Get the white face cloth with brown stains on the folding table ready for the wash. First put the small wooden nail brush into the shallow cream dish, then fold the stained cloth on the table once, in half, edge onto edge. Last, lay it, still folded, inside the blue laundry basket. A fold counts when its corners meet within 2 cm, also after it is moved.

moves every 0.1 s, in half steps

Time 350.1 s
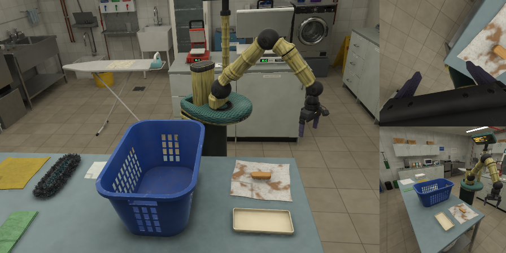C529 R636694568501600500420501440110e586582596

hold
R494502497500498500500
R482508492500494500494
R460518481500486500500
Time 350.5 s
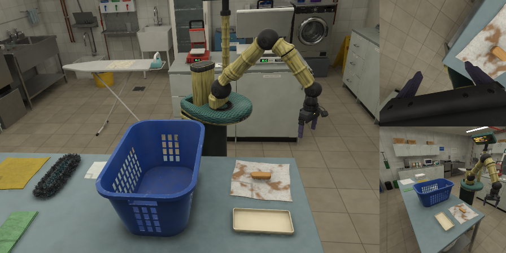C529 R634695566501600500422501437104e585582595

R437528469500478500494
R421536461500472500500
R412540457500468500495
R409542457500468500500
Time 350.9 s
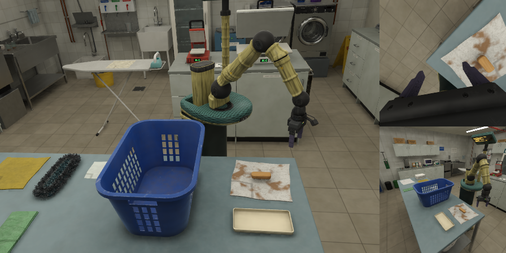C529 R616703558501600500438500422093e578582587

R409542457500468500495
R409542457501468502500
R409542457501468502494
R408542455500468500500
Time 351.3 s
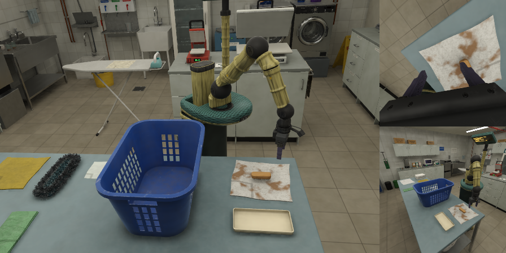C529 R596713548500600500459500409082e568585576

R407542456500468500496
R412540457500470500500
R419538461500470500500
R437528469498476501500
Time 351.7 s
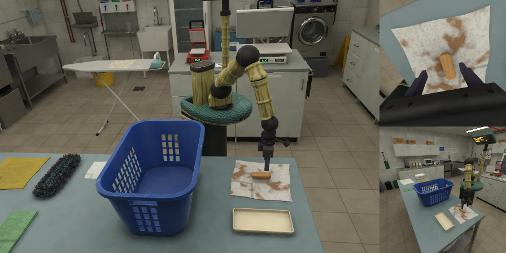C529 R578722540500600500481501402078e556591565

R459518479498486501500
R479510491500492500500
R492504498500498500497
R497500499500500500497
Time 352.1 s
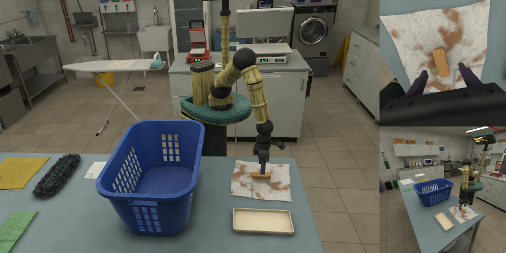C529 R573724538501600500485500401075e552593562

R500498500
hold
hold
R500500500500500500496
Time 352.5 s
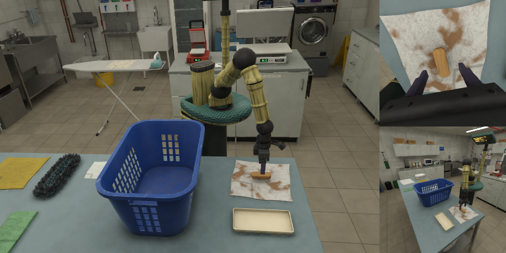C529 R573724538501600500486500401071e552593562

R500508500
R499520503500500500495
R500534504
R500544504500500500495
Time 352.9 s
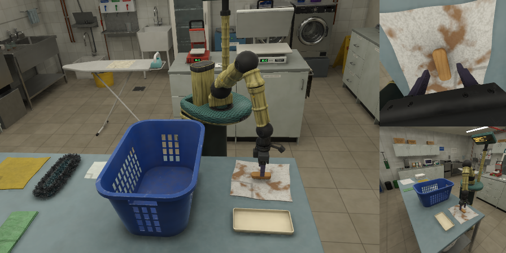C529 R573729538500600500486500401061e554596560

R499546503
R498542501498500501497
R500532500
R501522502500500500500
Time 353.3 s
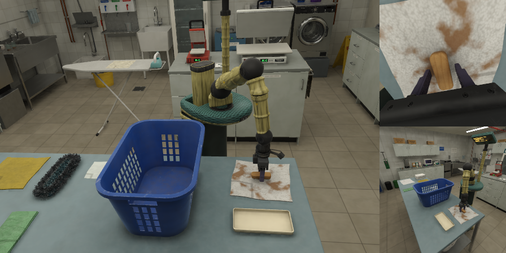C529 R574737538500600500486500401058e559603556

R501512502
hold
hold
R500498500500500500495
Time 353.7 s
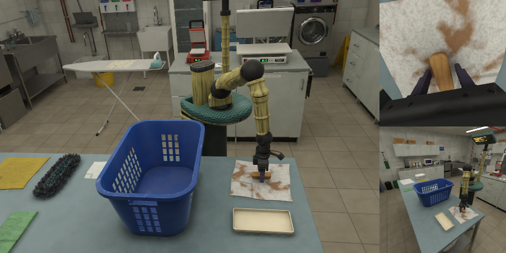C529 R574738538500600500486500401058e560604555

hold
R498500501500500500495
hold
R500500500500500500495
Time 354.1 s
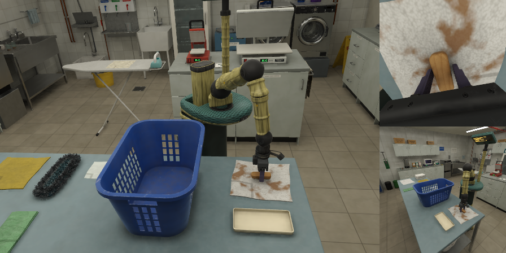C529 R573738538500600500486500401043e560604555

hold
R500498500500500500495
hold
R500500500500500500495
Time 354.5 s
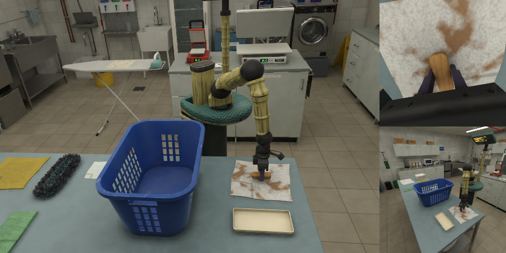C529 R573738538500600500486500401035e559604555

hold
R500500500500500500495
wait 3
R499488498
R499474494
R496452484
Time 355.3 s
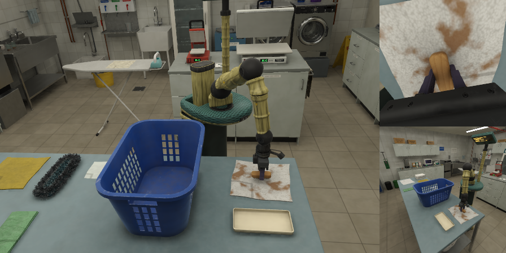C529 R573736538500600500486500401035e558602556

R493436467
R488440442
R485458419
R481478405
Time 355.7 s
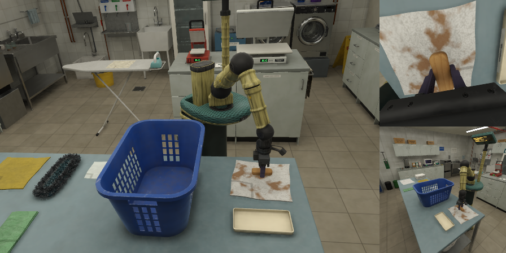C529 R571724526500600500486500401035e547597557

R481492401
R481498401
R482500402
R481500401
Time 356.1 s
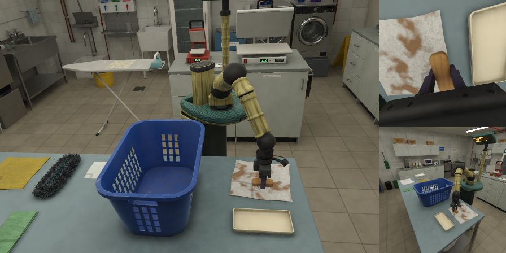C529 R567723504500600501486501401035e539606550

R482500398
R481500401
R482504402
R484512410
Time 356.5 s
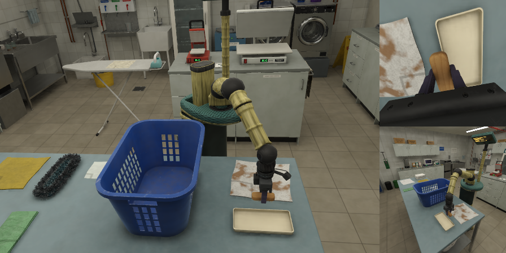C529 R562723483500600501486501401035e537621543

R487520420
R491520443
R495514466
R497506486
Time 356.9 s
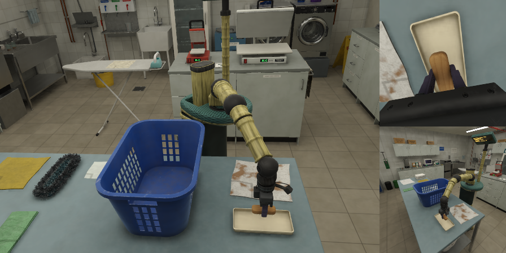C529 R560728470500600500486500401035e539637539

hold
hold
hold
R500510500
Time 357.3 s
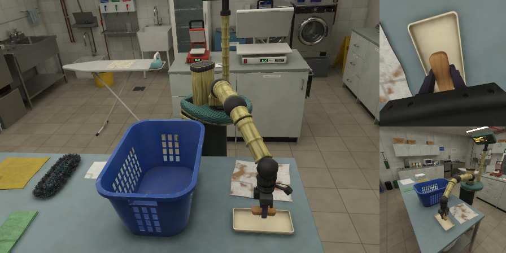C529 R560728469500600500486500401035e539638539

R500524500
R500536500
R500540500
R501534502
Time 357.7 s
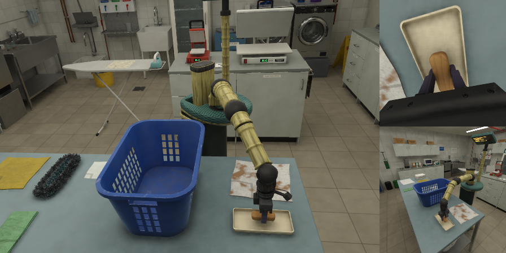C529 R560736470500600500486500401035e539643538

R500524500
R500512500
hold
hold
R500498500500500500517
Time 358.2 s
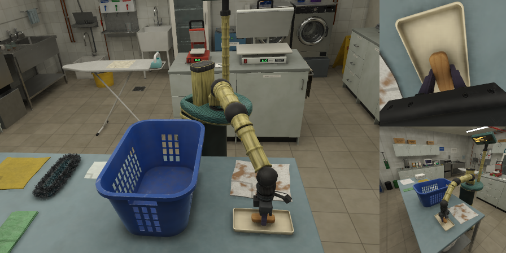C529 R560739470500600500486500401035e540645538

hold
hold
hold
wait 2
R500486500
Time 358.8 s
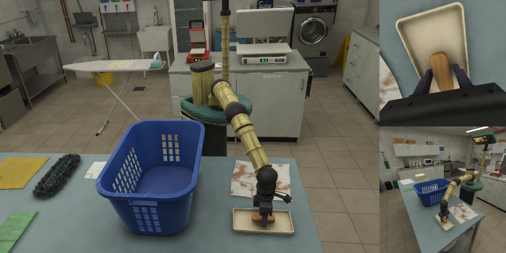C529 R560738470500600500486500401052e540645538

R501472502
R506454510500504500500
R513446520500508500500
R518456524500520500500
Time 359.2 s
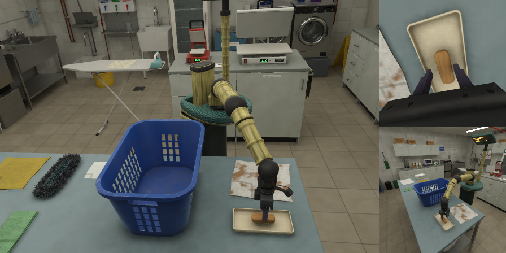C529 R561730471500600500483500401052e540636539

R521476529500530500500
R526492534501534502500e509464511
R528498537499536503497e516466512
R529500539498536501500
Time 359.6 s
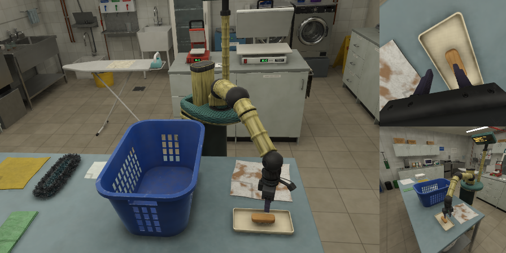C529 R567727478499600499459499409049e542627541

R530500541498536501500
R530502538501536502500
R531502540500536500500
R530502541498534501500
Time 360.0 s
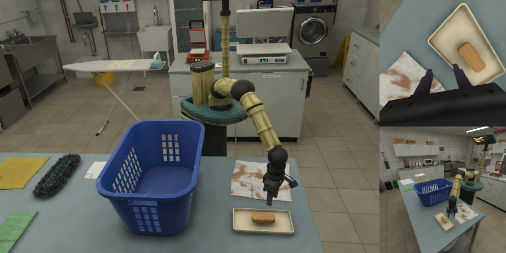C529 R574727487498600499436499423049e548621544

R530502541498536501500
R531502540501536502500
R531502540501534502497
R531502540498534501500
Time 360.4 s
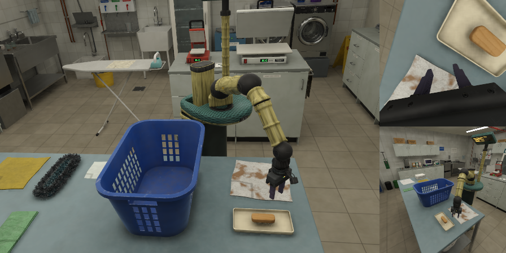C529 R580728496497600500418498443046e556616548

R531502540498536501500
R530502541500536500500
R529502539500534500500
R530502541498534501500
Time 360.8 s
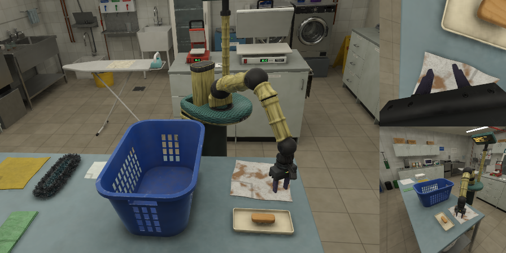C529 R587728504497600500406497467046e564612552

R531502542499536503500
R532502542499536503500
R530502538500536500497
R529502539500534500497
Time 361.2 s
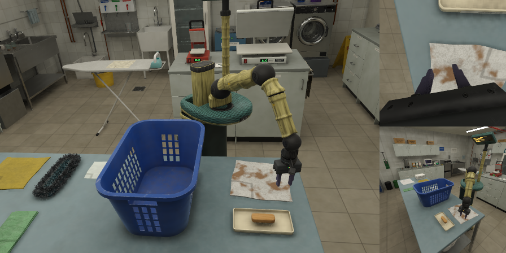C529 R594729513496600500400496494043e573610557

R529502539498534501500
R530502538498532501500
R526502534501530502500
R518500524500522500500
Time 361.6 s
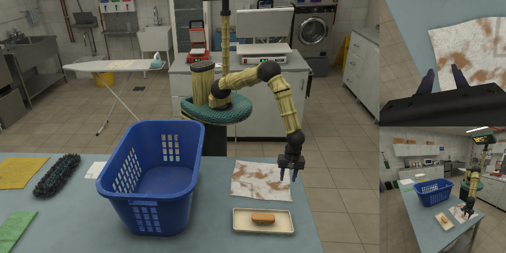C529 R600730521495600501402495518043e581608563

R511500515500512500500
R504500507500506500500
hold
hold
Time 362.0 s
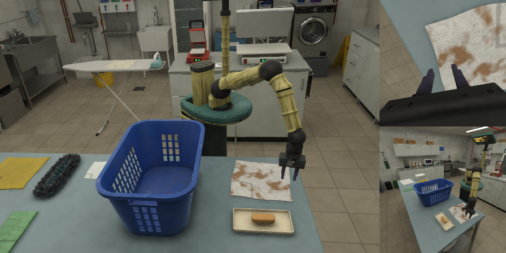C529 R602730523495600501403495524043e582608564

hold
R500506500
R498516501500504500500
R495532503500508500500
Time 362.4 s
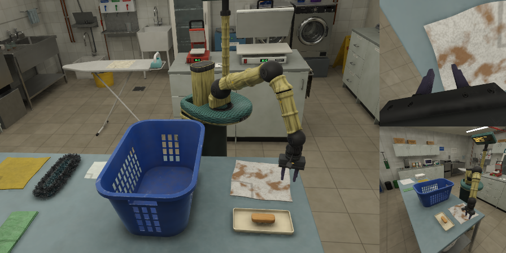C529 R601732523495600501404495526043e583609563

R493540504499508498500
R495538503499506498500
R497530502500504500500
R498522501
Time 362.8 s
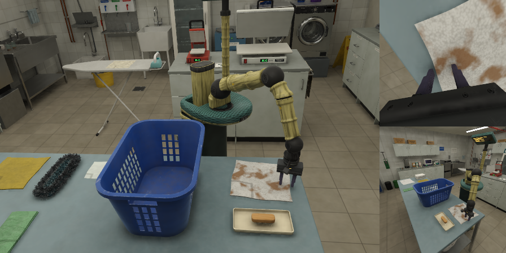C529 R600740524496600501405495530043e584615561

R500516500
R500510500
hold
hold
R497506502500500500493
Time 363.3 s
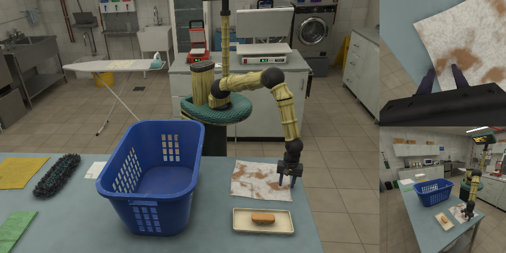C529 R600741524495600501405495530043e584616560

R495508503500500500487
R495508503500500500500
R492508502501500502490
R490508503501500502490
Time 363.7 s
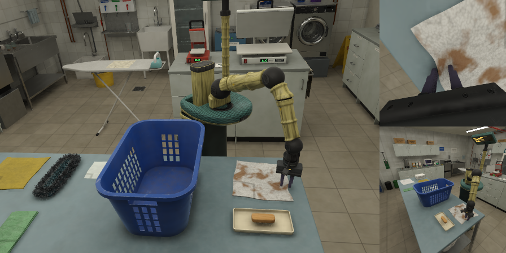C529 R600741524494600501405494530024e585616561

R489508504501500502490
R487508505502500503490
R488510502503500505491
R488508502503500505500
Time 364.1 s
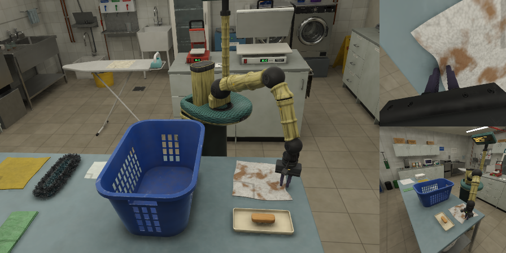C529 R598741524492600502405492530018e585616561

R489508504502500503491
R489510504501500502494
R489510504503500501494
R490510503503500501494
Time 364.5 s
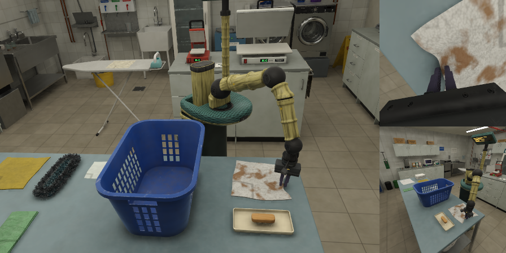C529 R597741525490599502405490530011e586616562

R492512502502502499494
R494512501502502499495
hold
hold
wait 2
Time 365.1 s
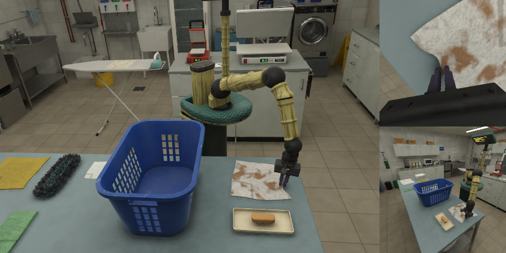C529 R596741525490599503405490530010e586616562

R496498497501498497500
R499482494502496492500
R500456488503494485500
R499428487503492480500
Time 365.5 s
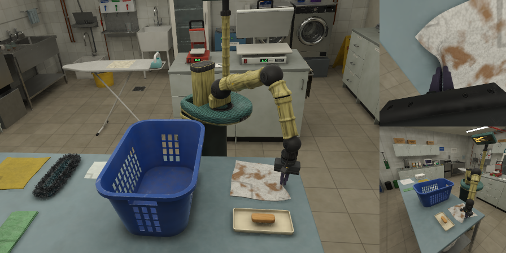C529 R596736524495600503404494528004e580612561

R480414497507494480500
R459414509512498484500
R442424514511500487500
R432436517508498486500
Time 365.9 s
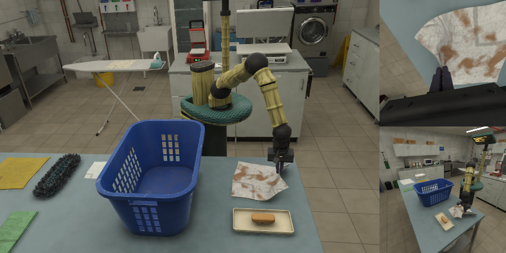C529 R589718524507599509403505526003e563597562

R420452522503498485500
R412470524500500484500
R408492524497502486500
R410510523493500488500
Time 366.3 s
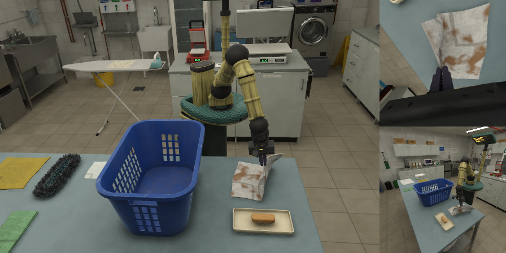C529 R570712529518598509404515525003e542588564

R419530520492500490500
R432542517492502493500
R451538511492502498500
R470524508495502498500
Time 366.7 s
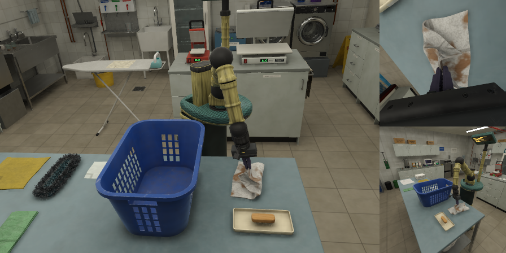C529 R555719533523597502406522525003e527590562

R489510504
R497502502
hold
hold
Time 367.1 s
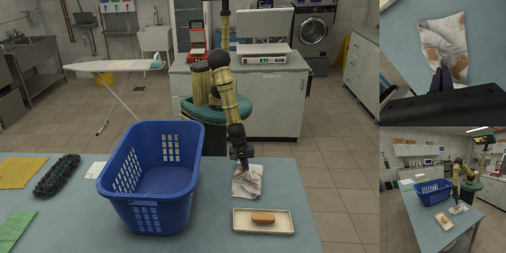C529 R554720534524597501406522525003e524591561

R500500500
hold
hold
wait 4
R495504512499496503500
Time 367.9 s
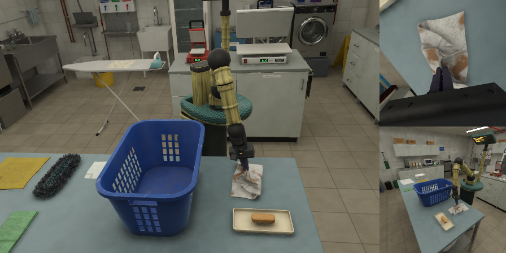C529 R553720534523597501406522525003e524591561

R489508525498494505500
R480514538500492509500
R474522549502490512500
R474536544507500512500
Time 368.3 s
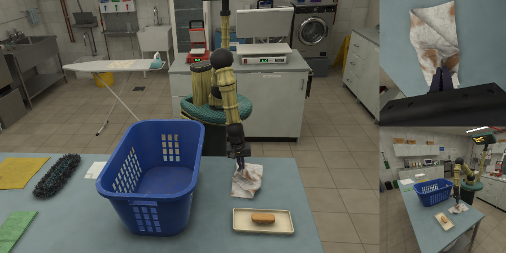C529 R549725543516599504403515519003e527591561

R480546534512512509500
R485544522511514508500
R491532512507512505500
R495514507
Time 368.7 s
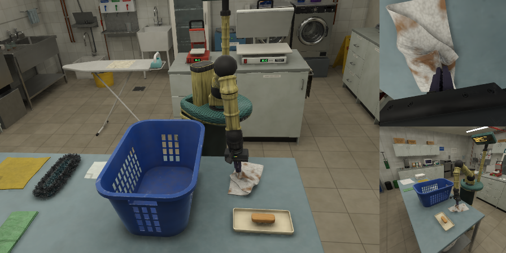C529 R546733547512599509405509529003e531597556

R499504503503502501500
hold
R500500500
hold
R500500496499500498500
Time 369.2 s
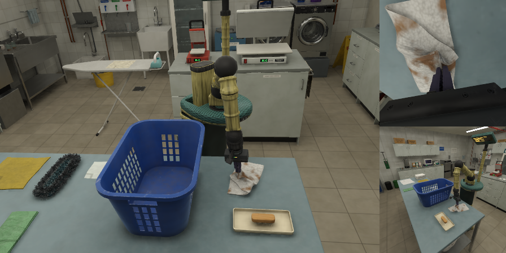C529 R546733547512599510405509529003e531598555

R498500488498500497500
R497502474495502496500
R496504463493502492500
R497506458493502492500
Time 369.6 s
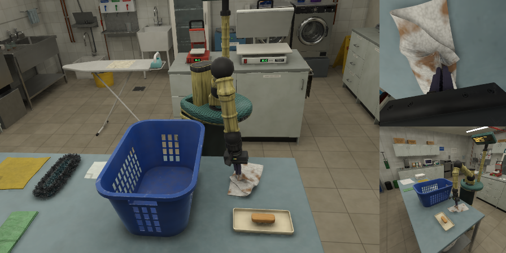C529 R546734542516599507405513530003e526599555

R500508459493502492500
R503508464494502494500
R504508475495502496500
R503506485
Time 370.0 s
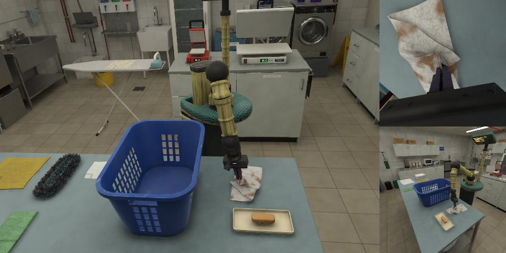C529 R546735534520598503407518530004e521602553

hold
hold
R500502500500502500518
hold
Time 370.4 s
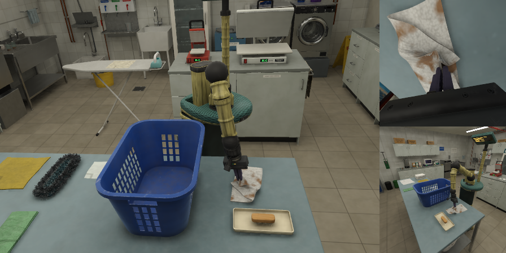C529 R546735534520598502407519531006e521603553

hold
R501500502
hold
R498490501
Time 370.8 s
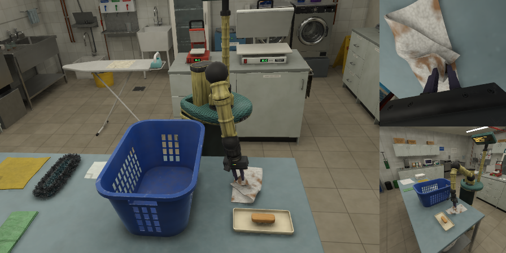C529 R546735534520598502407519531022e521603553

R495478503500500500509
R491462500500496500500
R487448498498492501500
R490456494497484502500
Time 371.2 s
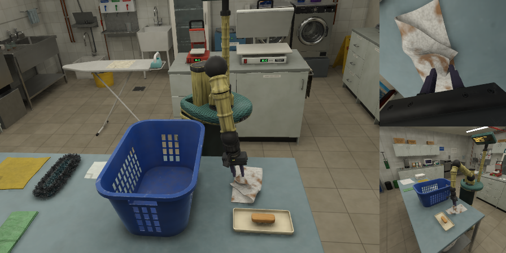C529 R544728533520598502406519528031e521596558

R493478495497474504503
R495492496497466506500
R495496496497464506500
R498496497496464505500
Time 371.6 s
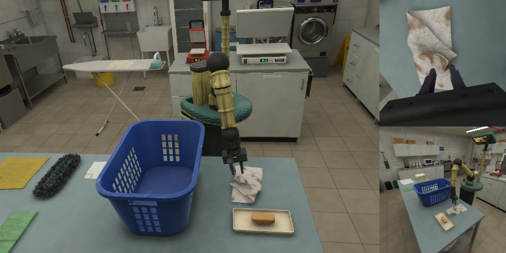C529 R543724532516599504401516506034e523594559

R497496495496466505504
R497496495497466506500
R497496495497464506500e506498499
R497496495496464505500
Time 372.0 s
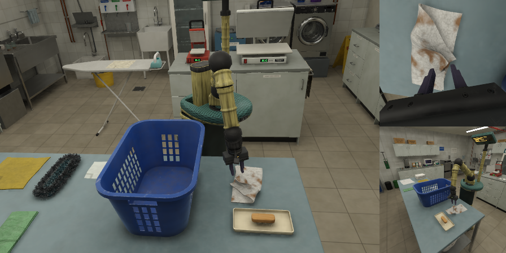C529 R543724531510599504403511479038e525593559

R494498494496466505504
R497498495496468505500
R499498494496470505500
R497498495497476504500
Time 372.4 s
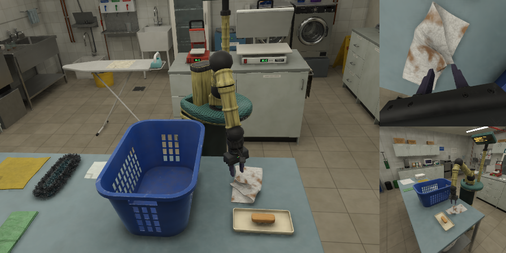C529 R542723530506600503411507456042e527593559

R498498497499484503500
R500498500498492501500
R500500500
hold
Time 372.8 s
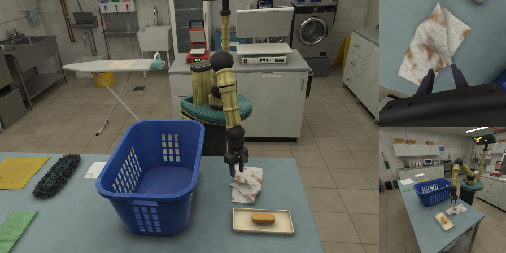C529 R542723530505600502414505449042e527593559

hold
R499502498501506502500
R496504497501512502500
R494508494500518500500
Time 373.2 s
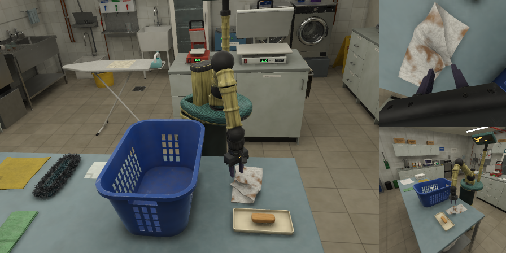C529 R541724529504600503411505454042e528593559

R490510490500528500497
R486514487498532501500
R489514488498534501500
R489514488499534503500
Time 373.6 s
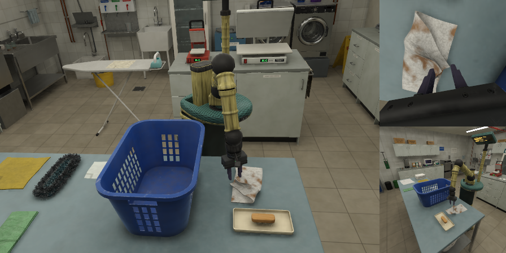C529 R538727527504600501403504477039e528596557

R489514488501534502500
R489516488500534500500
R489516488498534501500
R490516490499532503500
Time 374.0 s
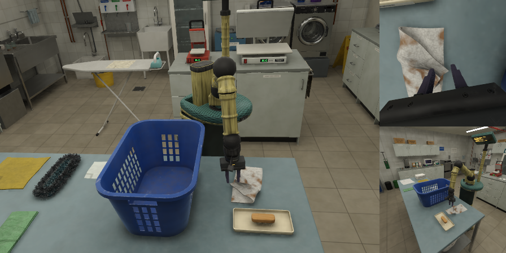C529 R536730524503600500400503502039e530599555

R493518492501526502500
R495530496500514500500
R497540499
R499536510
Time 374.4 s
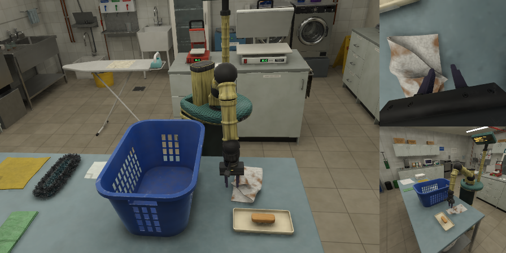C529 R535738523503600500401503511039e530604551

R503522517
R503514517
R502512515
hold
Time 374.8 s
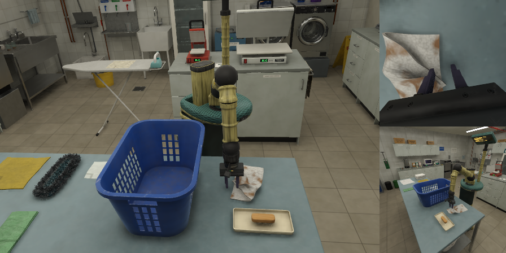C529 R535741526503600499401503511039e531607550

R500504504
hold
R501504502
hold
R501496502
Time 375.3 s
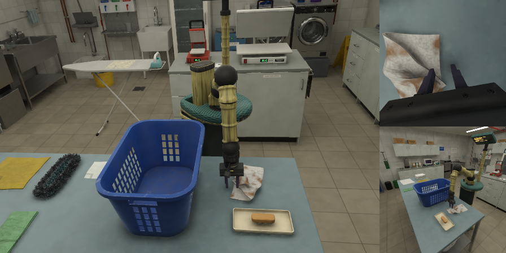C529 R535740526504600500401504511039e530607550

R501482502
R500466504501496502500
R502454508501492502500
R505460513503482501500
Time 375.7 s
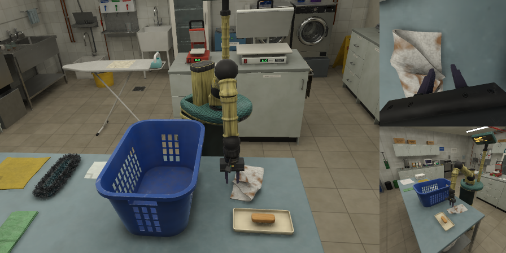C529 R536733528503600500400503507039e531601553

R504478516504470500504
R504492519505466502500
R505496520505464502500
R506496519505464502500
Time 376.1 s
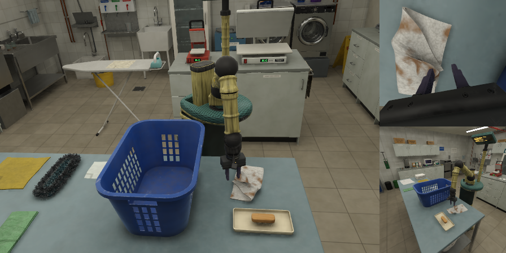C529 R537731532501600505402502481043e532598555

R506498519505464502505
R505498522505464502500
R505496522505464502500
R507496521504464503500
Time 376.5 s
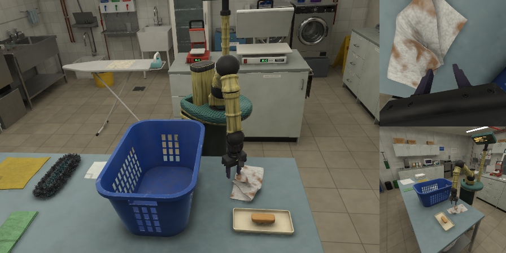C529 R539730536498600508411502455048e533597556

R507498521504464503504
R505498522505464502500
R505498520505464502500
R505496520505466502500
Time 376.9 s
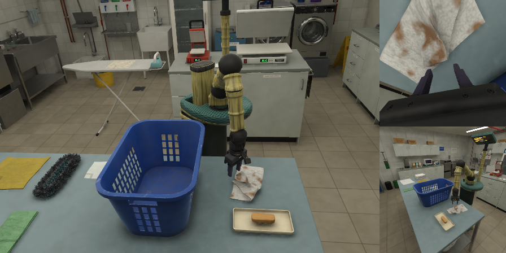C529 R540730541494599511426503432052e536596556

R506496519505468502503
R503498514504474500500
R500500509503484501500
R500500504500492500500
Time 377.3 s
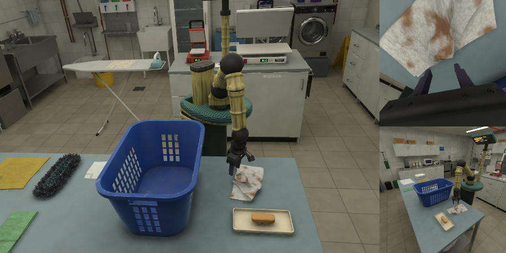C529 R541730544492599512439504421055e538596557

hold
hold
hold
R500508500502500499496
R499518498502500499487
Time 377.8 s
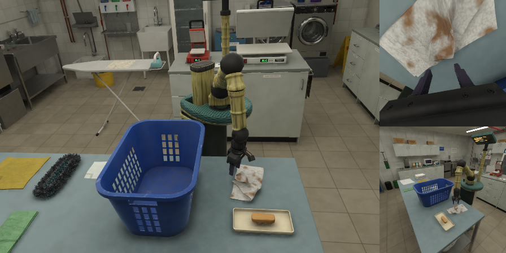C529 R541730544492599512439505421050e538596556

R498530497
R500538496
R501536497
R499528498
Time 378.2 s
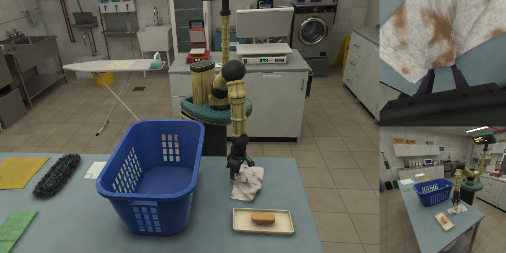C529 R541738543492599513439505421042e539603552

R497520499500500500500
R498516501
R500510500500500500497
R499508498500500500509
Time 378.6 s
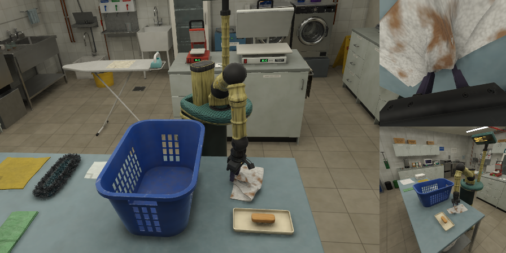C529 R541740543492599512439505421042e540605551

R497508495500498500500
R495508491501494502520
R492508486499492503500
R491508484498492501517
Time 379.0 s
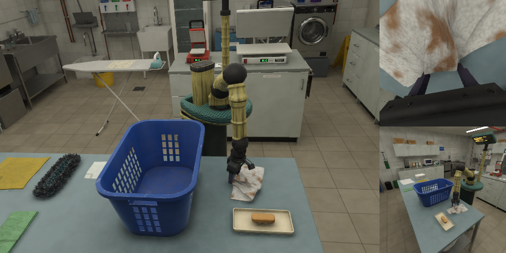C529 R540740542491599512441504419066e540605551

R490508483498494501500
R491508484500494500516
R490508483500494500500
R491508484500496500511
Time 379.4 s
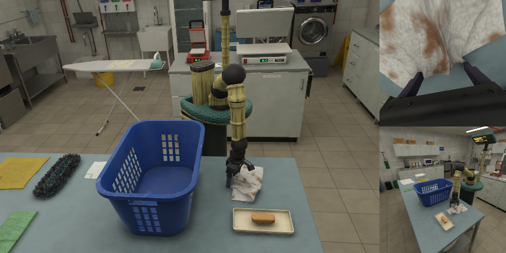C529 R538740538490599510446503416098e539606550

R491508484
R493508488501498502500
R495508491
hold
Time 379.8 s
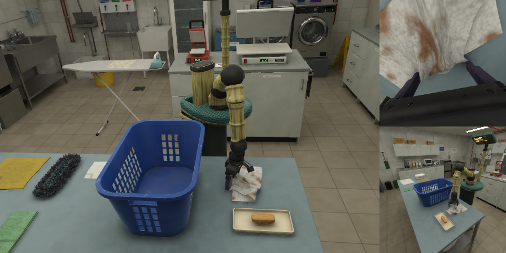C529 R537740536489599510447503415109e537606550

hold
hold
R497502499505496497500
R493498499510490494500
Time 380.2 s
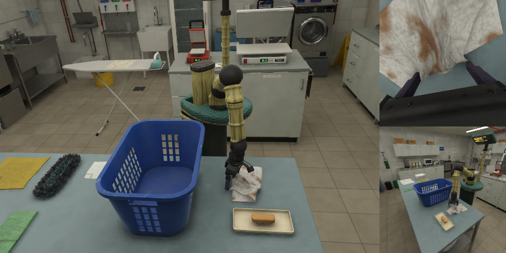C529 R536740536491599512449506414108e536606550

R489500497509482495500
R486502492505472497500
R485502481502468499500
R483504473502468499500
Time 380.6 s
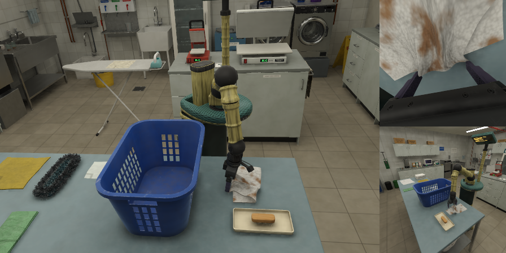C529 R533740533489599512467508406108e530607550

R484504468502470499500
R487504468502476499500
R493504479502486499500
hold
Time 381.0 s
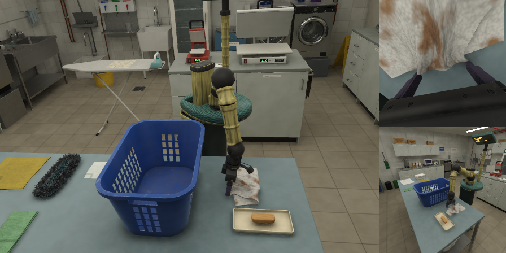C529 R531740527488599510481508402108e527609549

R499504498
hold
R500502500
R501492502
R502480503503500501476
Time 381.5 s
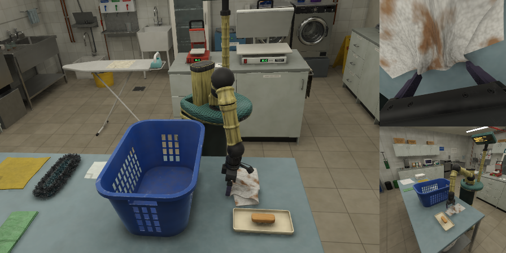C529 R531739527488599510481508402109e527608549

R511466515498500501500
R521462525492500502460
R530480534488500502464
R531504535488500502500
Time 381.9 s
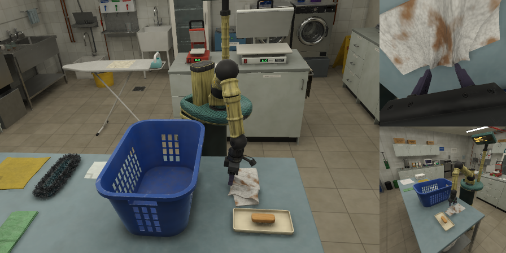C529 R535733532487599505481503402049e534601553

R520526523
R507536508497500499500
R501534502
R500524500500500500507
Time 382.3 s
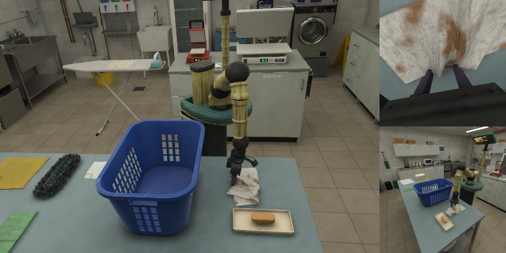C529 R538739535487599502481500402049e543604551

R501514497500498500500
R501508493500494500513
R500508488500490500500
R502508487500490500515
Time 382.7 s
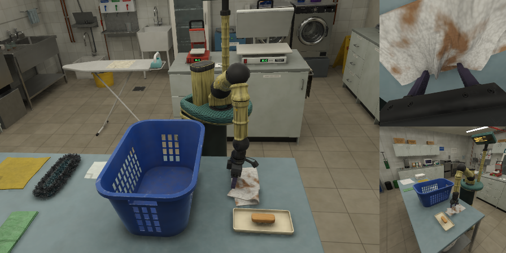C529 R538740534486599502485499401068e543605551

R502508483500490500500
R502508483501490502514
R503508480500490500500
R502508483500492500510
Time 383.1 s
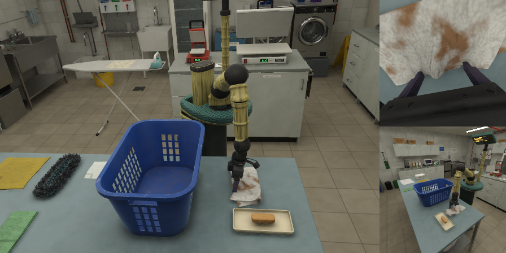C529 R538740530486599501492500400096e541606550

R500508484500494500500
R501508486
hold
hold
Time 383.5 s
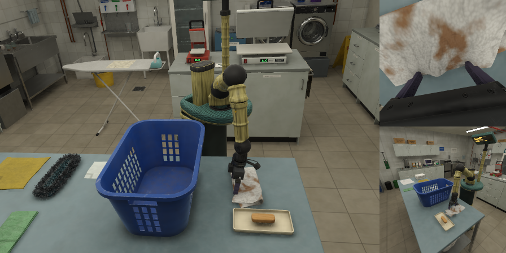C529 R539740528486599501494500400105e540607550

hold
R501498497
R501486497
R506464494
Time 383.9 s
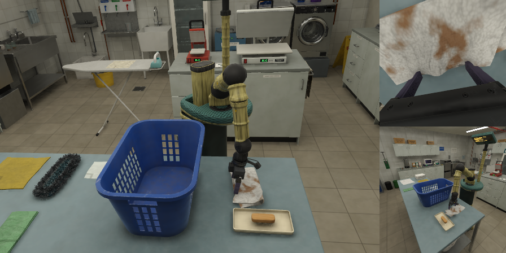C529 R539738527486599501494500400106e540606550

R515446489499498498490e473462522
R536450473499494494479
R561466452501492490472
R575482442502490487500
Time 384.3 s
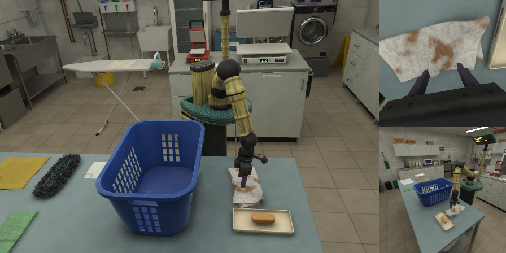C529 R548729520491600500498500400068e534601553

R576488444500490488487
R568490450499492489500
R561492457500492491495
R540496469501494493500
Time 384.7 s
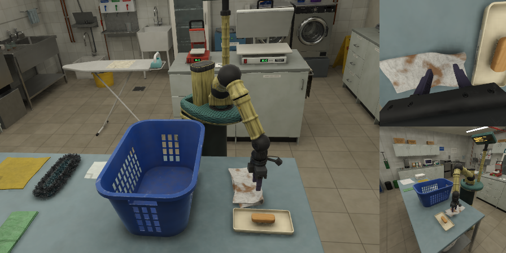C529 R563727509498600500505500400049e534606550

R523496480
hold
R502498499499500498500
hold
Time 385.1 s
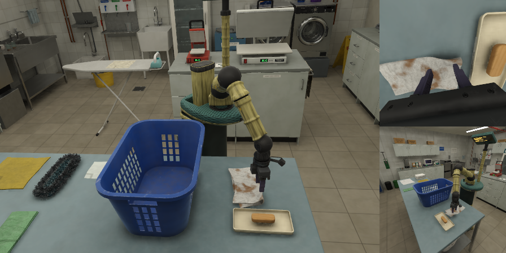C529 R564726508500600500506500400049e534608549

hold
R502508495
R505518488
R507530480
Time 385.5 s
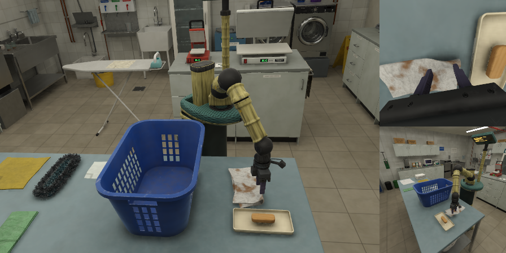C529 R565729506500600500506500400049e534610548

R510538476
R512538484
R515532494
R514526501
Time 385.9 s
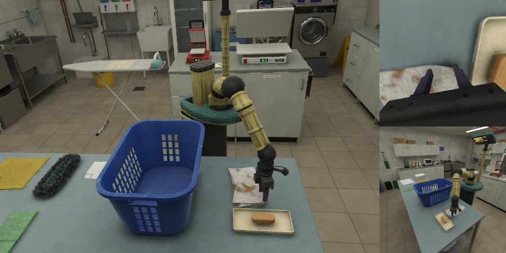C529 R568736503500600500506500400049e537617545

R514526501
R515522498
R511516499
R504508500
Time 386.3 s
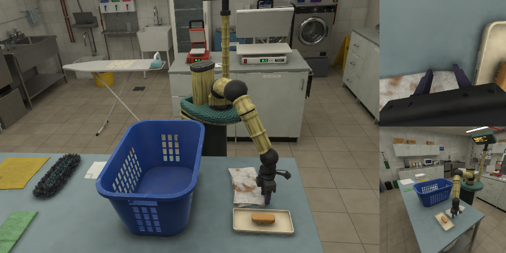C529 R570741503500600500505500400050e540621543

hold
hold
hold
R501490502
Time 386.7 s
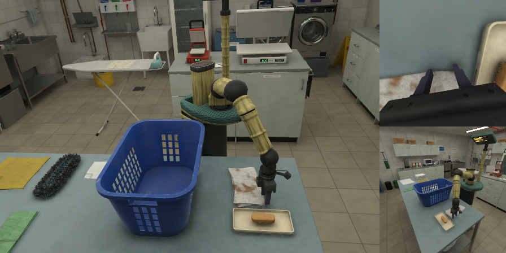C529 R571740503500600500505500400049e540621543

R500476504500500500506
R483460519499498503500
R460454536497494504512
R439468555498490505500
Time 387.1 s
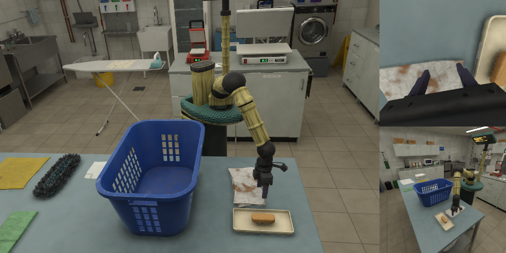C529 R565733508498600499509499400065e538613547

R424488570500490509509
R417496576499490510500
R420498574499488510508e496460525
R432502568500488509500
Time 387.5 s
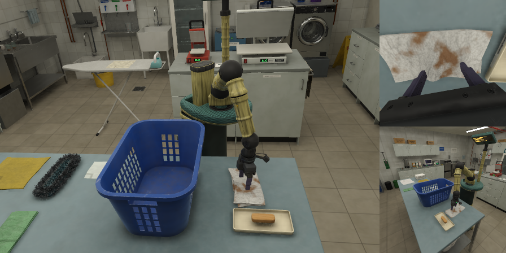C529 R548732525491600498517499401082e536602552

R443510554499492507500
R464528534500496504500
R485540515
R496540505
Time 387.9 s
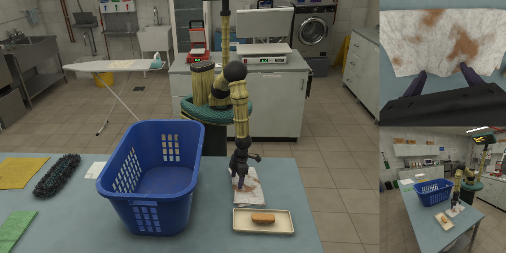C529 R542738531489599498520500402082e541603552

R497528499500500500507
R499514498
R501508493500500500516
R500508488
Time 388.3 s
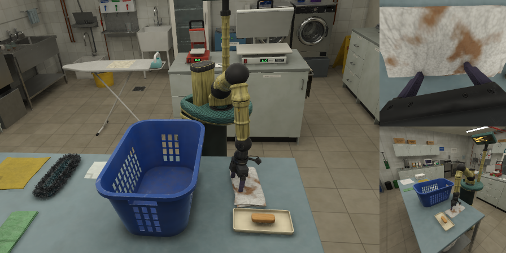C529 R542740530489599497520500402098e542606551

R502508487500500500508
R502508487
R502510487
R501508490
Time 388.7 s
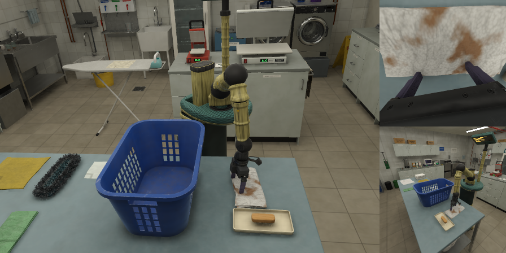C529 R542740529489599497520500402105e541606550

hold
hold
hold
hold
R505508504
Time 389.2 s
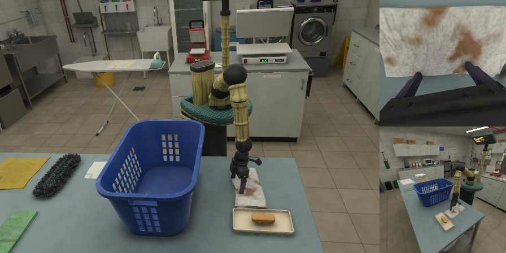C529 R542740528489599497520500402105e540606550

R511508512
R517508523
R521508529
R521508529
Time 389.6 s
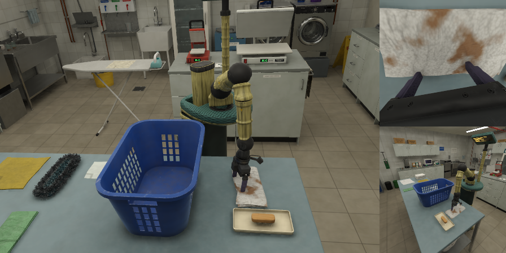C529 R545740532489599497520499402105e547605552

R519508530
R516506528
R512506525
R510508513
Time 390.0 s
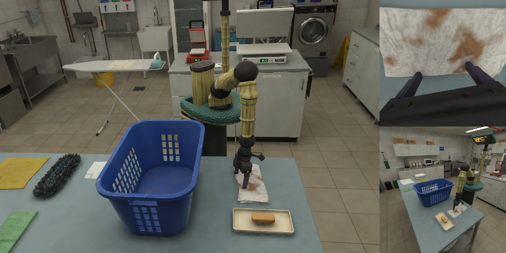C529 R547740537489599497520499402105e554604554

R507508505
hold
R505506502
hold
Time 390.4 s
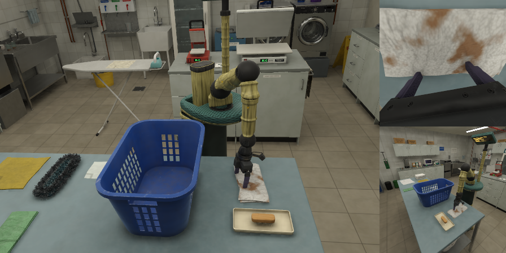C529 R548740538488599497520499402105e554604554

R504498500
R504484495500500500500
R502468487
R499456473502504499490
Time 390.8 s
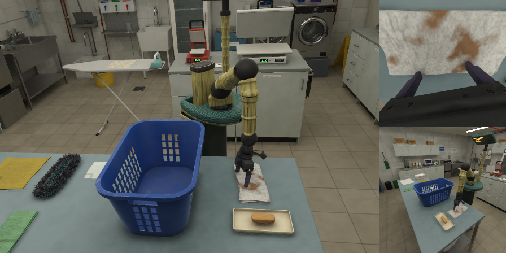C529 R549736537488599497520499402106e551601555

R500466450503512496482
R501478428504522491473
R506488416506528490500
R506492412506528490486
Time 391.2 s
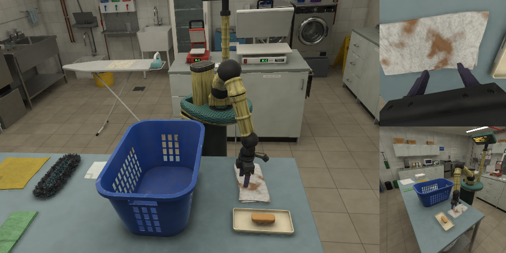C529 R549731522493600501506502400069e533603552

R507496418505526488500
R506498428504522491495
R504498450502516495500
R504498470500510496500
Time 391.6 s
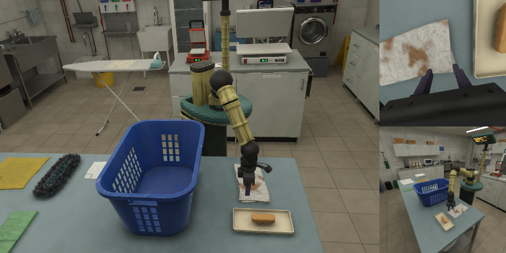C529 R550730507500600505489505401050e525611548

R502498487
R500500496
hold
hold
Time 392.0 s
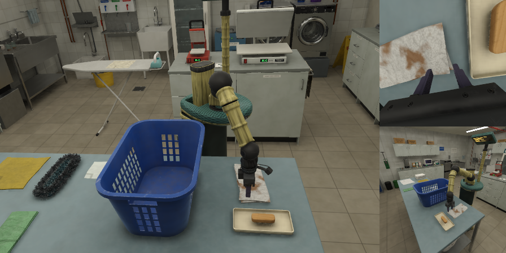C529 R550730505501600505488505401050e524612548

R500508500501498502500
R501516497503496501500
R503530496504494500500
R502538495504492500500
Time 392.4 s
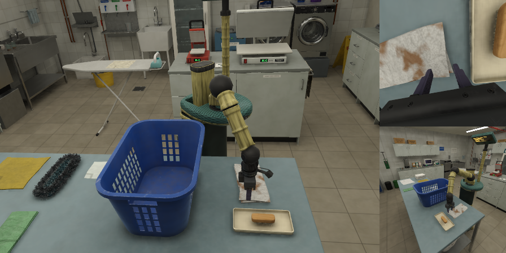C529 R551735504501600508491508401050e525616546

R501538497
R502530499502496499500
R497520502
R497514502
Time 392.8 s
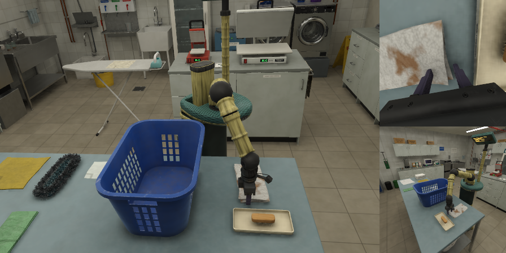C529 R550740504501600509494509401050e524622543

hold
R503506498
R503506498
hold
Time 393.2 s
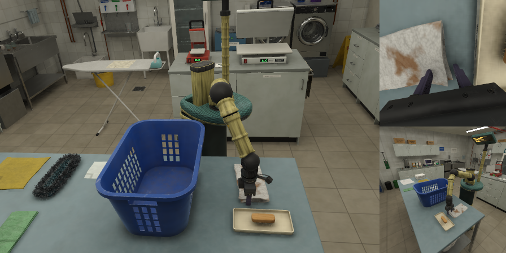C529 R550741504501600509494509401050e525623543

hold
R502506503500502500491
R502506508502502499481
R501508513504500500500
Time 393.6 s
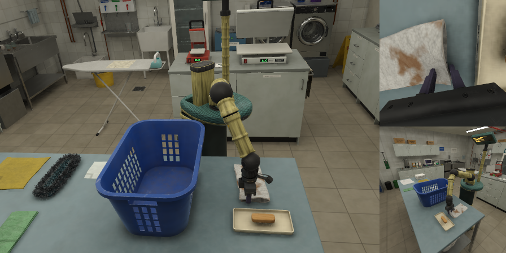C529 R551741505501599511493511401032e525623543

R500508512504500500490
R501508513
R502510515500500500490
R500510516500500500490
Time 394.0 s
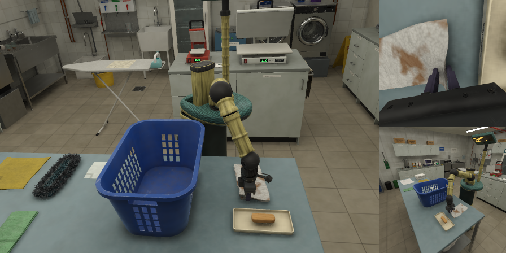C529 R551740507501599512494512401019e524622543

R500512516500500500490
R500514516501500502490
R503516517501500502492
R501516513501500502492
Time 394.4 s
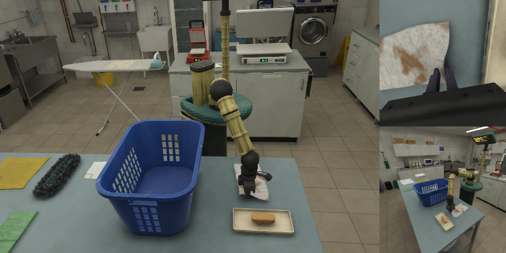C529 R551740509501599512493512401014e525620544

R500518509500500500493
R499518507502500499493
R499516507500500500493
hold
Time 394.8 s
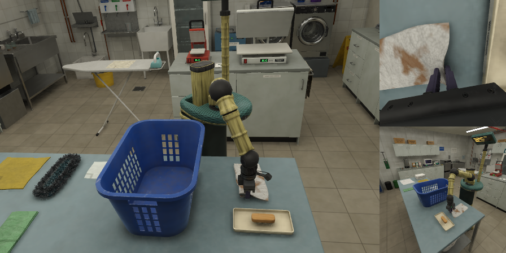C529 R551740509501599511493511401014e524620544

R504518507501498502500
R501518506
hold
hold
hold
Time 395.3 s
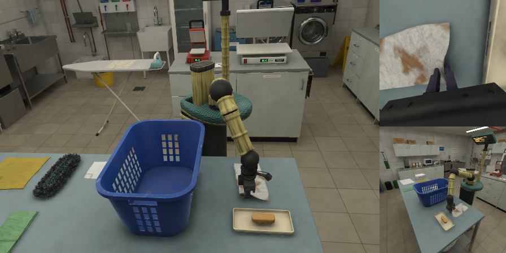C529 R551740509501599512494512401014e524620544

R499508507
R500498509
R503486510498500501494
R503472510494500501494e498468513
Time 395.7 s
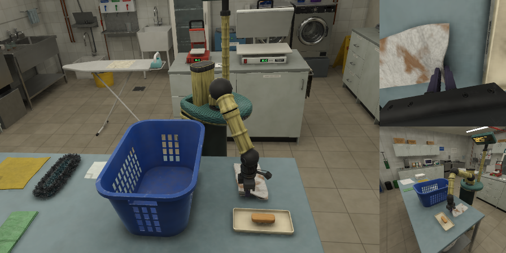C529 R551738510501599512493512401009e524618545

R502456512489500501495e502446524
R501450511485500502500e510436531
R501456511485500502500
R500468509491500500500
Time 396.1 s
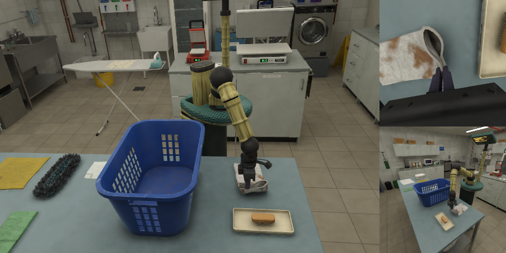C529 R551728512500600502493502400005e526606551

R499484503496500500500
hold
hold
hold
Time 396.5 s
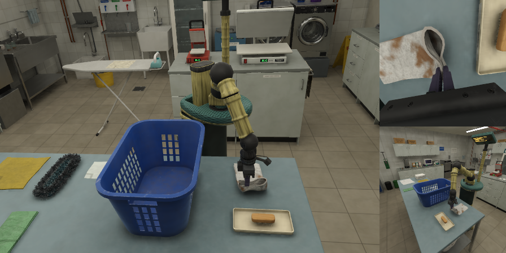C529 R551726513500600500493500400005e526604552

hold
hold
R504500500
R506500499
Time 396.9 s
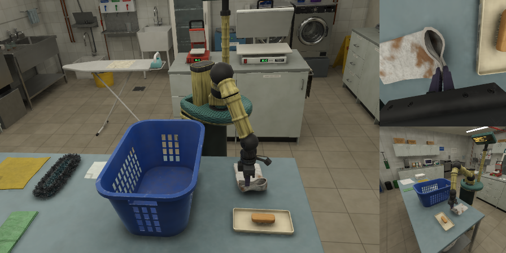C529 R551726513500600500493500400005e526604552

hold
hold
R497500499
hold
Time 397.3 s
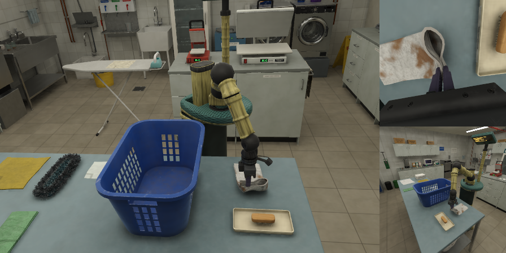C529 R552726513500600500493500400005e527604552

R499502498
R501508497
R500516496
R500526491
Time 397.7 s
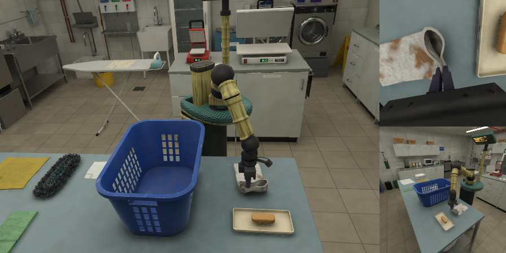C529 R552728512500600500493500400005e527606551

R499530489
R499526489
R501516493
hold
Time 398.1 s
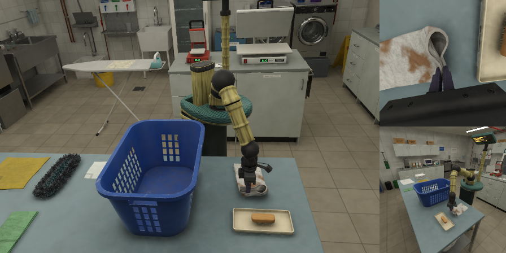C529 R552734510500600500493500400005e527611548

R500500500
hold
hold
R498498501
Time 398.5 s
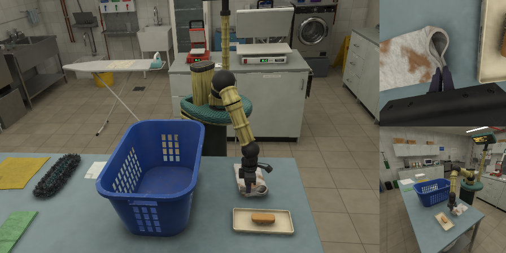C529 R552734510500600500494500400005e528611548

R499500498
R496500497
R493498499
hold
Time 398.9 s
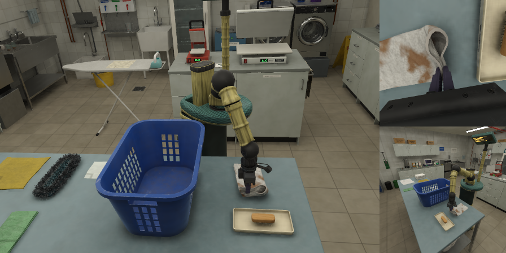C529 R551734510500600500493500400005e527611548

hold
hold
hold
hold
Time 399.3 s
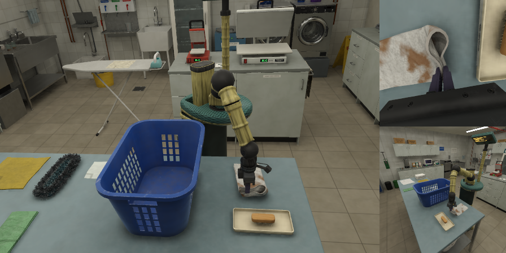C529 R551734510500600500493500400005e527611548

R501504497
R500508496
hold
R500502500500500500520
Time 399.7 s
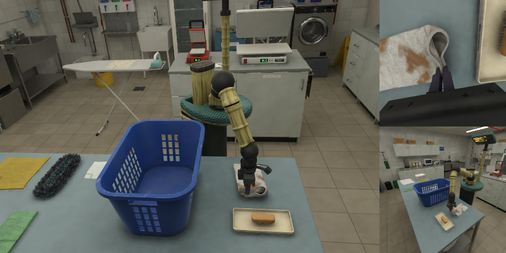C529 R551735509500600500493500400010e527612547

hold
hold
hold
hold
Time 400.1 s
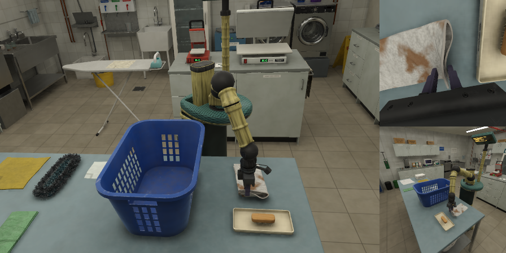C529 R550735509500600500493500400025e527612547

R500500500
R503500498
hold
hold
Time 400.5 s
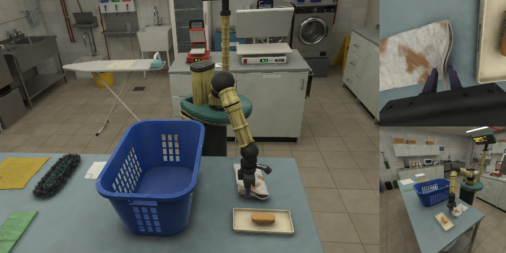C529 R551735509500600500493500400025e527612547

hold
hold
R499500503
hold
R497500502
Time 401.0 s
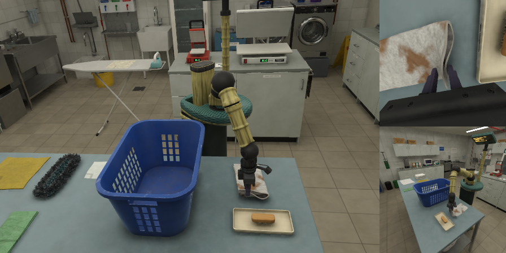C529 R551735509500600500493500400025e527612547

R498500501
hold
hold
hold
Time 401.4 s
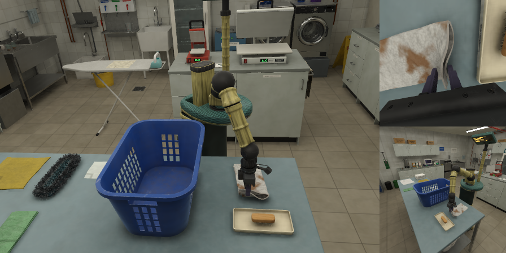C529 R551735509500600500494500400025e527612548

hold
R499500498
hold
hold
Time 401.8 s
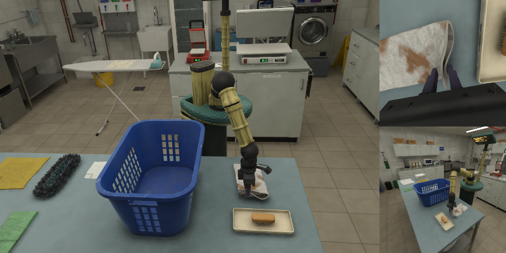C529 R551735509500600500493500400025e527612547

hold
R500500500
hold
hold
R503506501
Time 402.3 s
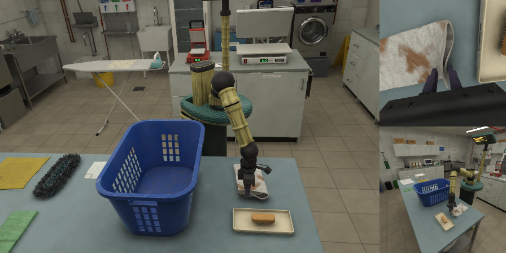C529 R550735509500600500493500400025e527612547

R504514503
R501518502
R498516501499500498495
R500514500
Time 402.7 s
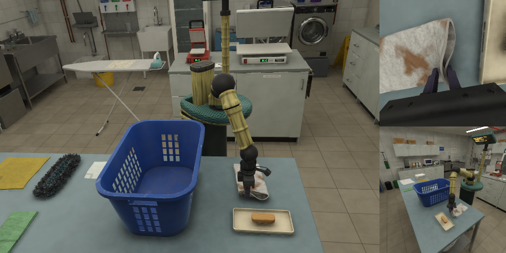C529 R550738509500600500493500400020e527614546

R503510498500500500492
R503504496
R500502496500500500497
hold
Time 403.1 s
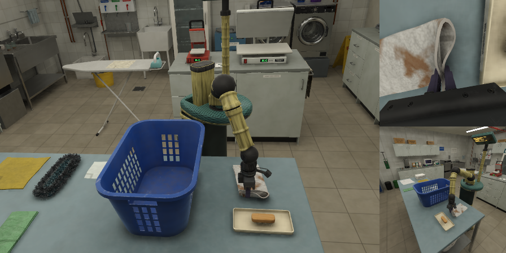C529 R551740509500600500493500400010e528615546

hold
R500502500500500500495
R499502498500500500495
R496502497
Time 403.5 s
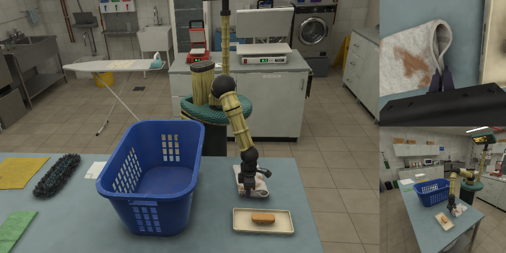C529 R551740508500600500493500400006e528615545

R497502499
hold
R498502501498500501490
hold
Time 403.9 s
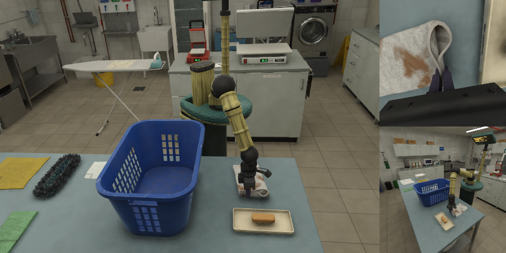C529 R551740509500600500494500400005e528615546

hold
R497492504
R498482508
R500462516
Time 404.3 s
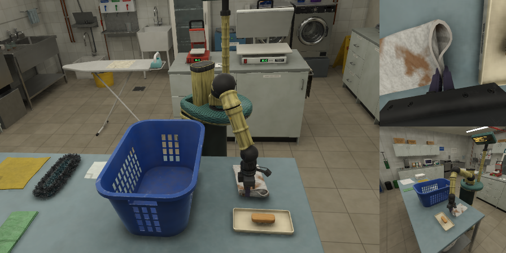C529 R551738509500600500494500400005e528613547

R500442525
R502422533
R504410539
R503404542
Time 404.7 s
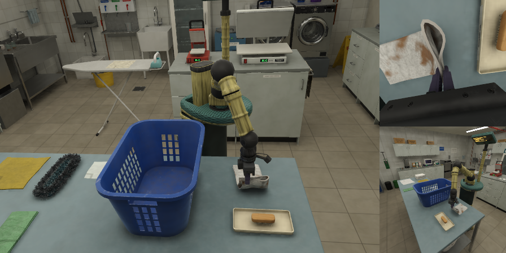C529 R552722516500600499494499400005e527599555

R500404541
R495402540
R494402535
R499400531
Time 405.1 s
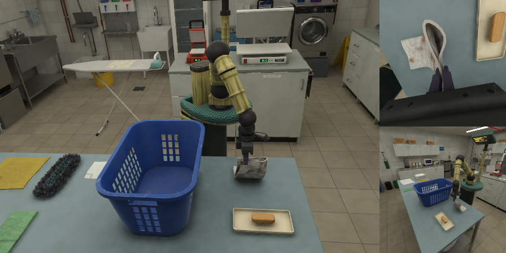C529 R550701524500600499494499400005e524583570

R496400530
R493400529e484450571
R491400528
R488402523502502499500
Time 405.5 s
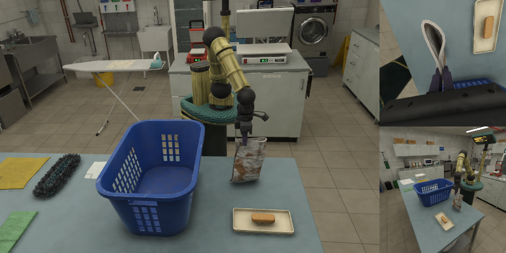C529 R549679530500600499494499400005e522571586

R486400519
R482398517
R477396513
R474398510
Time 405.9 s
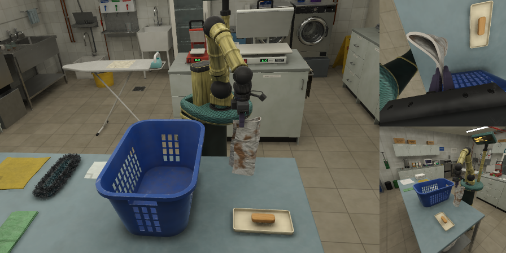C529 R546657534500600499494499400005e524563602

R475400505
R475400500
R472400499
R470400500
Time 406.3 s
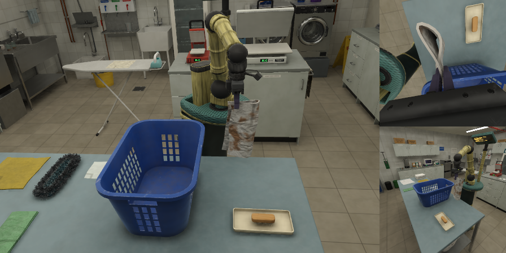C529 R540634535500600499493499400005e526560611

R472400499
R472400499
R470402500
R459408500
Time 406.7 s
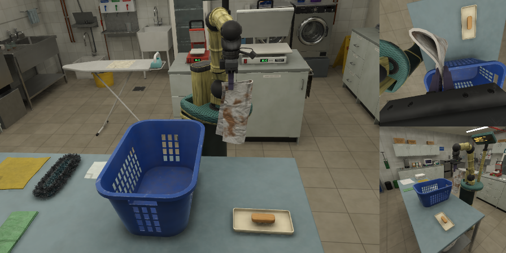C529 R534612535500600499493499400005e527560614

R443420497
R423438493e467510477
R408458492
R398480490
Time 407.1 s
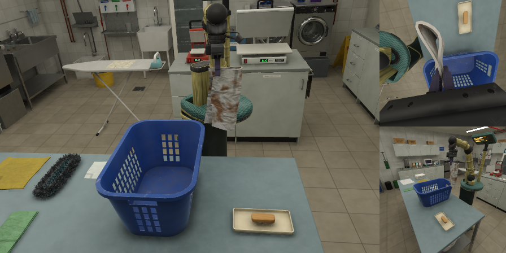C529 R518598534500600500494500400005e521562610

R395494492
R397502491
R398506486
R400506485
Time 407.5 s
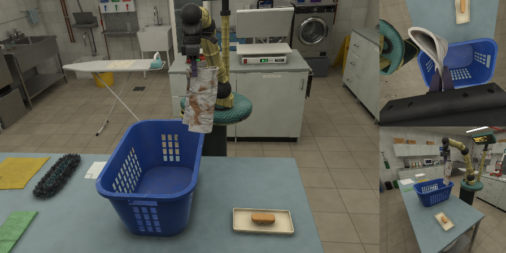C529 R495598532500600499493499400005e512565605

R402504488
R413502491
R430502493
R451502495
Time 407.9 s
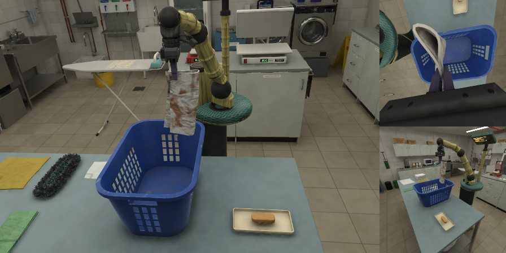C529 R476599530500600499494499400005e502570598

R469500499
hold
R497500502
R499500503502500499500
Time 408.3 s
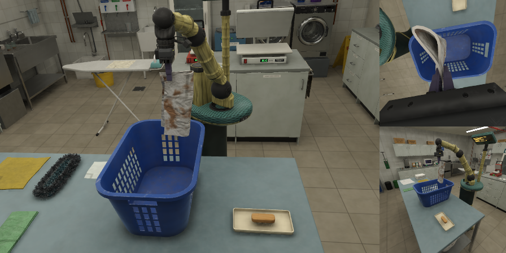C529 R473599529500600500494500400005e500572596

R497498504
hold
hold
hold
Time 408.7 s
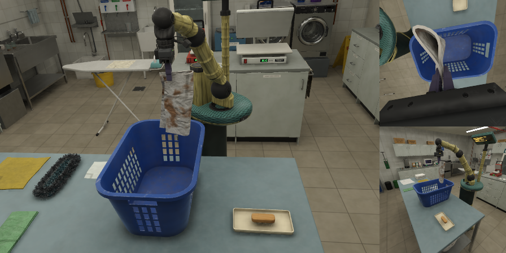C529 R472599529500600500494500400005e500572596

hold
hold
hold
hold
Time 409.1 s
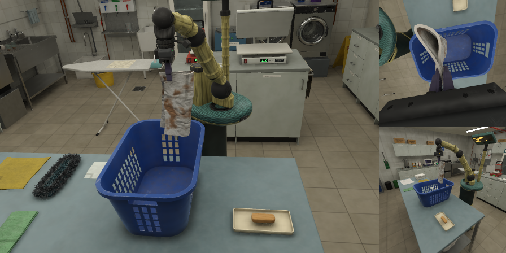C529 R472599530500600500493500400005e500572596

hold
hold
hold
hold
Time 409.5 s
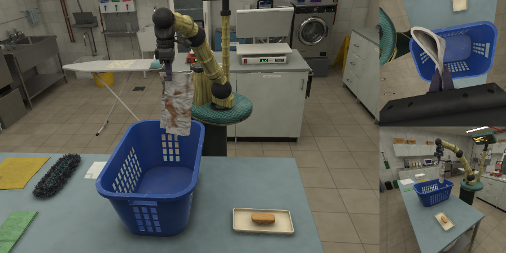C529 R473599529500600500493500400005e500572596

hold
hold
R503500498
hold
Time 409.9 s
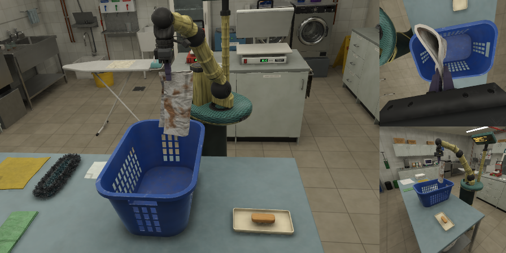C529 R472599530500600500493500400005e500572596

hold
hold
R500500500
hold
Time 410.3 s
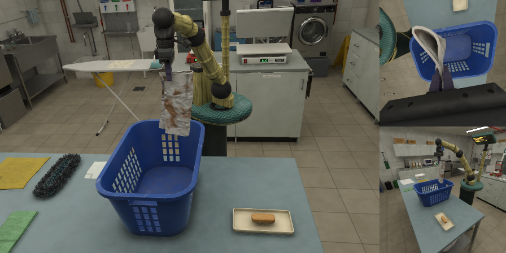C529 R472599530500600500493500400005e500572596

hold
hold
R498498501
hold
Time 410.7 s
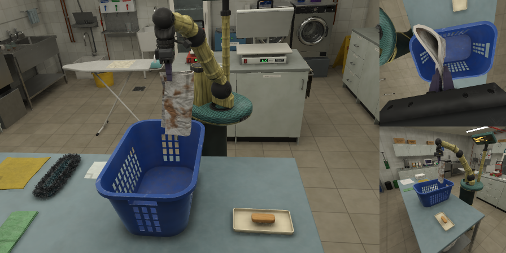C529 R473599529500600500494500400005e500572596

hold
hold
R500500500
hold
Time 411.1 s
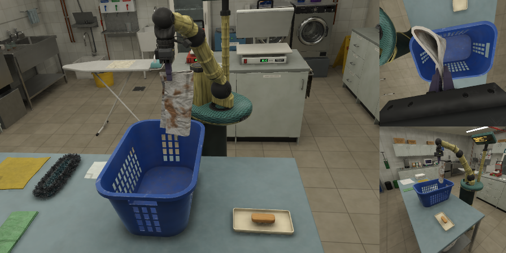C529 R473599529500600500494500400005e500572596

hold
hold
hold
hold
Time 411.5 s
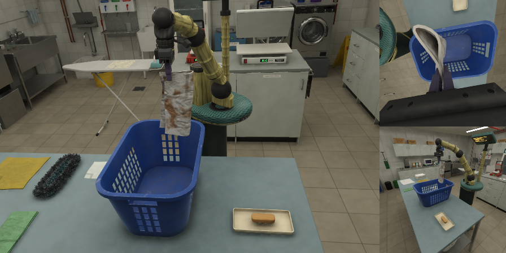C529 R472599530500600500493500400005e500572596

hold
hold
hold
hold
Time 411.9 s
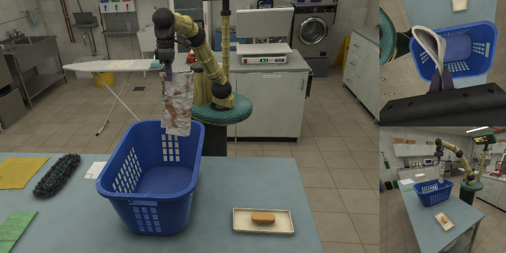C529 R472599529500600500493500400005e500572596

R499498503
hold
hold
R502500499
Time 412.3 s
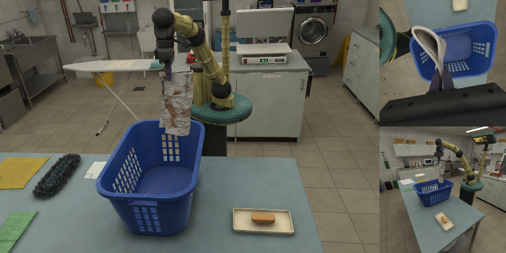C529 R472599530500600500493500400005e500572596

hold
hold
hold
hold
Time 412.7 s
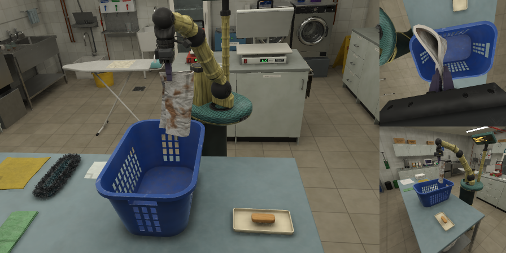C529 R473599529500600500494500400005e500572596

hold
hold
hold
hold
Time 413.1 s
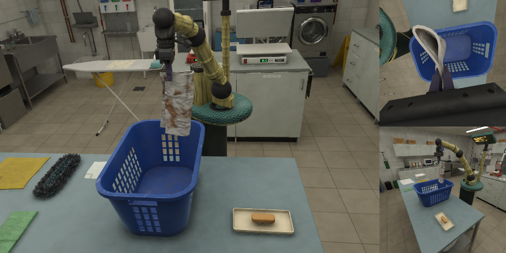C529 R473599529500600500494500400005e500572596

hold
hold
hold
hold
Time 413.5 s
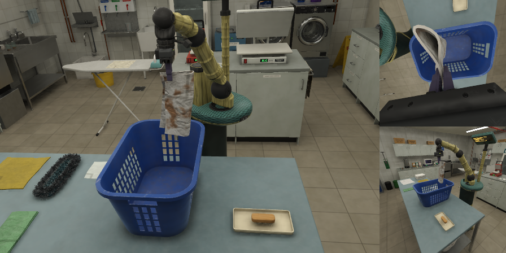C529 R473599529500600500494500400005e500572596

hold
hold
hold
hold
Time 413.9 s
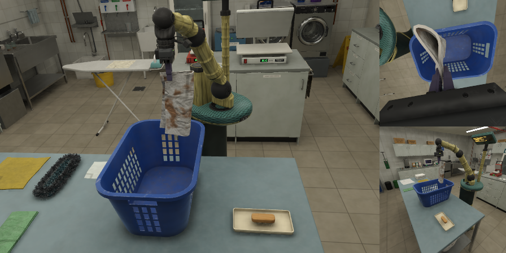C529 R473599529500600500494500400005e500572596

hold
hold
hold
hold
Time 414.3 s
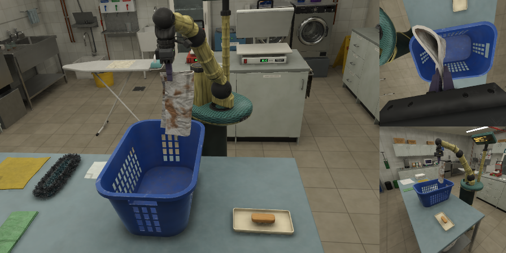C529 R473599529500600500494500400005e500572596

hold
hold
hold
hold
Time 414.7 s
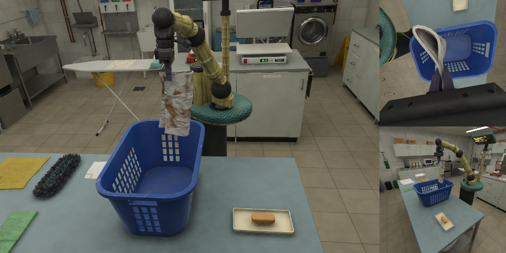C529 R472599530500600500493500400005e500572596

hold
hold
hold
hold
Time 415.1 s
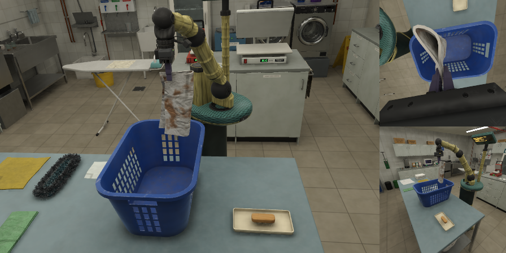C529 R473599529500600500494500400005e500572596

hold
hold
hold
hold
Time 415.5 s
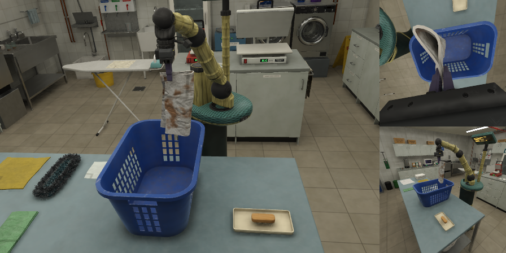C529 R473599529500600500494500400005e500572596

hold
hold
hold
hold
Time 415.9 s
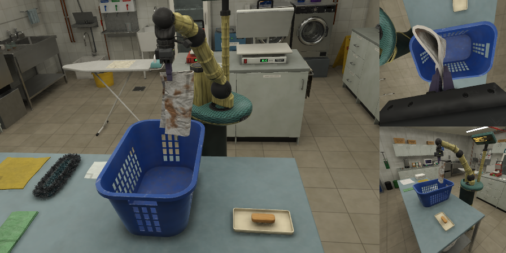C529 R473599529500600500494500400005e500572596

hold
hold
hold
hold
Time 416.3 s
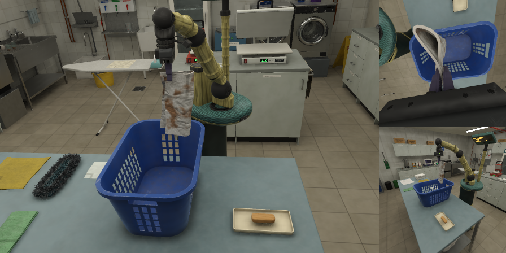C529 R473599529500600500494500400005e500572596

hold
hold
hold
hold
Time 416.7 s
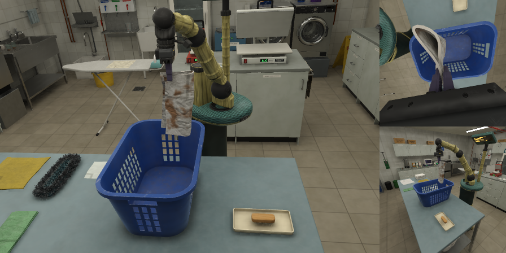C529 R473599529500600500494500400005e500572596

R493510513
R495524519501500502500
R491544533502500503500
R484562550504500503500
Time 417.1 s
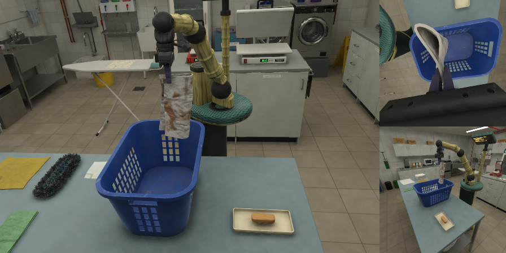C529 R471604533499600501494501400005e502569602

R480576562505500502500
R479582565505500504500
R479586565505500504500
R479584565506500503500e532484528
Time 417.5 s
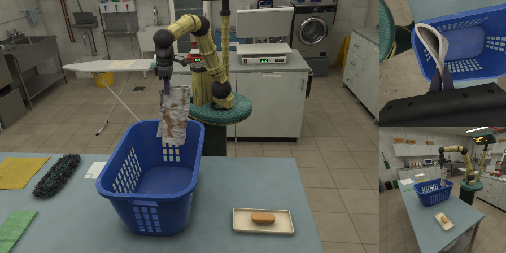C529 R467622547497600504494504400005e507564613

R480586562506500503500
R481590556507500505500
R482594549510500506500
R485592538515498506500
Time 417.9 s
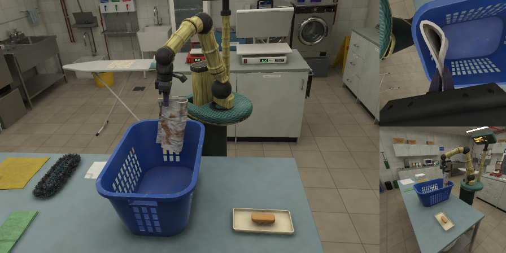C529 R463642559493599509494509401005e510562616

R489594525517498506500
R494596510519500505500
R494596497519500505500
R489590481519500505500
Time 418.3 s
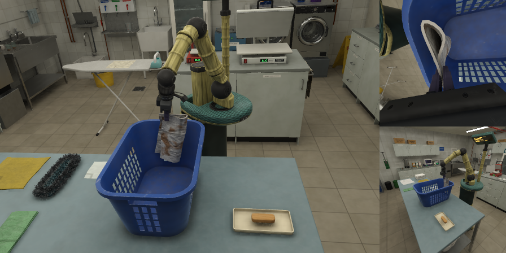C529 R461664562489597522494522403005e502567607

R487574452513500502500
R486562425509500500500
R485552415508500498500
R483548411506500499500
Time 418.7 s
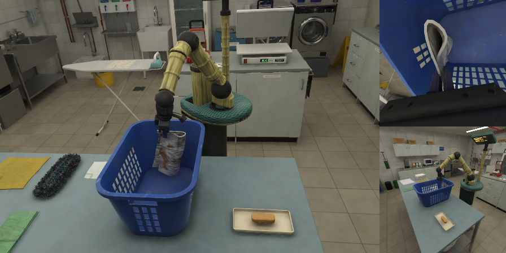C529 R458678548490595530494530405005e491579590

R483548411505500497500e461578426
R481552417
R484560417498502497500
R490568416491502496500
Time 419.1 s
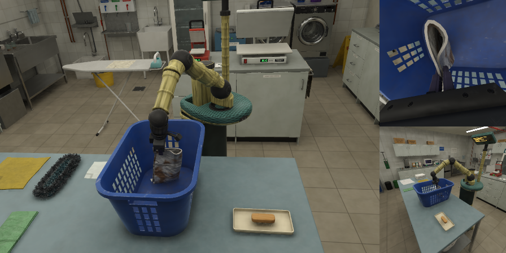C529 R453690530492594532493532405005e483597575

R490572421486500496500
R487574427485500497500
R487580432482500496500
R488584433482500496500
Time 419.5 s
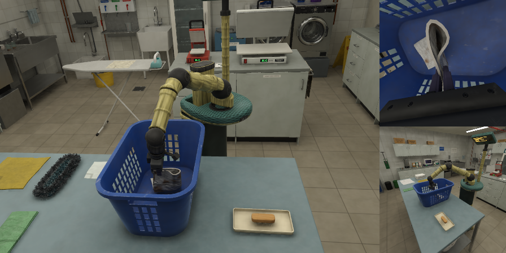C529 R451707513495597522494522403005e479613565

R488582438482500496500
R488578442480502497500
R488568450482502496500
R489560456485500497500
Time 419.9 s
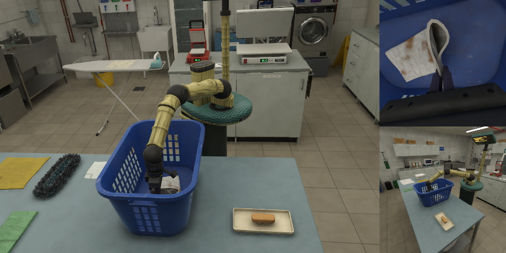C529 R449724501498599511493511401005e476630560

R491556459485500497500
R495554462486500499500
R495542471488500500500
R495528478492500498500
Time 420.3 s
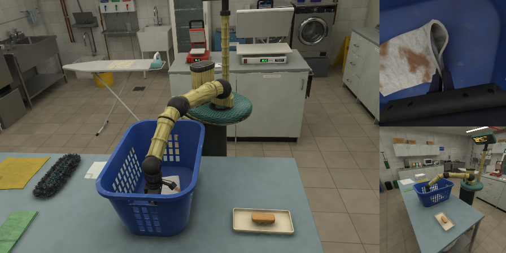C529 R447735493499600502493502400005e476643557

R495514487
hold
hold
hold
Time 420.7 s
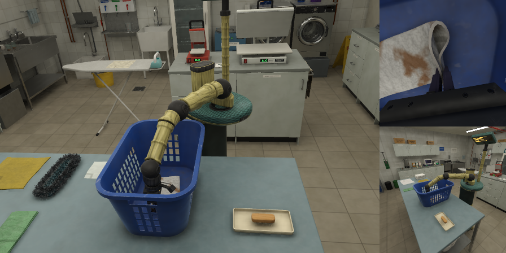C529 R447737492500600501493501400005e476646557

hold
hold
hold
R503498498
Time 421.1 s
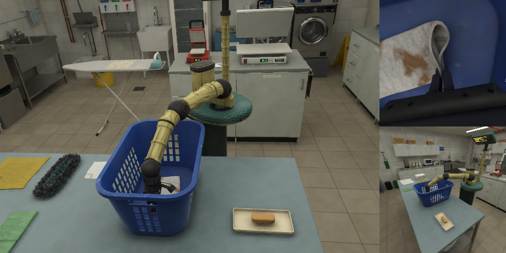C529 R447737492500600501493501400005e476646557

hold
hold
hold
hold
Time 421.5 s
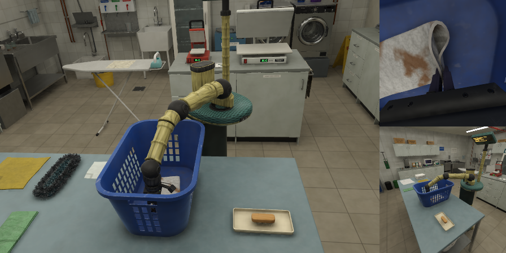C529 R447737492500600501493501400005e476646557

hold
R503500498498500501537
R505500497
hold
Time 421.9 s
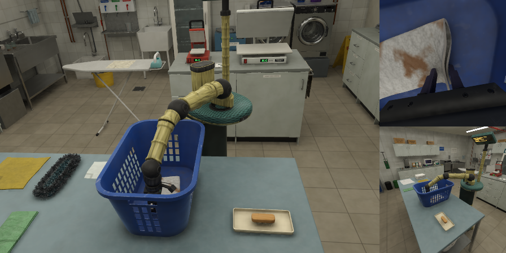C529 R447737491500600500493500400040e476645557

hold
R500498500500500500507
R498488501
R498474501500500500517
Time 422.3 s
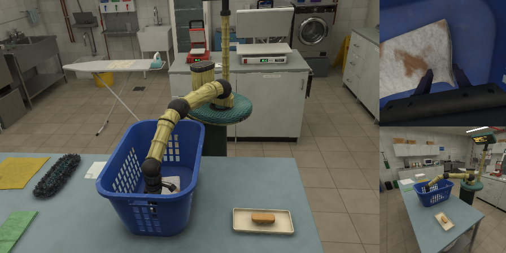C529 R447735491500600500493500400059e476645557

R498452501
R498434505500500500506
R497422523
R493422545500500500504
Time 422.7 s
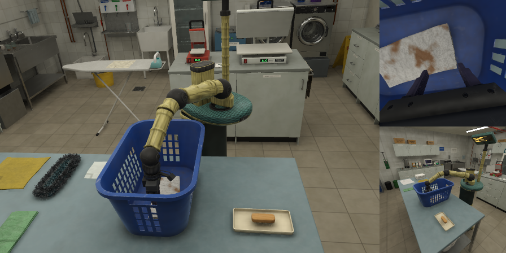C529 R447721494500600500494500400076e476633560

R492426564
R492430576502500499503e479404565
R488432578e483412569
R492438571
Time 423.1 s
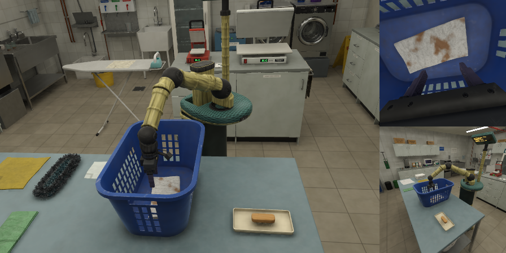C529 R445706510499600500493500400079e472612573

R496456550
R499472531
R499486514
hold
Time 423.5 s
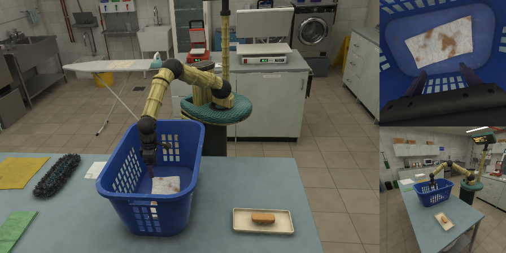C529 R445700516500600500494500400079e472604579

hold
hold
hold
hold
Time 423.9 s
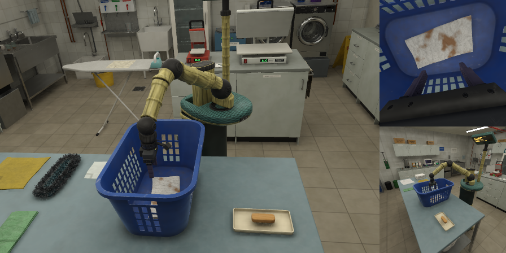C529 R444701516500600500493500400079e472604579

R496500505
hold
hold
hold
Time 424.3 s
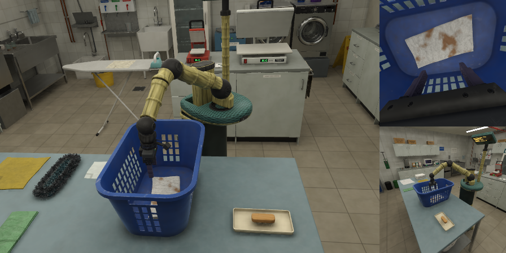C529 R444701516500600500494500400079e472604579

R503498501500500500503
R504490507
R503476517500500500506
R503456535
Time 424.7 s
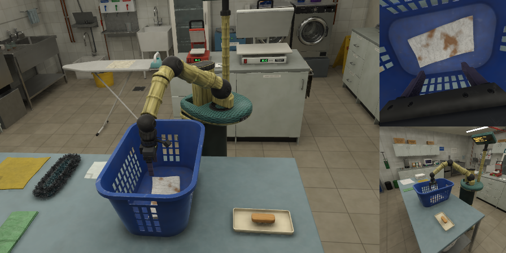C529 R445697519500600500494500400088e473601581

R507436549500500500507
R508424560
R511418565499500498507
R508416569
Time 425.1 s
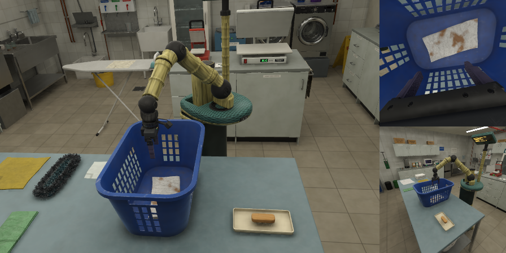C529 R447681532500600500494500400102e477587593

R508416564500500500506
R510420559
R509430552e550452536
R505450538e543466520
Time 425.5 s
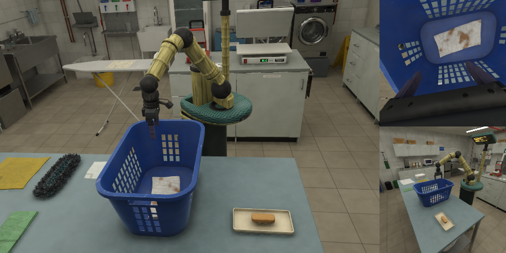C529 R449664544499600500494499400108e487575604

R505470522e528480509
R501488511502502499500e514492504
R499496503
hold
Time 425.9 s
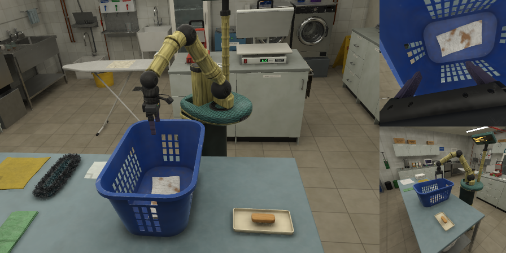C529 R449662546500600500493500400108e491572606

hold
hold
hold
R502500499
hold
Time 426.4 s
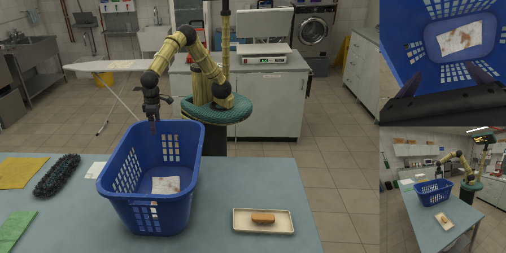C529 R450662546500600500493500400108e491573605

hold
hold
hold
hold
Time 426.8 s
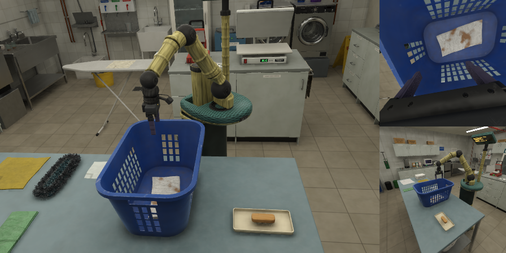C529 R449662546500600500493500400108e490573606

hold
hold
hold
hold
hold
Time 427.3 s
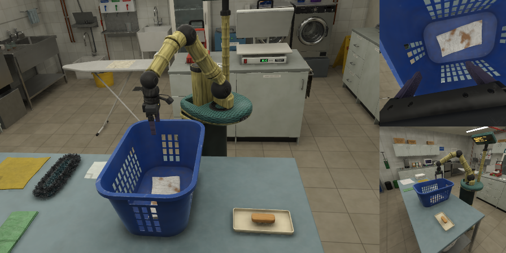C529 R449662546500600500493500400108e491573606

hold
hold
hold
hold
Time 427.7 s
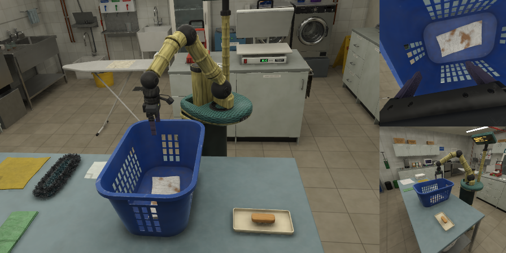C529 R450662546500600500493500400108e491573605

R500500500
R501500497
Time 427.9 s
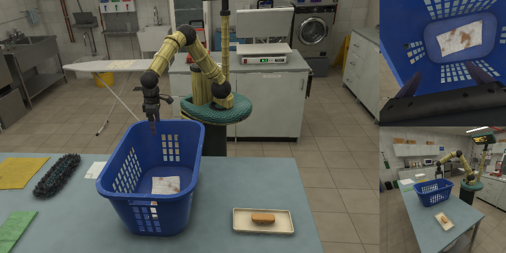C529 R450662546500600500493500400108e491573605

hold
hold
hold
hold
hold
hold
hold
hold
R499498503
hold
R502500499
hold
hold
hold
hold
R502500499
hold
hold
R497498502
hold
R499500503
R499500503
hold
hold
hold
hold
hold
hold
hold
hold
hold
hold
R499500503
hold
R500498500
R504498495
hold
R500500500
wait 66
R496498505
hold
hold
hold
R502500499
R502500499
hold
hold
hold
hold
hold
R497500504
hold
hold
hold
hold
hold
hold
hold
hold
hold
hold
hold
hold
R497498504
hold
R503500496
hold
R500500500
done
